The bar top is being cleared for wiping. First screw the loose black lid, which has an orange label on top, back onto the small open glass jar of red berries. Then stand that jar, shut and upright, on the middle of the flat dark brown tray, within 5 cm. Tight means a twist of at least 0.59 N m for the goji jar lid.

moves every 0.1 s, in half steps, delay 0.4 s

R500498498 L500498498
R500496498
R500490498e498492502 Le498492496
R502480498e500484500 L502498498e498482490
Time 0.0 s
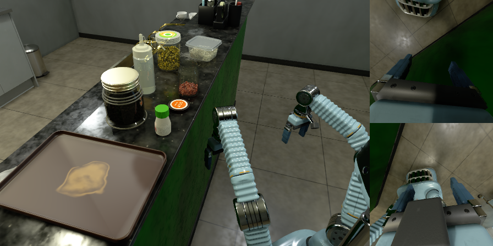C538 R622698473500600500589500545094e671674420 L532691428500600500411500455094e548674361

R502472498e500474500 Le496472484
R500466498e500468500 Le496466480
R500462500e500462502 Le494462480
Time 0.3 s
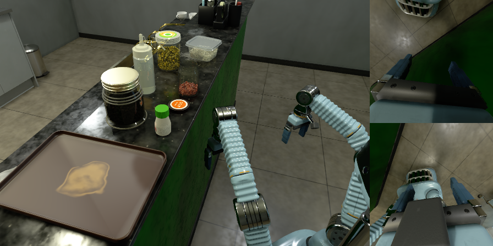C538 R622698473500600500589500545094e671674420 L531692428500600500411500455094e548674361

R500458500e500458502 Le496456478
R502454500e500456500 Le496454480
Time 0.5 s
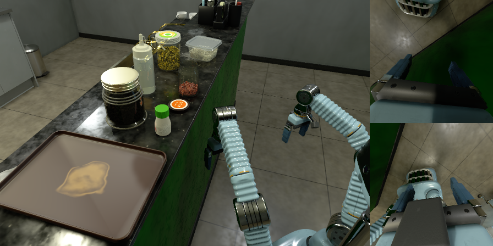C538 R622697473500600500589500545094e671673420 L531691428500600500411500455094e548672360

R500452498e500454500 Le496454480
R500452498e500454500 Le494454482
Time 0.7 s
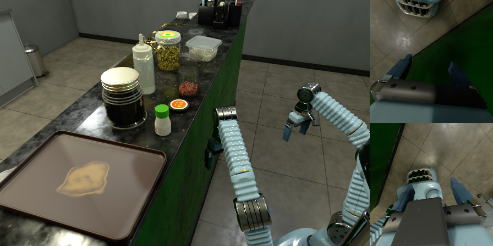C538 R622694473500600500589500545094e671670420 L532692428500600500411500455094e548669358

R500454498e500456500 Le496456486
R502458498e500460500 Le496460488
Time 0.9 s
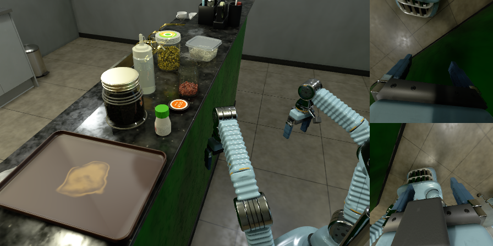C538 R622690473500600500589500545094e671666420 L532692428500600500411500455094e547665356

R502462498e500466500 Le498466490
R502470498e500472502 L500496498e498472494
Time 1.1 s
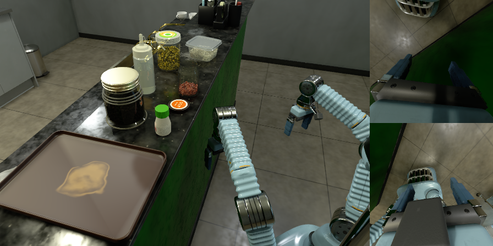C538 R622686473500600500589500545094e671662420 L532692428500600500411500455094e547661354

R500476498e498480502 Le500480496
Re498490502 L500494500
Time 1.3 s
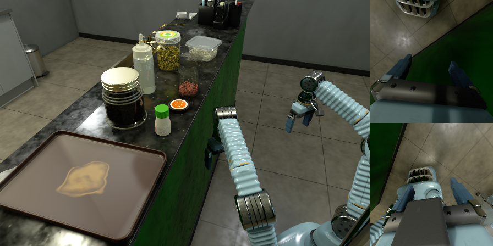C538 R622682473500600500589500545094e671657420 L532692428500600500411500455094e547656353

R500492498
hold
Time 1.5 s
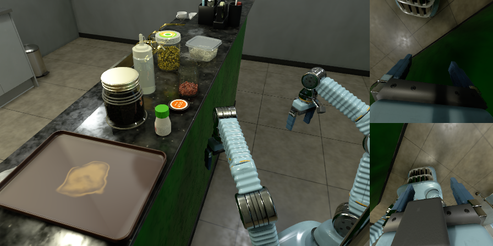C538 R622678473500600500589500545094e671654420 L532692428500600500411500455094e546653352

hold
hold
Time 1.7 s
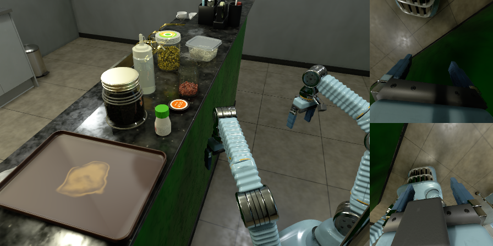C538 R622676473500600500589500545094e671652420 L531692428500600500411500455094e546651351

L504486494500510504500
L506472490502522508500
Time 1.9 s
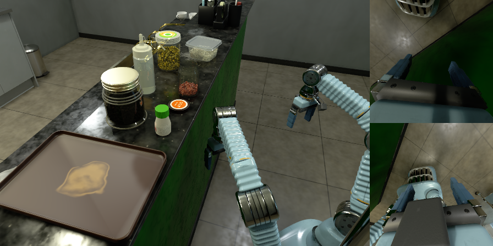C538 R622675473500600500589500545094e671651420 L531691428500600500411500455094e546650351

L508450484504542514500
L508432482504558522500
L504414480502574532500
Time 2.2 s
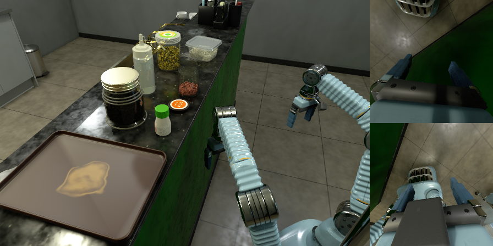C538 R622675473500600500589500545094e671651420 L531691428500600500411500455094e546650351

L500404482500580540500
L492400486498582548500
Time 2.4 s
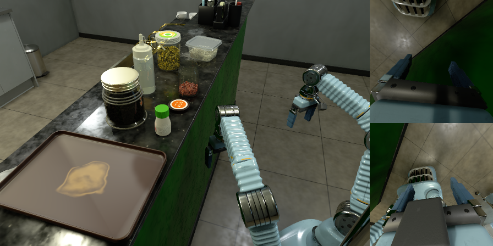C538 R622675473500600500589500545094e671651420 L532688427497600501407497463094e546650350

L488396490496582554500
L484392492494578558500
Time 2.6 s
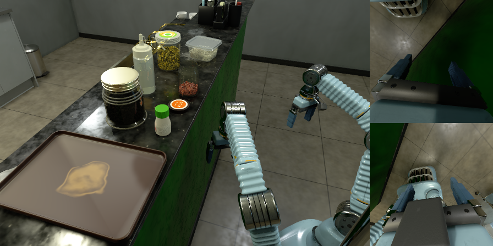C538 R622675473500600500589500545094e671651420 L533682425489599504402490483094e547650348

L482386492490576560500
L480382490488572564500
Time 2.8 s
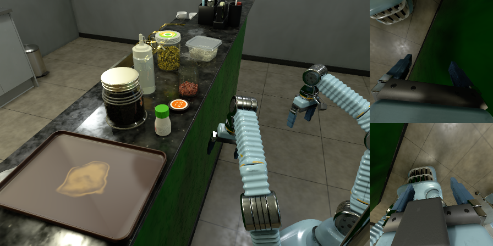C538 R622675473500600500589500545094e671651420 L532673423478597508403477510094e548650347

L480376490484568568500
L476372488480564570500
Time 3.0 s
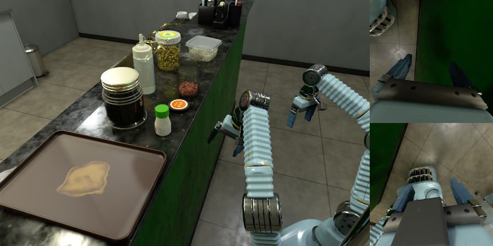C538 R622675473500600500589500545094e671651420 L531663423463592515415461536094e549650345

L472370486474560574500
L466372484470556574500
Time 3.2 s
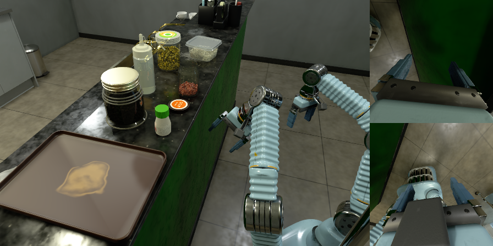C538 R622675473500600500589500545094e671651420 L529652422451584523436447556094e549649345

L458374482464554576500
L444384484456552574500
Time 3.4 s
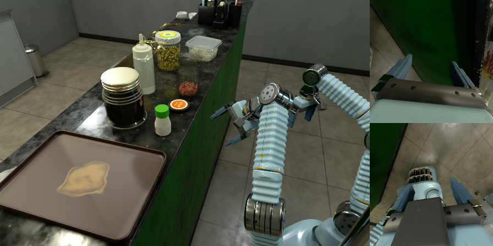C538 R622675473500600500589500545094e671651420 L527640421439573531463440571094e550649343

L428398488452548572500
L416424494454542560500
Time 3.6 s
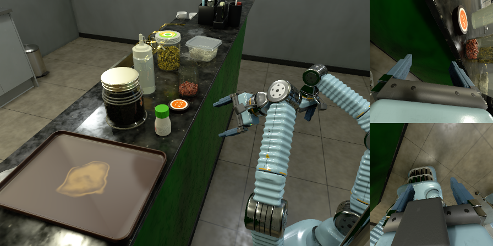C538 R622675473500600500589500545094e671651420 L525629420430561538492441581094e551649343

L414448498460536546500
L428472502472528530500
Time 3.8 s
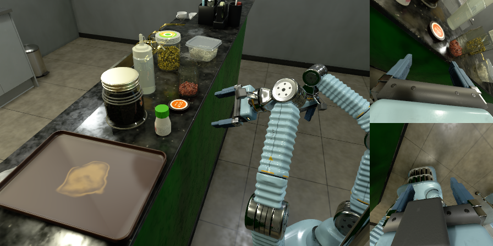C538 R622675473500600500589500545094e671651420 L521617418424549544520453586094e551649343

L448484502484518518500
L472492500494510508500
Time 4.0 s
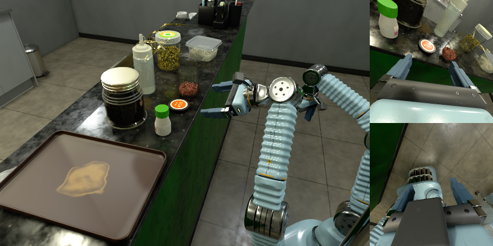C538 R622675473500600500589500545094e671651420 L514608417422539549542475587094e551649342

L490494500498504504500
hold
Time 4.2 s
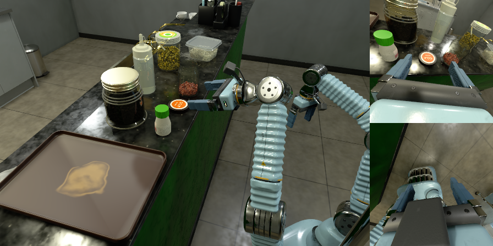C538 R622675473500600500589500545094e671651420 L505604417423536552554493584094e550649342

hold
L502498498
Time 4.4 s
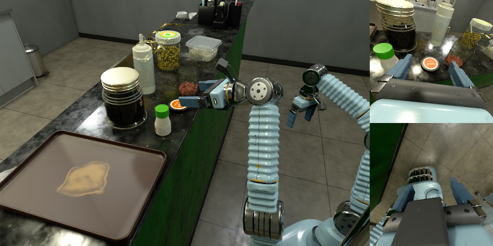C538 R622675473500600500589500545094e671651420 L501603417424535555558499581094e549650342

hold
hold
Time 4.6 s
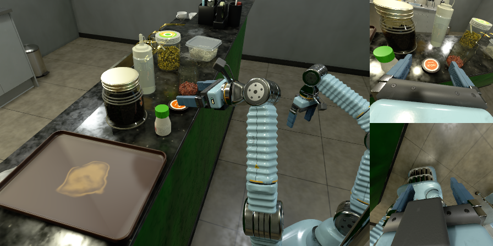C538 R622675473500600500589500545094e671651420 L500603417424534556559500581094e549650341

L494512508
L486530518
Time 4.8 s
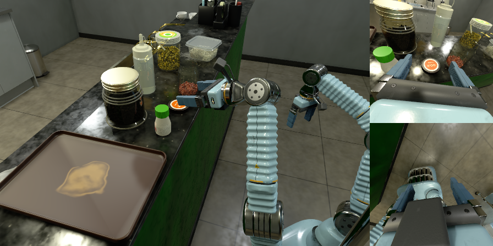C538 R622675473500600500589500545094e671651420 L500603418424534556559500581094e549650341

L474550526
L472558530
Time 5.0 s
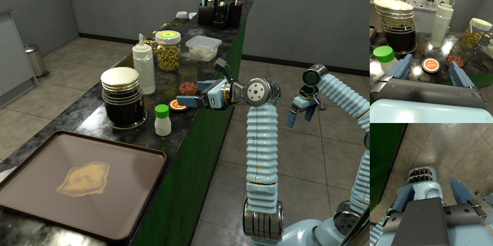C538 R622675473500600500589500545094e671651420 L500603417424534556559500581094e549650341

L470552528
L474538522
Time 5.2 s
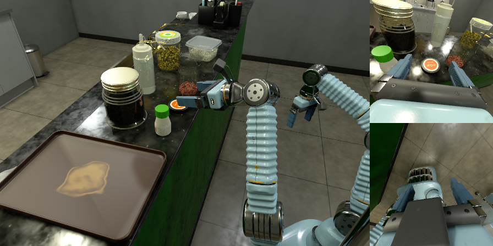C538 R622675473500600500589500545094e671651420 L499605419424534556559500581094e548650341

L478526516
L484518512
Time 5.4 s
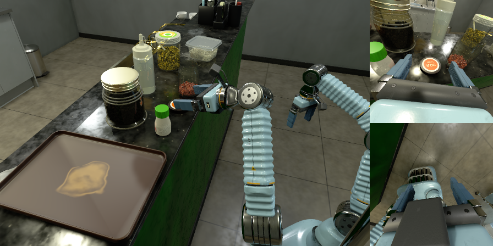C538 R622675473500600500589500545094e671651420 L497610421424534555559500581094e547650338

L490510506
hold
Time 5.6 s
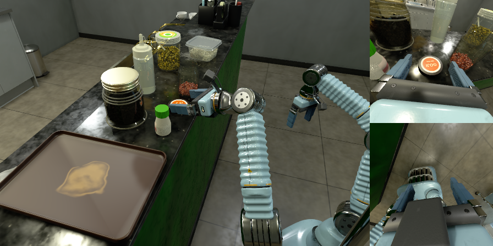C538 R622675473500600500589500545094e671651420 L494615424424534555559500581094e546651335

hold
hold
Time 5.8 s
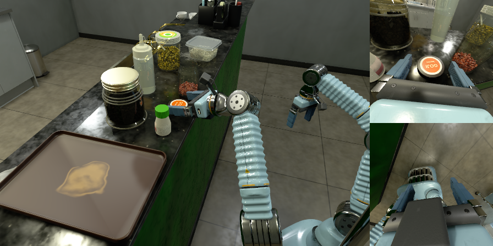C538 R622675473500600500589500545094e671651420 L492618426424534556559500581094e546651335

hold
hold
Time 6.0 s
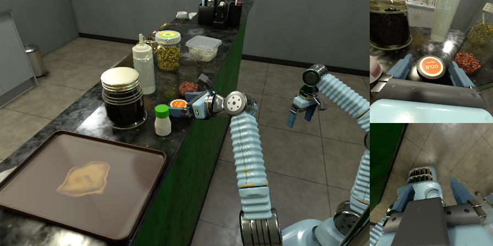C538 R622675473500600500589500545094e671651420 L490619427424534555559500581094e546651335

L502494498
L504492498
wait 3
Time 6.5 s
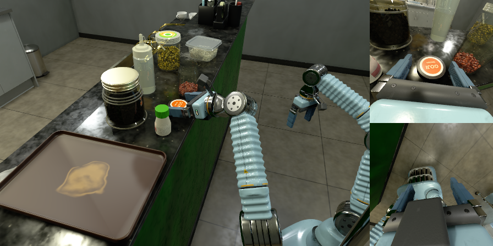C538 R622675473500600500589500545094e671651420 L491619427424534556559500581094e545651335

L500498500
L500500500
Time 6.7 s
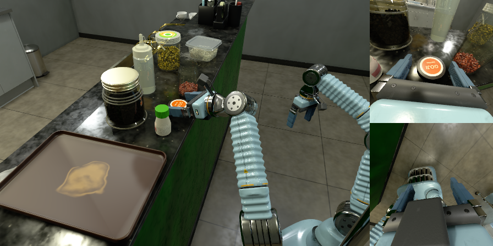C538 R622675473500600500589500545094e671651420 L491619426424534556559500581094e546651335

L500500500
hold
hold
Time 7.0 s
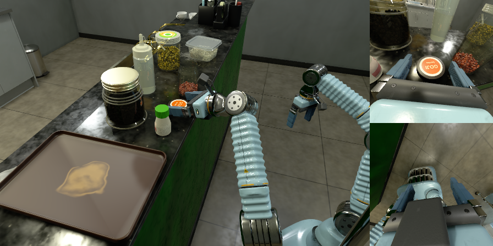C538 R622675473500600500589500545094e671651420 L491618427424534556559500581094e546651335

R502498500500500500492 L500496498500500500460
L502496498500500500460
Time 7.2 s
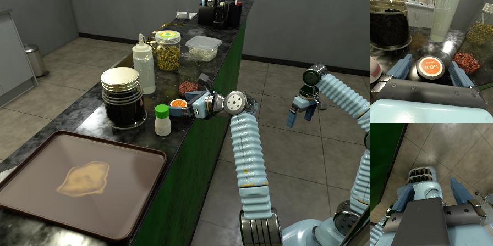C538 R622675473500600500589500545094e671651420 L491619427424534556559500581094e546651335

L502498498500500500460
L502498498500500500460
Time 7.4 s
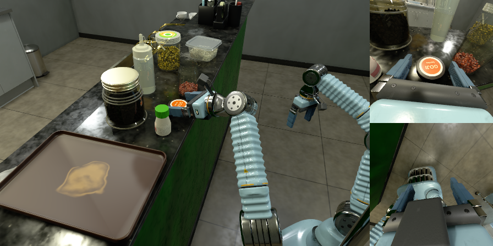C538 R622675473500600500589500545094e671651420 L491619427424534556559500581094e546651335

R498496498500498500500 L502496498500500500490
R490498494500492500500 L506482496500500500490
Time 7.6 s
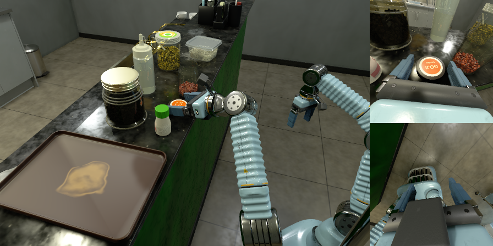C538 R622675473500600500589500545086e671651420 L490619427424534556559500581078e546651335

R478500492500480500500 L516464492500502500490
R464502486500466500500 L546450488500512500500
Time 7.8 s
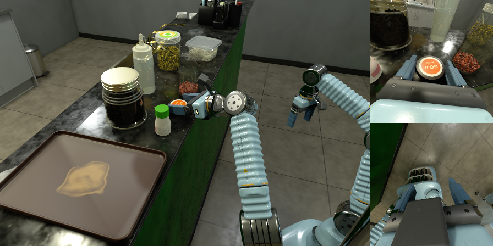C538 R622675473500600500589500545086e671651420 L491619427424534556559500581071e546651335

R450502484500454500500 L578450488500522500500
R440502480500446500500 L612464489500530500500
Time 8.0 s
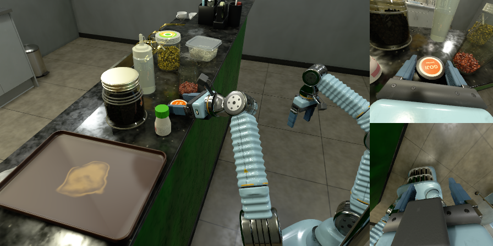C538 R622675473500600500589500546086e671651420 L491619427424534555559500581071e546651335

R436504480500442502500 L634486495500534500500
R436504480500442502500 L646510499500536500500
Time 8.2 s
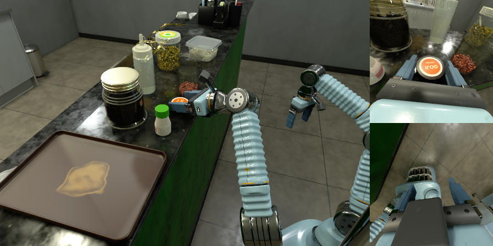C538 R619676472500600500585500552086e670651421 L492615426425534556560500580071e546651337

R436504480502442502500 L648526501500534500500
R436504480502442500500 L640546501500528500500
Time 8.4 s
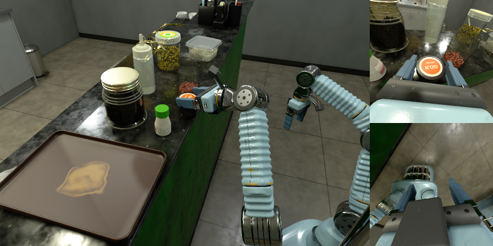C538 R614676471501600500576500565086e668652422 L501610425430534562566500575071e547651337

R436504480500442500500 L636560503500522500500
R436504482500442500500 L628574501498518498500e484512472
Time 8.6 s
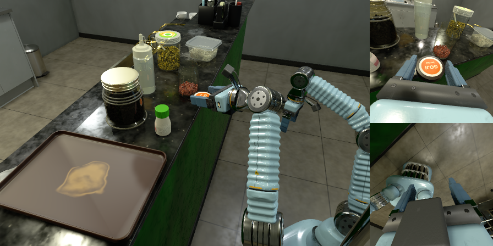C538 R608677469500600500561500579086e664652423 L514610425437534570574500567071e547651334

R436504482500442500500 L620586503498516498500
R436504480500442502500 L608596501498512498500
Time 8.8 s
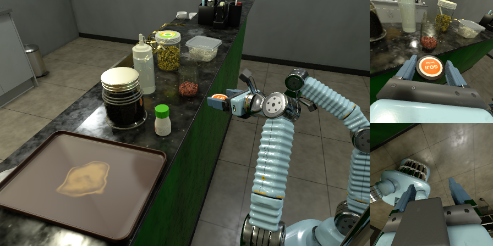C538 R602677467500600500545500589086e661652424 L527613425445534576581500559071e546652330

R436504478500442502500 L598606502498508500500
R440504480500444502500 L590614502498506500500
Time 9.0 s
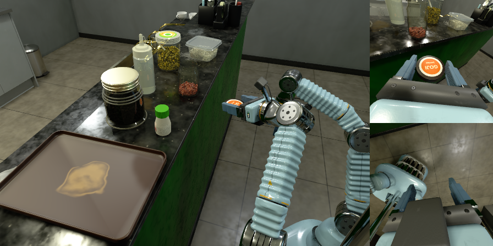C538 R595678465501600500527500596086e657653426 L540619426450533580585500553071e545653326

R444504482502448500500 L578618504500506500500
R456502486500460500500 L568624508
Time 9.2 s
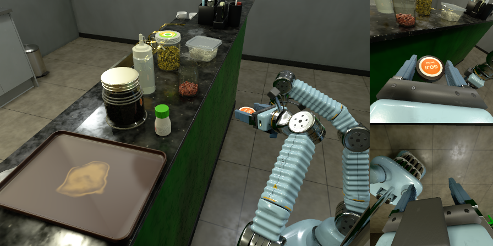C538 R589678463501600500508500600086e652654427 L551627426454534582587500549071e544654324

R468502490500472500500 L558626510498504498500
R484500494500486502500 L550630518498504498500
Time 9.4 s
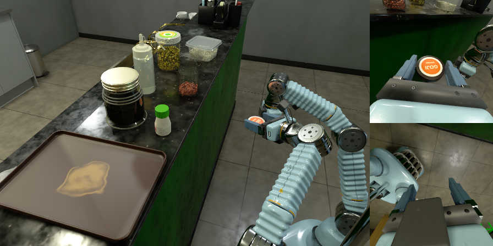C538 R583679462500600500488500599086e648656428 L560638427455534583588500547071e543655322

L544626528498506500500
L540612546498508500500
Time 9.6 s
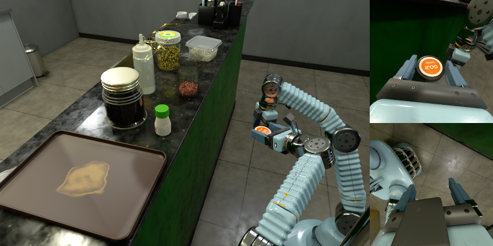C538 R578680460500600500472500596086e643657429 L567650427457533584589500546071e543655321

R502496500500500500500 L538588560498512500500
L528556558500512500500
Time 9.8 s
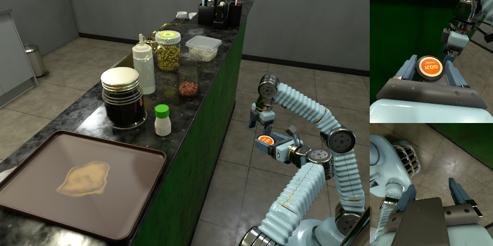C538 R575680459500600500464500593086e639658429 L572662428458534584589500545071e543655321

L518526544500510500500
L510506524
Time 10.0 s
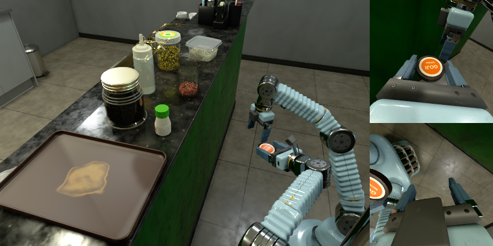C538 R574680459500600500463500593086e639658429 L576674432459534585590500543071e545654323

hold
hold
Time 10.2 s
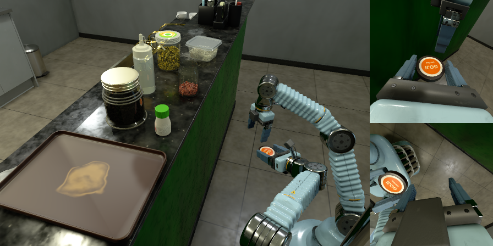C538 R574680459500600500463500593086e639658429 L579683438462534586592500540071e547652328

hold
hold
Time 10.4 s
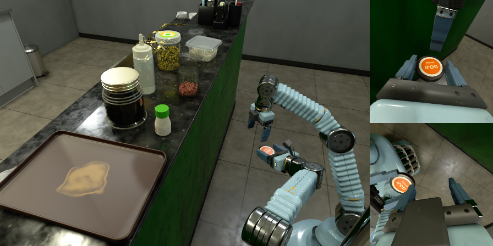C538 R574680459500600500463500593086e638659429 L581685442465534587593500538071e548651332

hold
R504496498
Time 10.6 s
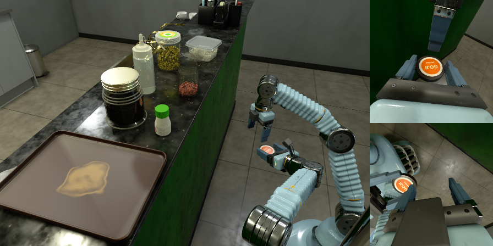C538 R574680459500600500463500593086e639659429 L581685442465534587593500537071e549650333

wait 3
R508496480
R514496460
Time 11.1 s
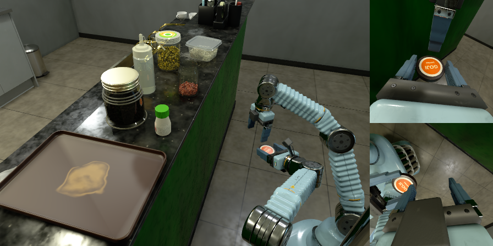C538 R575680459500600500463500593086e639658429 L581685442465534587593500537071e549650333

R524496434
R530498424
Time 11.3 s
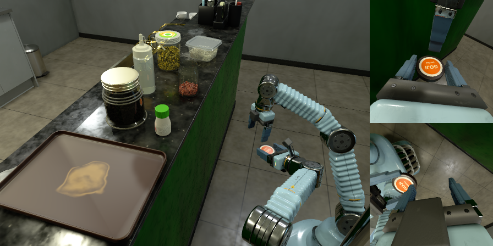C538 R575680459500600500463500593086e639658429 L581685442465534587593500537071e549650333

R530502426 L502498500
R522506442
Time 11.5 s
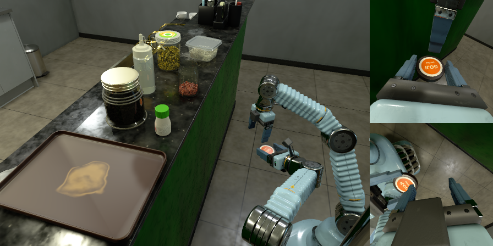C538 R575680457500600500463500593086e640658429 L581685442465534587593500537071e549650333

R514510462498500500500
R508514478
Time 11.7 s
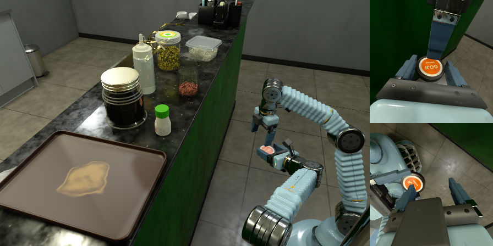C538 R578680451500600500463500593086e644656426 L581685442465534587593500537071e549650333

R504520490
R502526496
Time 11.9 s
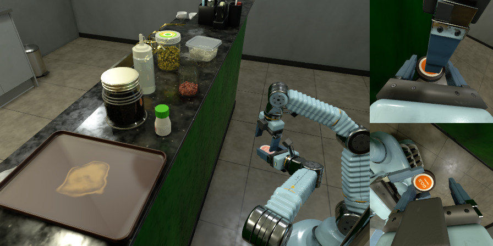C538 R580680444500600501463499593086e650653423 L581685442465534587593500537071e549650333

R502526500
R502522500
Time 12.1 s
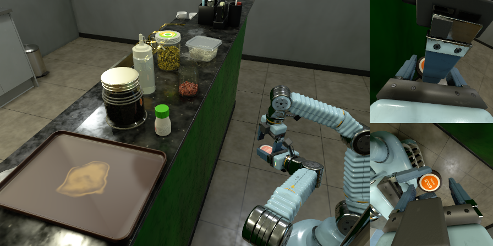C538 R582682441500600500463500593086e653652421 L581685442465534587593500537071e549650333

R500512500
hold
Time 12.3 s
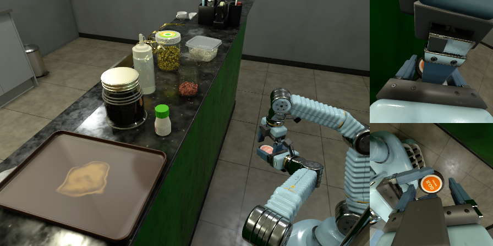C538 R582684440500600500463500593086e654652421 L581685443465534587593500537071e549650333

hold
R502498498500500500460
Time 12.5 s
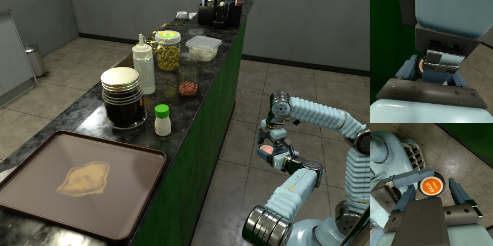C538 R582687440500600500463500593086e656651421 L581685442465534587593500537071e549650333

R504498498500500500460
R504498498500500500460
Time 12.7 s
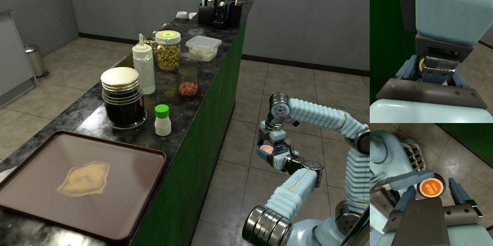C538 R582688440500600500463500593086e656651421 L581685442465534587593500537071e549650333

R502498498500500500460
R502498498500500500490
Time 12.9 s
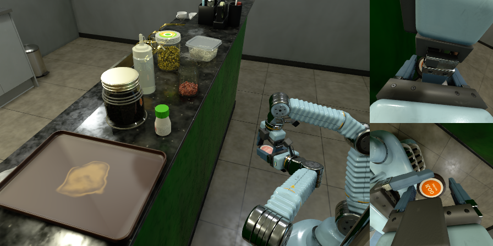C538 R582688440500600500463500593086e656651421 L581685442465534587593500537071e549650333

R502498498500500500490
R502496498500500500490 L500496498
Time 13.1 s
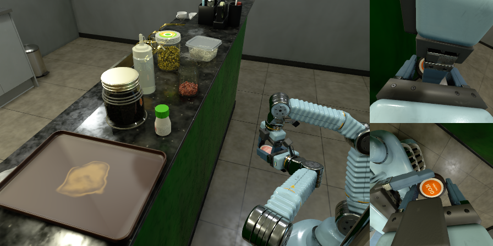C538 R582688440500600500463500593072e656651421 L581685442465534587593500537071e549650333

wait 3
L500498500500500500523
hold
hold
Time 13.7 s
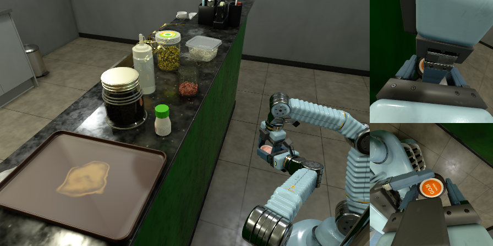C538 R582688440500600499463500593071e656651421 L581685442465534587593500537071e549650333

hold
R498496508 L504496490
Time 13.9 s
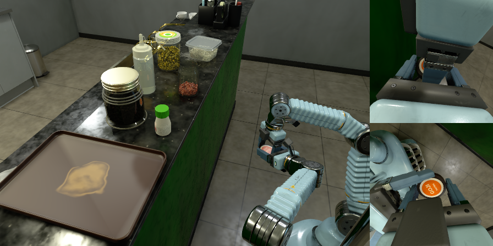C538 R582688440500600499463500593071e656651421 L581685442465534587593500537072e549650333

R492494522 L510496476
R486490538500496500500 L516494458
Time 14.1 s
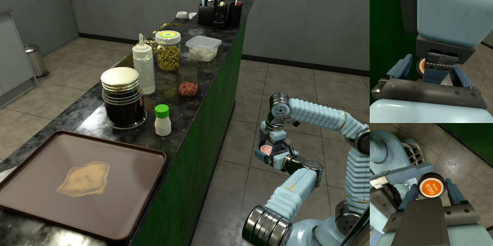C538 R582688440500600499463501593071e656651421 L581685443465534587593500537094e549650333

R480484548500486500500 L518490446496502500500
R482484546502472502500 L510470444488508500500
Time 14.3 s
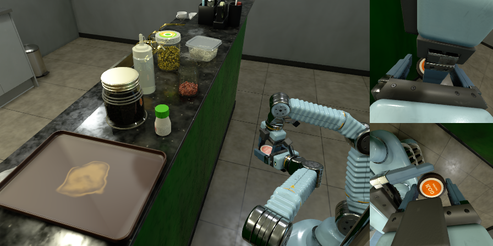C538 R582688440500600499463501593071e656651421 L581685443465534587593500537094e549650333

R488486532502458500500 L494438448474518502500
R494488518502448500500 L486402456476524504500e464528450
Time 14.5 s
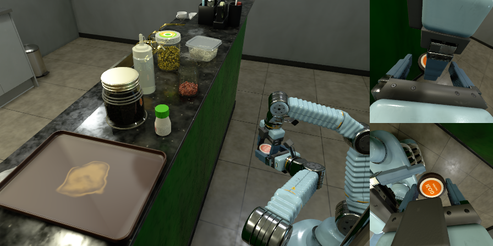C538 R581688443500600499463501593071e655652422 L582685440465534587593500537094e549651332

R496490512500442500500 L486376462488524506500e468524464
R496490510500442502500 L474368472508510504500
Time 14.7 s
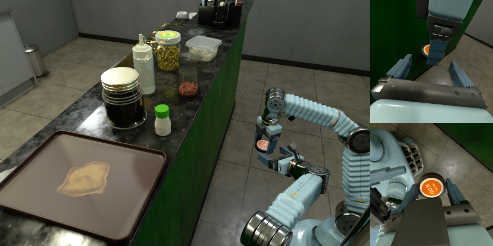C538 R579686448500600499458501591071e652653424 L584684435466536587593501536094e548651329

R498492510500442500500 L446368482524488498500
R498490510502442500500 L412386492534466492500
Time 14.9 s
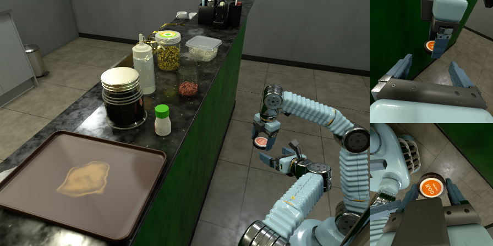C538 R578685450500600500445500583071e649654426 L583677430471543585595504530094e545654324

R498490510502442500500 L386406501540452484500
R496490510500442500500 L370420507546444480500
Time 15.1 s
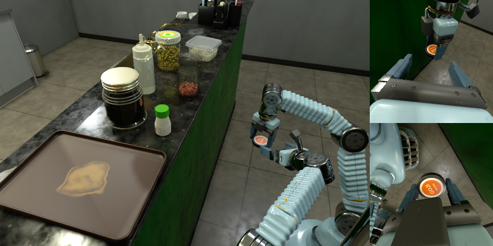C538 R577685452500600500430500571071e648655427 L581666427477545586597507522094e542656320

R496490510500444500500 L366422513552442478500
R496490512500444500500 L376414523556446484500
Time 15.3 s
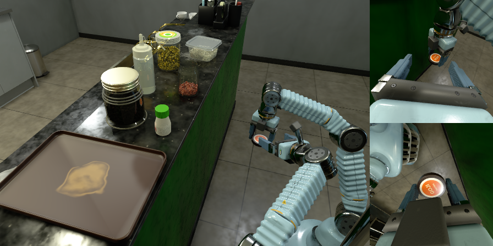C538 R577684453500600500417500556071e647656428 L575653425473538589596503528094e540657318

R498490510500442500500 L392400533558450492500
R498490510500442500500 L412386542552456502500
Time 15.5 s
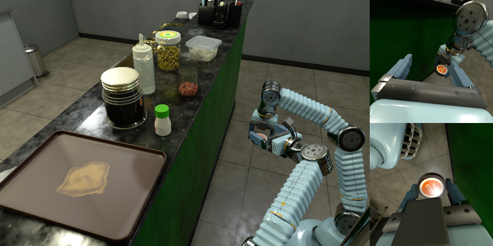C538 R577683454500600500408500539071e646656429 L564645425461528587590493543094e541658316

R498490510502442502500 L430376548540458512500
R498490510502442500500 L436380550514460520500
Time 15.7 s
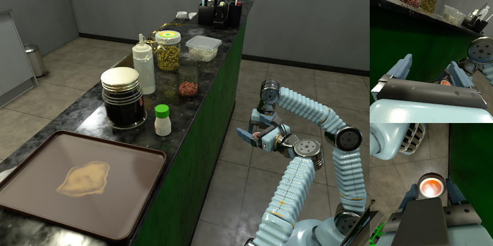C538 R576683455500600500402500521071e644657430 L551638426446518583580478556094e542658315

R498490510500442500500 L430394550484460520500
R498490508500450500500 L426428544460466514500
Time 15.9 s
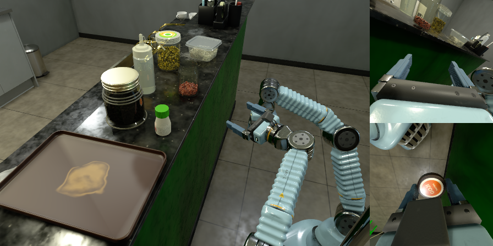C538 R576682456500600500400500502071e643658431 L541628430434505575569466563094e544656318

R498492508500460500500 L428464534446476508500
R500494504500476500500 L442490522448486502500
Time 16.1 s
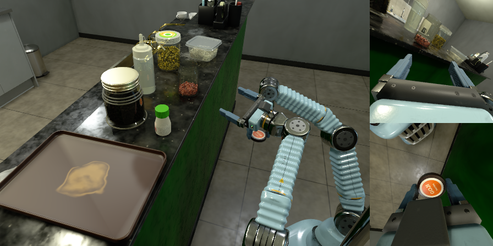C538 R575681457500600500402500482071e642659432 L534617434425494566562461568094e547652326

R500496500500488500500 L456498512460492500500
L474498508476496500500
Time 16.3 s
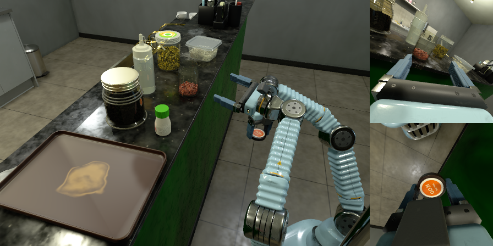C538 R575681458500600500407500464071e641660433 L527608439417495556555471578094e549650338

L490498502
hold
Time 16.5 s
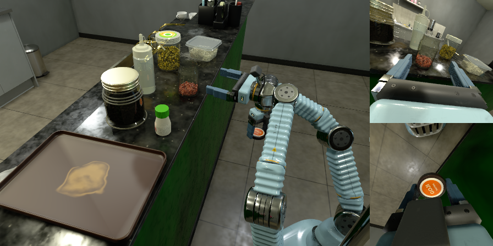C538 R575680459500600500412500453071e640661434 L520605442414504550550487586094e551649348

L502498500500500500500
hold
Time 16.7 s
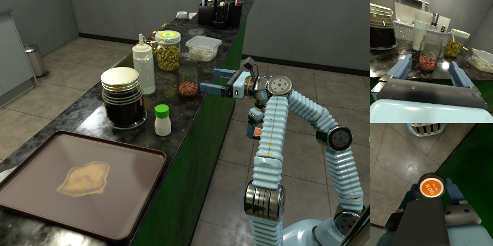C538 R574680459500600500413500450071e639661434 L516606443413511547547497588094e552649354

hold
L486500506
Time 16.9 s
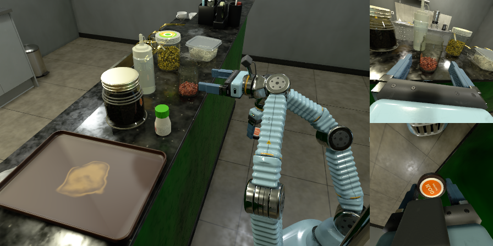C538 R574680459500600500413500450071e639661434 L515606443413512547547500588094e553649355

L464502516
L438508530
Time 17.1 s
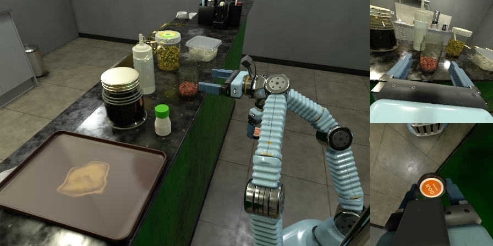C538 R574680459500600500413500450071e639661434 L515606443413512547547500588094e553649355

L422510538
L424508538
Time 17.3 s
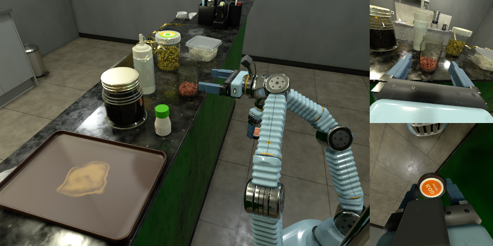C538 R574680459500600500413500450071e639661434 L515606444413512547547500588094e553649356

L430504534500502502500
L448500526
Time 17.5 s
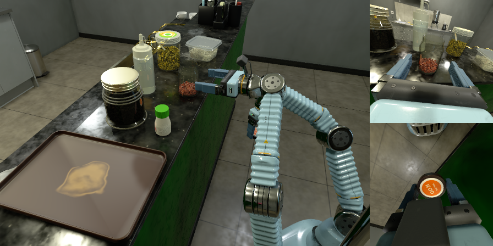C538 R574680459500600500413500450071e639661434 L510606446413513547547500588094e552649356

L462498518
L480496510
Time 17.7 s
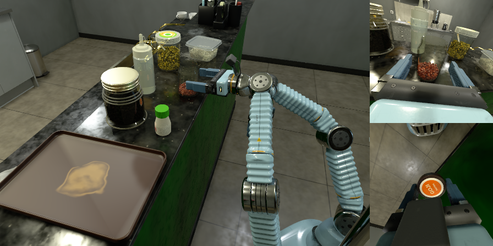C538 R574680459500600500413500450071e639661434 L503608450412513547547500588094e551650359

hold
hold
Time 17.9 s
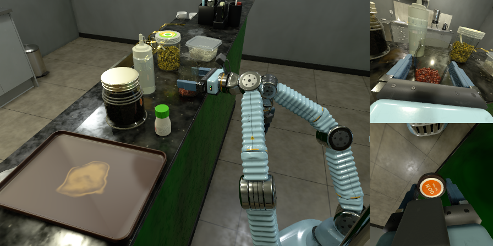C538 R574680459500600500413500450071e639661434 L496608453413512547548500588094e550651362

hold
L502496498500500500460
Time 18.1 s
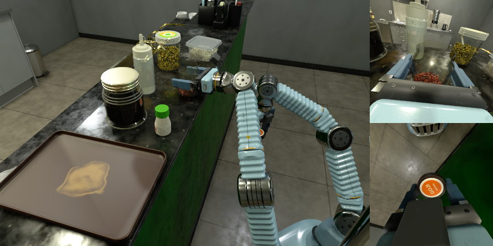C538 R574680459500600500413500450071e639661434 L493609455413512548548500588094e549651364

L502496498500500500460
L502498498500500500460
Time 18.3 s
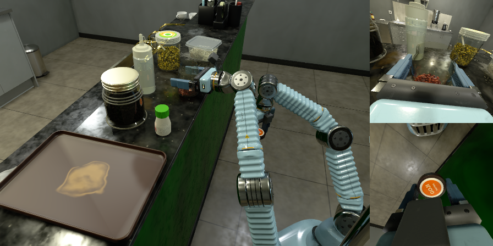C538 R574680459500600500413500450071e639661434 L492608455413512547548500588094e549652365

L502498500500500500460
L502498500500498500490
L502498500500500500490
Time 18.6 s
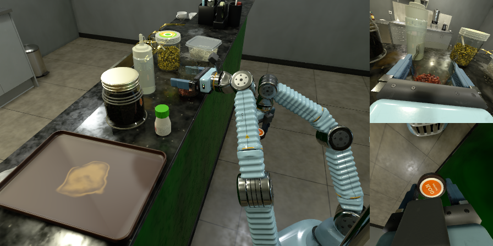C538 R574680459500600500413500450071e639661434 L492608455413512548548500588093e549652365

L506490496500500500490
L514476492
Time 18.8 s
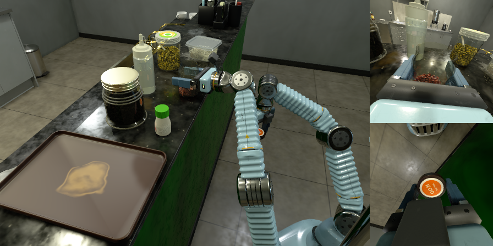C538 R574680459500600500413500450071e639661434 L492608455413512548548500588076e549652365

L536460484500502500500
L564450474502508500500
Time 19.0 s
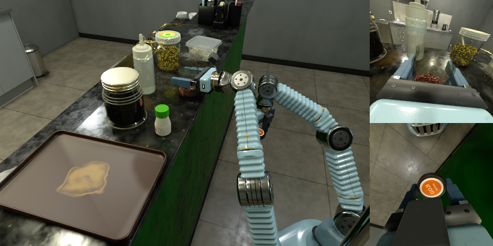C538 R574680459500600500413500450071e639661434 L492608455413512547548500588076e549652366

L594460466502512502500
L616482457500516500500
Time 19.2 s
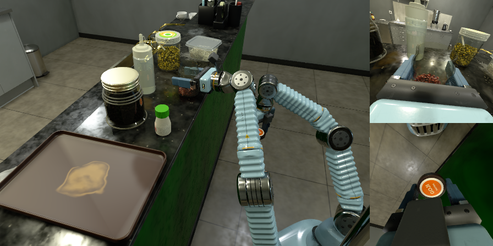C538 R574680459500600500413500450071e639661434 L492608455413512547548500588076e549652366

L622518455500514500500
L616552455500510500500
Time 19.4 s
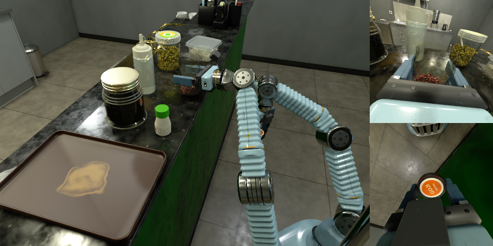C538 R574680459500600500413500450071e639661434 L494605454413513548548500588076e550652367

L600586460
L576610468498498498500
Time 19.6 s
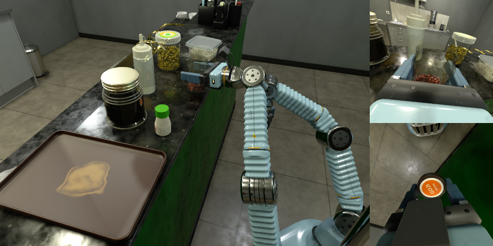C538 R574680459500600500413500450071e639661434 L502601451415512551551500586076e552650364

L552626474498494498500
L534636478498492498500
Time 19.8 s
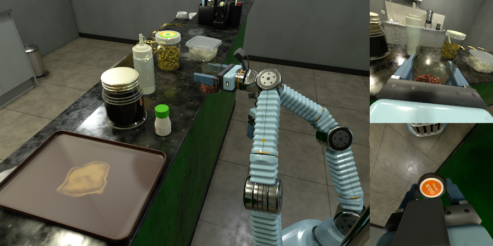C538 R574680459500600500413500450071e639661434 L514602447418512555556500583076e553649357

L518640480498490498500
L508640484498490498500
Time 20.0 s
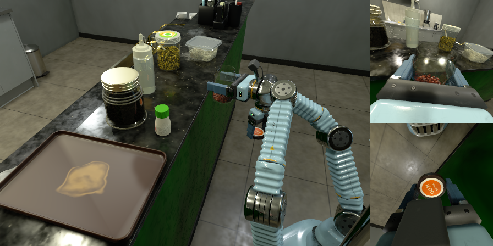C538 R574680459500600500413500450071e639661434 L524610443419511557557500582076e551649347

L502640486498490498500
L500640488
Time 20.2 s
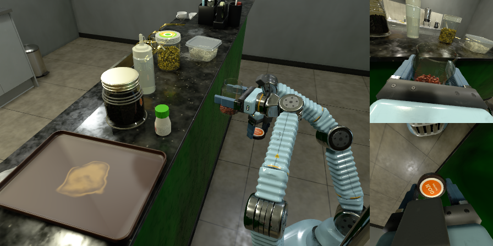C538 R574680459500600500413500450071e639661434 L530621441418511556556500583076e550649342

L498638492
L502638500498504498500
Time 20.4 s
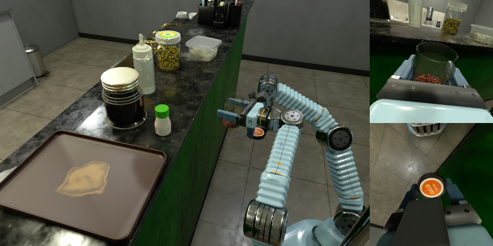C538 R574680459500600500413500450071e639661434 L532635439416511554554500584076e549650337

L514636514498512498500
L532630532498524498500
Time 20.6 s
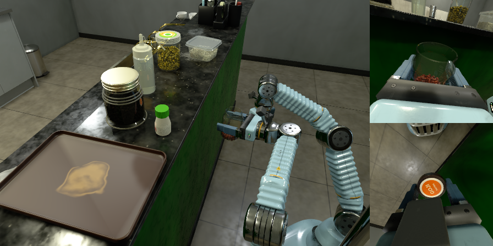C538 R574680459500600500413500450071e639661434 L532648438415511551551500586076e549650336

L556614554500536498500
L580590572500546498500
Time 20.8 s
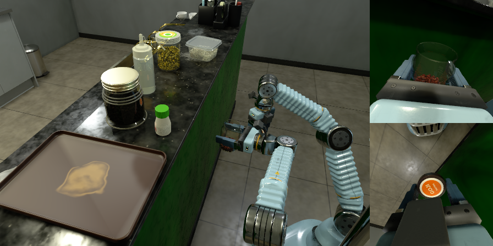C538 R574680459500600500413500450071e639661434 L532662437414511550550500587076e548650335

L602562584498552500500
L618536587498554500500
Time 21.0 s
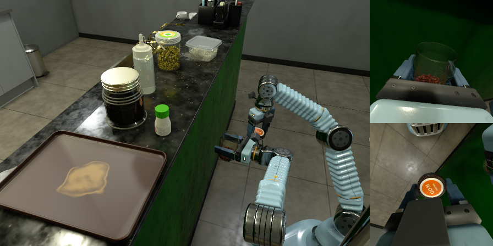C538 R574680459500600500413500450071e639661434 L532675438416511552553500585076e549650337

L622516583500552500500
L614504573500546500500
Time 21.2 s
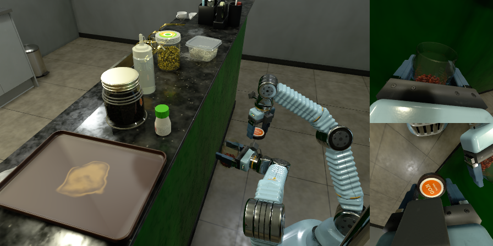C538 R574680459500600500413500450071e639661434 L537687443422511561561500579076e549649341

L590496556500536500500
L566494538500526500500
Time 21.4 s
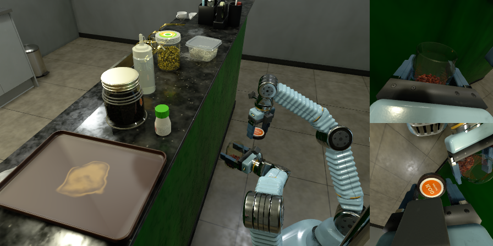C538 R574680459500600500413500450071e639661434 L545695450432512573573500568076e550649347

L540492522502516500500
L520492510
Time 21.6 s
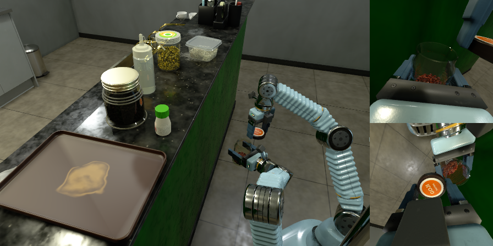C538 R574680459500600500413500450071e639661434 L557697459446512583584500555076e551649352

hold
hold
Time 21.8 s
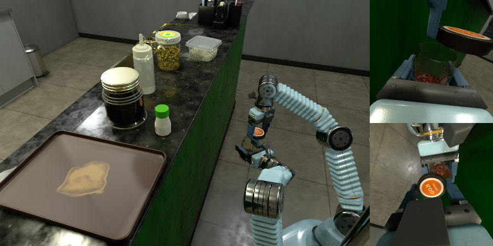C538 R574680459500600500413500450071e639661434 L566698465457513589590500544076e553649356

hold
hold
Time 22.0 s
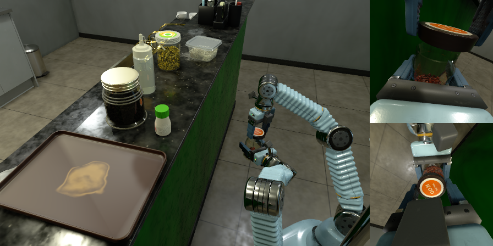C538 R575680459500600500413500450071e639661434 L570698467462512592592500538076e553649358

hold
hold
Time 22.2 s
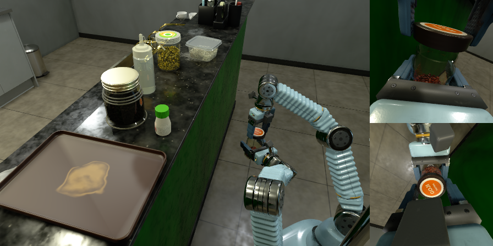C538 R575680459500600500413500450071e639661434 L571698468463512592593500537076e553649358

L500496498
hold
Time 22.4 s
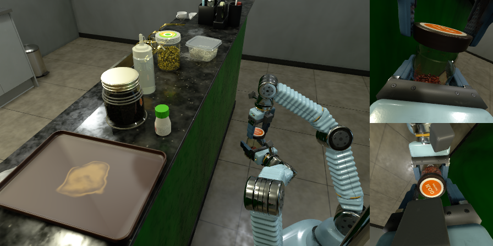C538 R575680459500600500413500450071e639661434 L571697468463512592593500537076e553649358

hold
R502498498 L500496498
R502502496
R502504496
R502508498
R502508500
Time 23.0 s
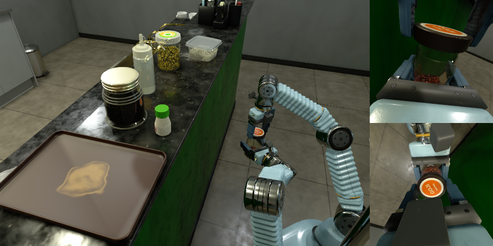C538 R574680459500600500413500450071e639661434 L571697468463512592593500537076e553649358

R502508498
R502508498
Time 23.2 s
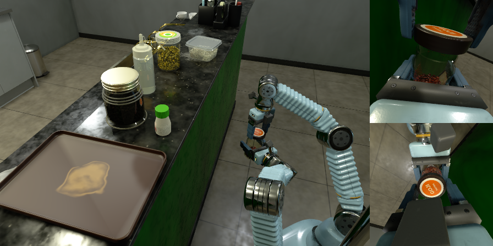C538 R575681459500600500413500450071e639661434 L571697468463512592593500537076e553649358

R502508498
R502510498
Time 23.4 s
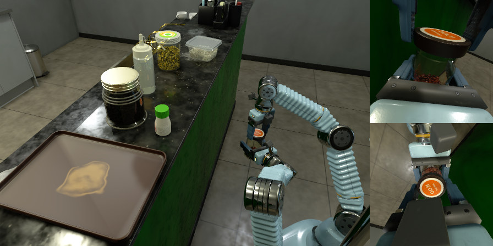C538 R575682459500600500413500450071e640661434 L571697468463512592593500537076e553649358

R500508498
R500508498
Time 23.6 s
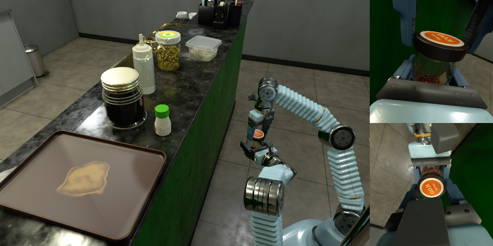C538 R575683459500600500413500450071e641661434 L571697468463512592593500537076e553649358

R500506500
R502506498
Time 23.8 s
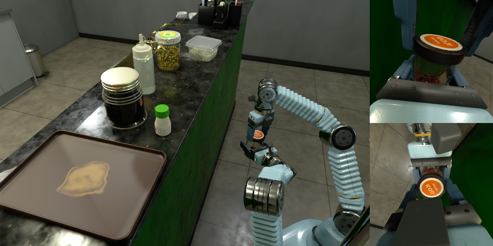C538 R575684459500600500413500450071e642660434 L571697468463512592593500537076e553649358

R502496498 L502496498500500500500
hold
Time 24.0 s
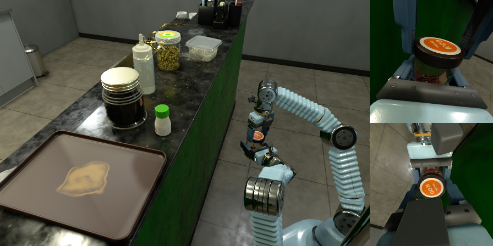C538 R575685459500600500413500450071e643660435 L571697468463512592593500537076e553649358

hold
hold
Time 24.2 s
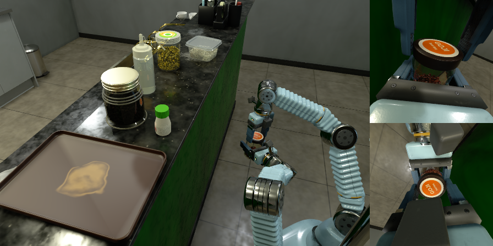C538 R575686459500600500413500450071e643660435 L571697468463512592593500537076e553649358

hold
hold
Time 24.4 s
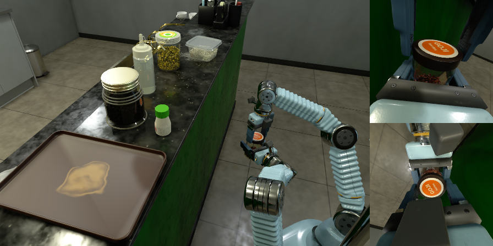C538 R575686459500600500413500450071e643660435 L571697468463512592593500537076e553649358

hold
R502494500502526500500
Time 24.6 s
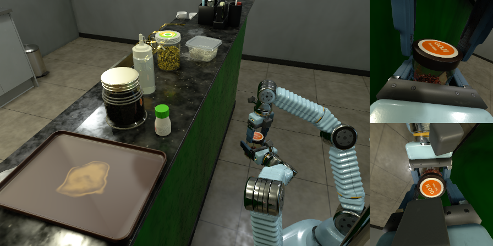C538 R575686459500600500413500450071e643660435 L571697468463512592593500537076e553649358

R502496500502558500500
R502496498500592500500
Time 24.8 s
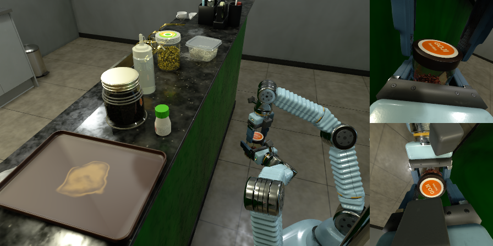C538 R575686459500600500413500450071e643660435 L571697468463512592593500537076e553649358

R502496498500612500500
R502496498502622500500
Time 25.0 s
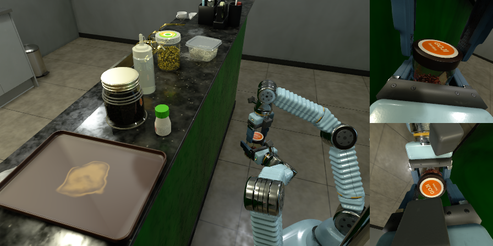C538 R575686459500600500413500451071e643660435 L571697468463512592593500537076e553649358

R502496500502624500500
R502496500500618500500
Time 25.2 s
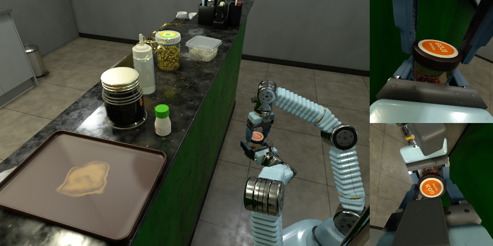C538 R575686459500600500404500472071e643660434 L571697468463512592593500537076e553649358

R502496500500610500500
R502494500500594500500
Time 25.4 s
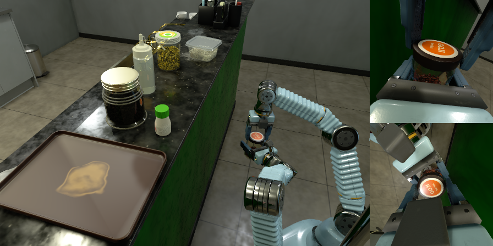C538 R575686459500600500401500510071e643659433 L571697468463512592593500537076e553649358

R502494498500578500500
R502494498500562500500
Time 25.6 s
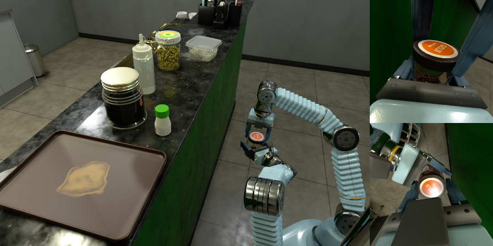C538 R575686459500600500413500549071e643658431 L571697468463512592593500537076e553649358

R502496498502550498500
R502496500500540500500
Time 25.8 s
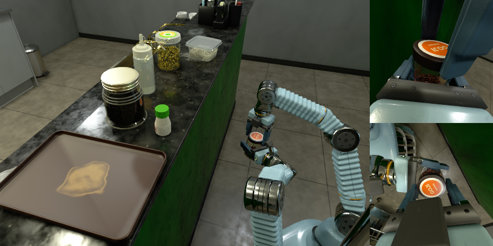C538 R575686459500600500435500576071e643658430 L571697468463512592593500537076e553649358

R502496500500532500500
R502494500500524500500
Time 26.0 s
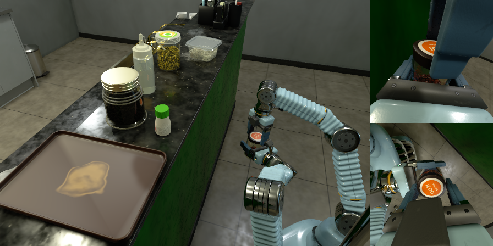C538 R575686459500600500455500589071e643657429 L571697468464512592593500536076e553649358

R502494498502516500500
R502494498502512500500
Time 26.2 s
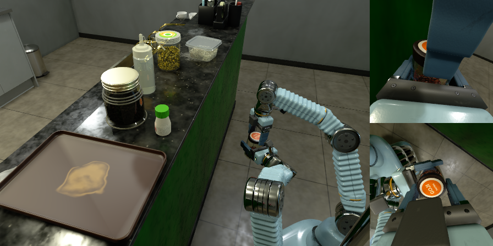C538 R575686459500600500468500595071e643657429 L571697468465512593593500535076e553649357

R502496500500512500500
R502496500500512500500
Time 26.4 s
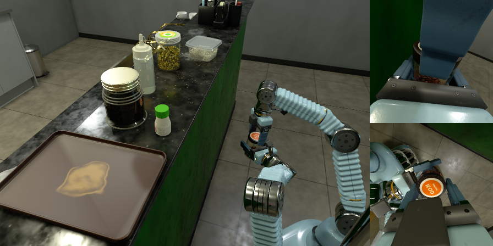C538 R575686459500600500476500597071e643657428 L571697468465512593594500535076e553649357

R502496500500512500500
R502494498502512500500
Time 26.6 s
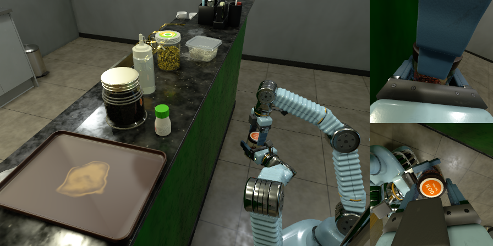C538 R575686459500600500479500598071e642657428 L571697468465512593594500535076e553649357

R502494498500512500500
R502494498500512500500
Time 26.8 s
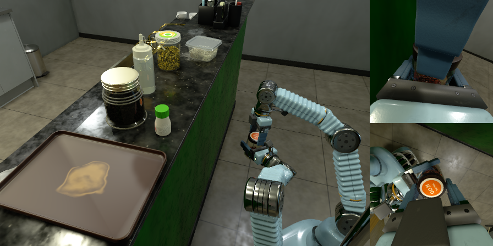C538 R575686459500600500482500598071e642657428 L571697468465512593594500535076e553649357

R502496500500512500500
R500496498500512500500
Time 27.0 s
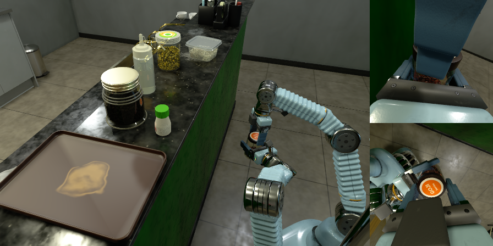C538 R575686459500600500484500599071e642657428 L571697468465512593594500535076e553649357

R500496498500510500500
R500494498500516500500
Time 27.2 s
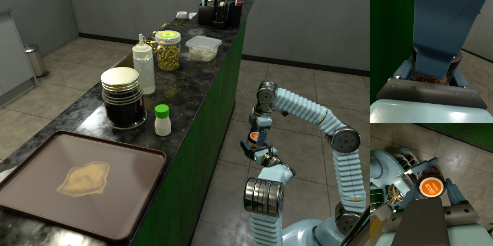C538 R575686459500600500486500599071e642657428 L571697468465512593594500535076e553649357

R502498498500500500500 L502496498500500500500
hold
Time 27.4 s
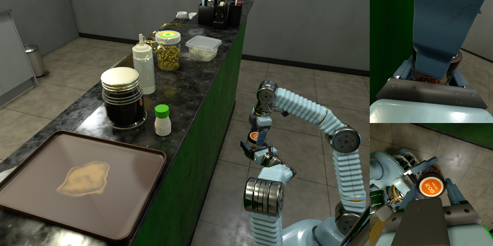C538 R575686459500600500489500599071e642657428 L571697468464512593593500536076e553649357

R502498500
hold
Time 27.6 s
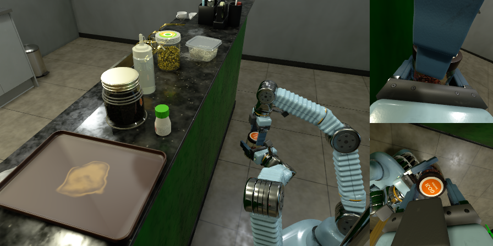C538 R575686459500600500491500600071e642657428 L571697468465512593594500535076e552649357

hold
R502496498502496500518
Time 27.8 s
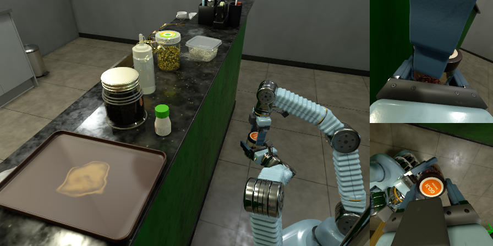C538 R575686459500600500492500600070e642657428 L571697468464512593593500536076e553649357

hold
hold
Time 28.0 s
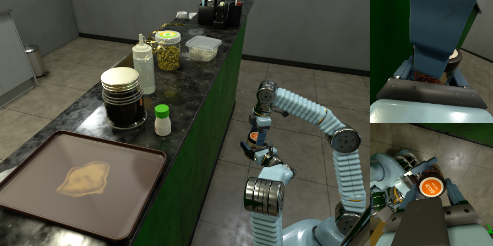C538 R575686459500600500492500600070e642657428 L571697468464512592593500536076e553649357

R500498498500498500500
hold
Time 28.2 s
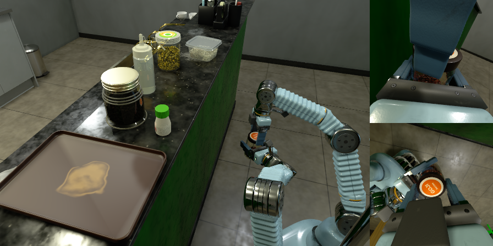C538 R575686459500600500492500600070e642657428 L571697468464512592593500536076e553649357

R502486498
R502470498
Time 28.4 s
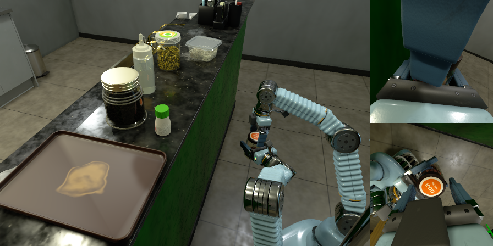C538 R575686459500600501491500600088e642657428 L571697468465512593594500535076e553649357

R514458502
R530456506 L500496498
R552466510 L486496492
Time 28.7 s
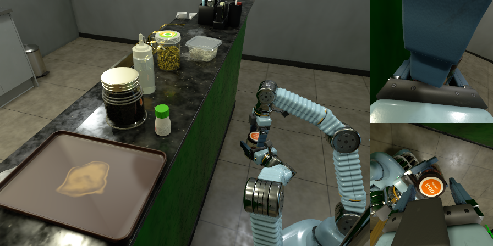C538 R575686459500600500490500600088e642657428 L571697468465512593594500535076e552649357

R568476514 L468494482
R578486516 L438486466500498500500
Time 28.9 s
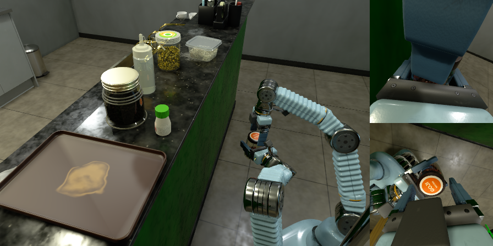C538 R575684459500600500490500599088e641657428 L571697468465512593594500535076e552649357

R580488518 L414472450500494500500
R566490514 L404440440500486500500
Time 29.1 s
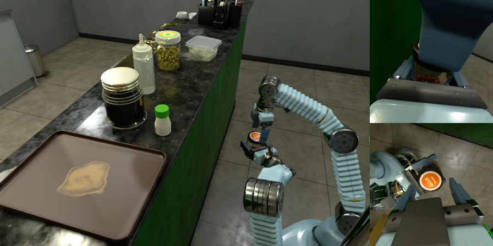C538 R577680459500600500490500599088e641657428 L571697468465512593594500535076e552649357

R548492510 L414408438500476500500
R528494506 L430380440500472500500
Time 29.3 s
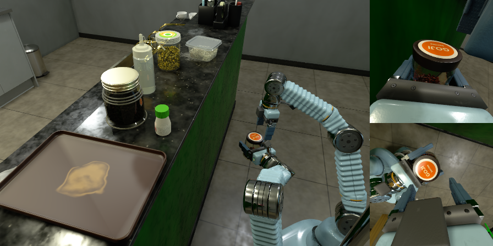C538 R583678461500600500490500599088e646656427 L569697467465513593594500535076e552649354

L442366440500470500500
L450362438500474500500
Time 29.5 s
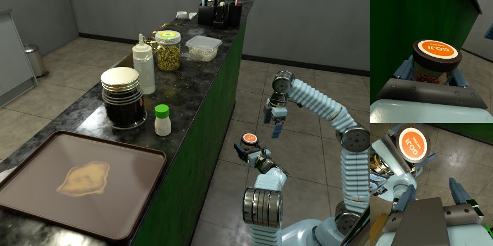C538 R591677463500600500490500599088e652654426 L561695462464512593593500536076e549649346

L454360436502478500500
L456364434502482500500
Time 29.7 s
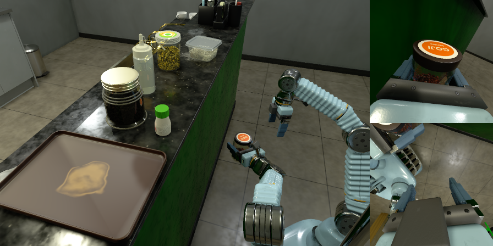C538 R596676464500600500490500599088e656653426 L552688457458512590591500542076e548650335

L456364432500484502500
L454366430500486502500
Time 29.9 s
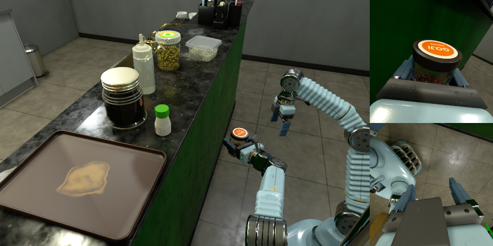C538 R597676465500600500490500599088e657653425 L546676451450513586586500550076e548652328

L452372428500486500500
L448376424502486500500
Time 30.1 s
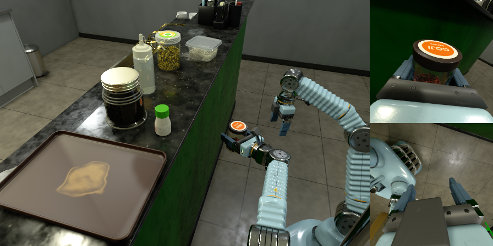C538 R597676465500600500490500599088e657653426 L541663445443513582582500557076e548653322

L444378420502486500500
L438384416502486502500e494506494
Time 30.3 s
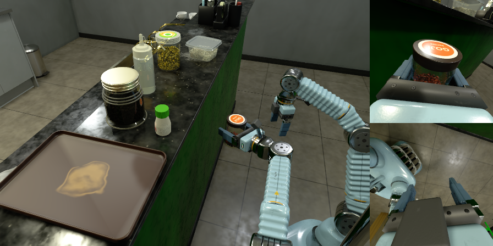C538 R597676464500600500490500599088e657653426 L537651439439512578579500561076e548655317

L432390412500484500500e494502500
L426398410500482500500
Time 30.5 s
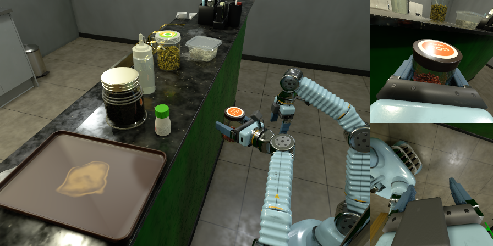C538 R597676464500600500490500599088e657653426 L532638432436513576576500565076e548656315

L420400406500478500500
L414410402502474502500
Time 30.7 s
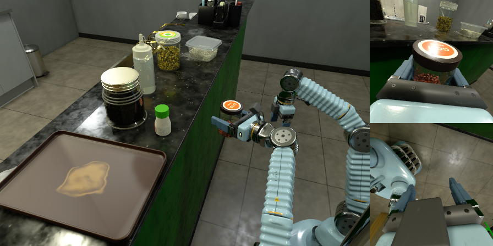C538 R597676464500600500490500599088e657653426 L527627424433512573573500568076e548656313

L410420402502472502500
L402430400502468502500
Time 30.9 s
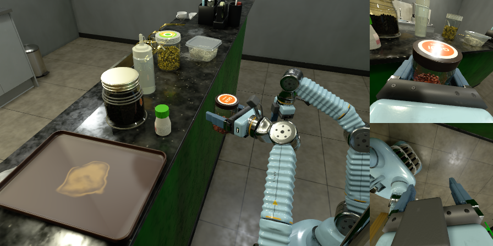C538 R597676464500600500490500599088e657653426 L521617416430513570570500571076e547657313

L394440399500462502500
L386454397500456502500
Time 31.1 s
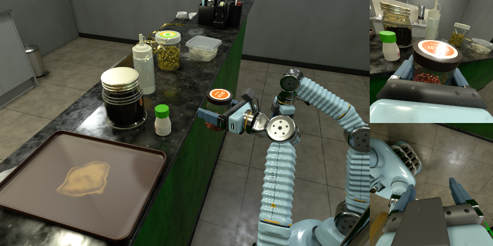C538 R597676464500600500490500599088e657653426 L513607407425513565566500575076e548656314

L380466399500452502500
L374480403500450502500
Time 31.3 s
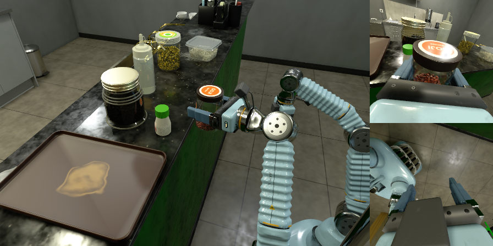C538 R597676464500600500490500599088e657653426 L504600398420513559559500581076e548656315

L372494409500450502500
L370512415500450502500
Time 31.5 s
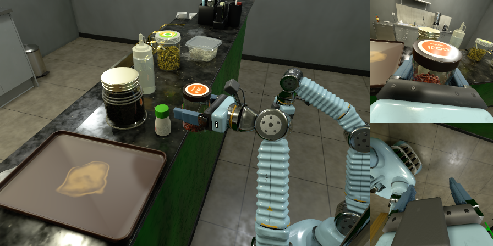C538 R597676464500600500490500599088e657653426 L494594388414513549550500587076e549655317

L372526419500452502500
L376540427500458502500
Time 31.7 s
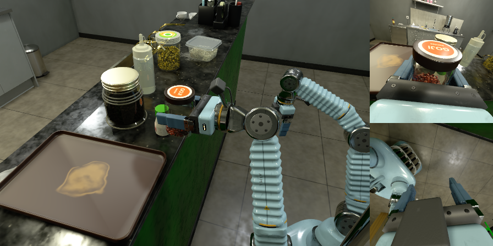C538 R597676464500600500490500599088e657653426 L483591378408513536536500593076e549653320

L382548433500466500500
L388548447500476500500
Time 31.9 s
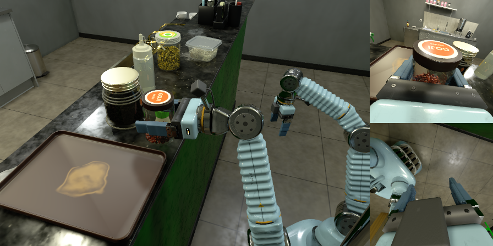C538 R597676464500600500490500599088e657653426 L470591369403513521521500598076e548652324

L396542460500484500500
L416530478
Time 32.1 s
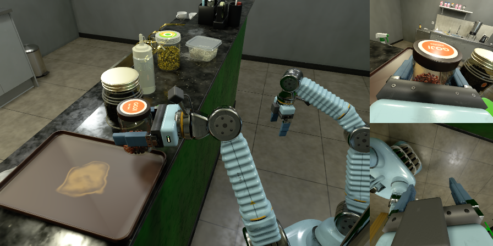C538 R597676464500600500490500599088e657653425 L458593361401512505505500600076e547652327

L440518488
L468506494
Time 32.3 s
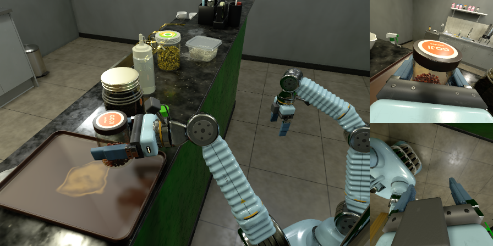C538 R597676464500600500490500599088e657653425 L446598355401512494493500600076e546652329

hold
hold
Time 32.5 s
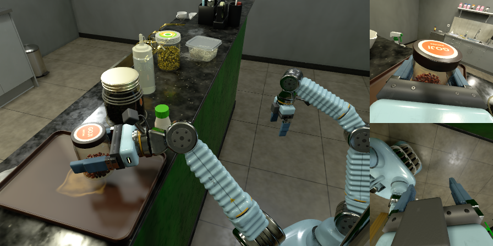C538 R597676464500600500490500599088e657653425 L435602350402513488488500599076e543652333

hold
hold
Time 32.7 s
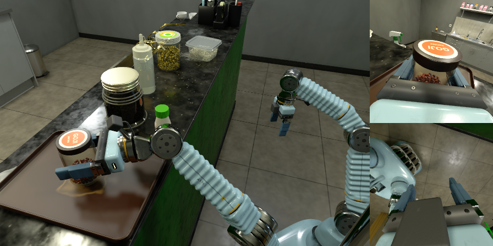C538 R597676464500600500490500599088e657653425 L429605349402513487486500599076e541653337

hold
L504496502
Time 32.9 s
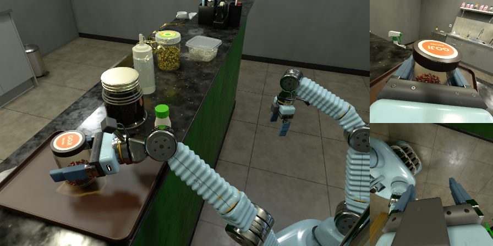C538 R597676464500600500490500599088e657653425 L427605348402512487487500599076e540653338

hold
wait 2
L504502500
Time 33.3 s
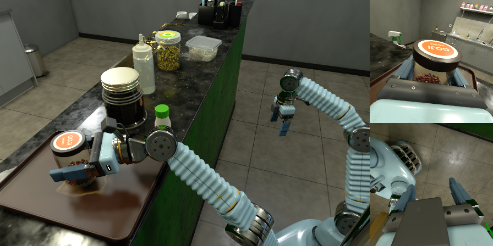C538 R597676464500600500490500599088e657653425 L427605348402512487487500599076e540653338

L506508502
L506510502
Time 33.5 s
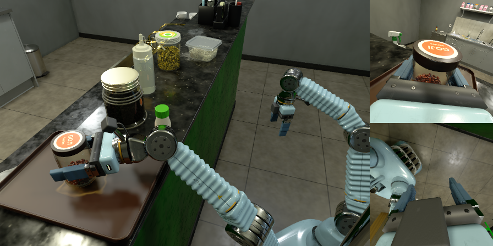C538 R597676464500600500490500599088e657653425 L427605349402512487487500599076e540653338

L506508500
hold
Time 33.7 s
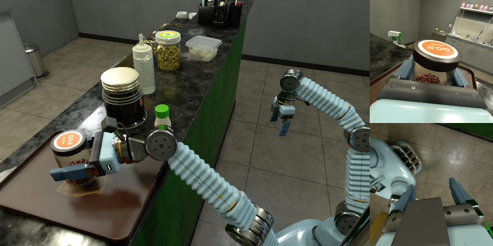C538 R597676464500600500490500599088e657653425 L427605349402512487487500599076e540653338

L502500500500500500500
hold
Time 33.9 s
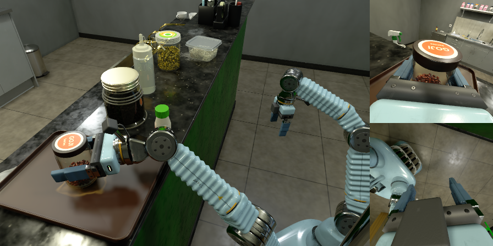C538 R597676464500600500490500599088e657653425 L427607349402512487486500599076e540653337

hold
L502496498
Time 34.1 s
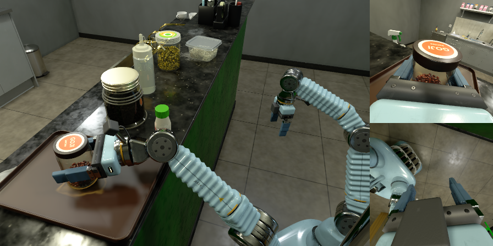C538 R597676464500600500490500599088e657653425 L427607349402512487487500599076e541653335

hold
hold
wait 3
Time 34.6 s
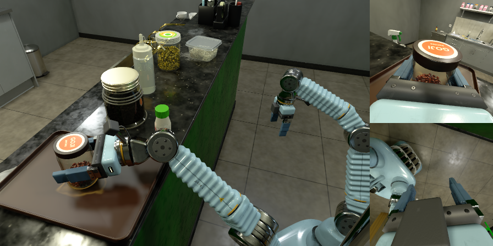C538 R597676464500600500490500599088e657653426 L427607349402512487487500599076e541653335

hold
hold
L504496498500500500518
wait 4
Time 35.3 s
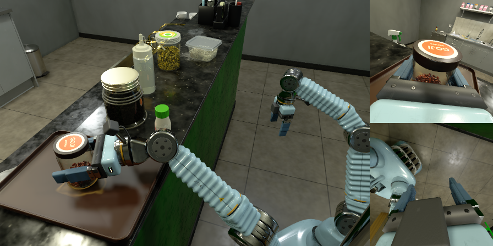C538 R597676464500600500490500599088e657653426 L427607349402512487487500599076e541653335

L514496502
L532496504
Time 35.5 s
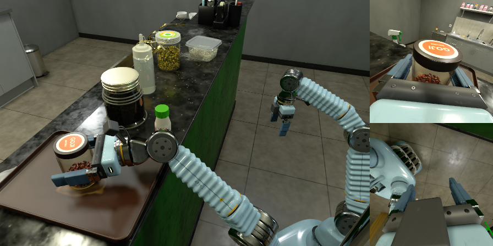C538 R597676464500600500490500599088e657653425 L427607349402512487486500599094e541653335

L560492508
L586486510
L604478514
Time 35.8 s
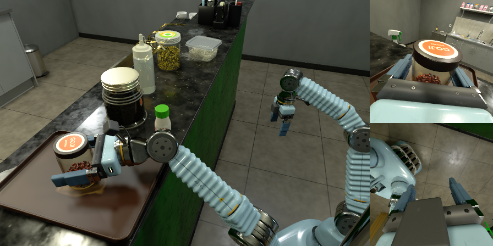C538 R597676464500600500490500599088e657653425 L428607349402512487486500599094e541653335

L610476513
L596480512
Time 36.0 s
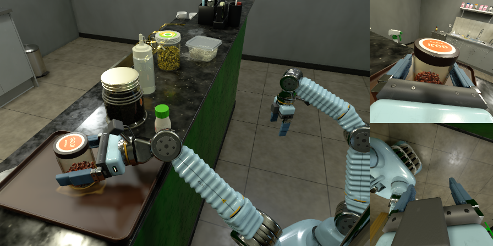C538 R597676464500600500490500599088e657653426 L431607350402512487486500599094e543653333

L572486508
L544490504
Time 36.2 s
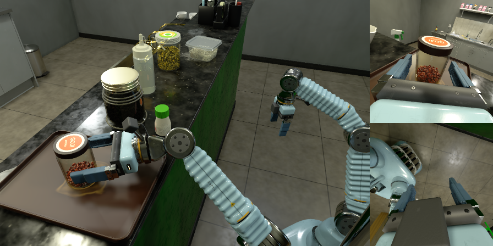C538 R597676464500600500490500599088e657653426 L439606351402512487487500599094e546653327

hold
hold
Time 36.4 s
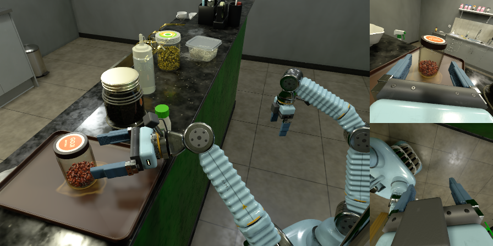C538 R597676464500600500490500599088e657653426 L450604352402512487487500599094e549653322

hold
hold
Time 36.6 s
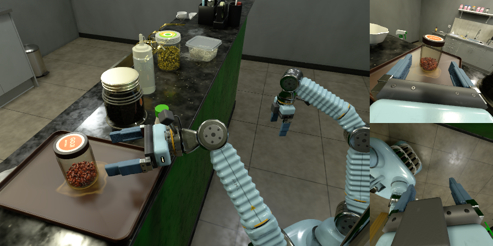C538 R597676464500600500490500599088e657653426 L456603353402512487487500599094e551653320

hold
hold
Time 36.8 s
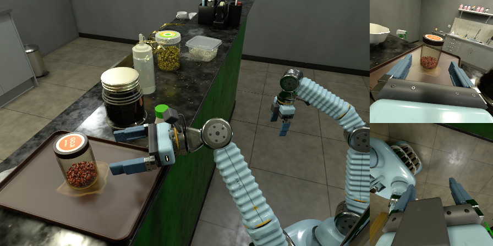C538 R597676464500600500490500599088e657653426 L457603353402512487487500599094e551653319

hold
hold
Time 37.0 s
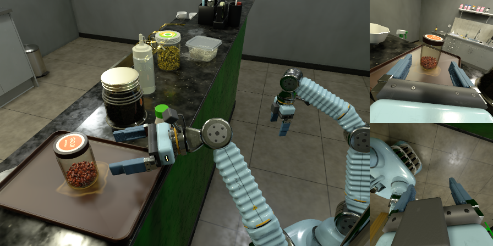C538 R597676464500600500490500599088e657653426 L457603353402512487487500599094e551653319

hold
hold
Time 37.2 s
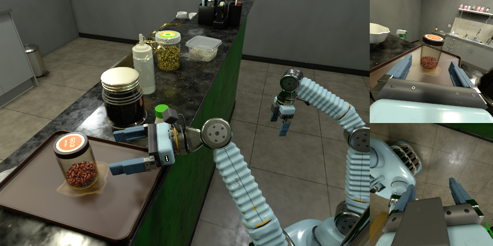C538 R597676464500600500490500599088e657653426 L457603353402512487487500599094e551653319

hold
hold
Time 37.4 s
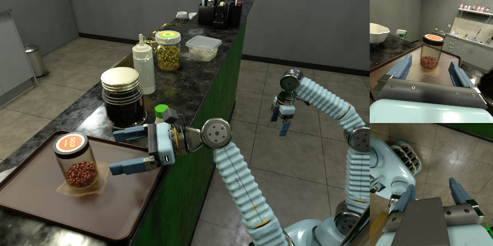C538 R597676464500600500490500599088e657653426 L457603353402512487487500599094e551653319

done
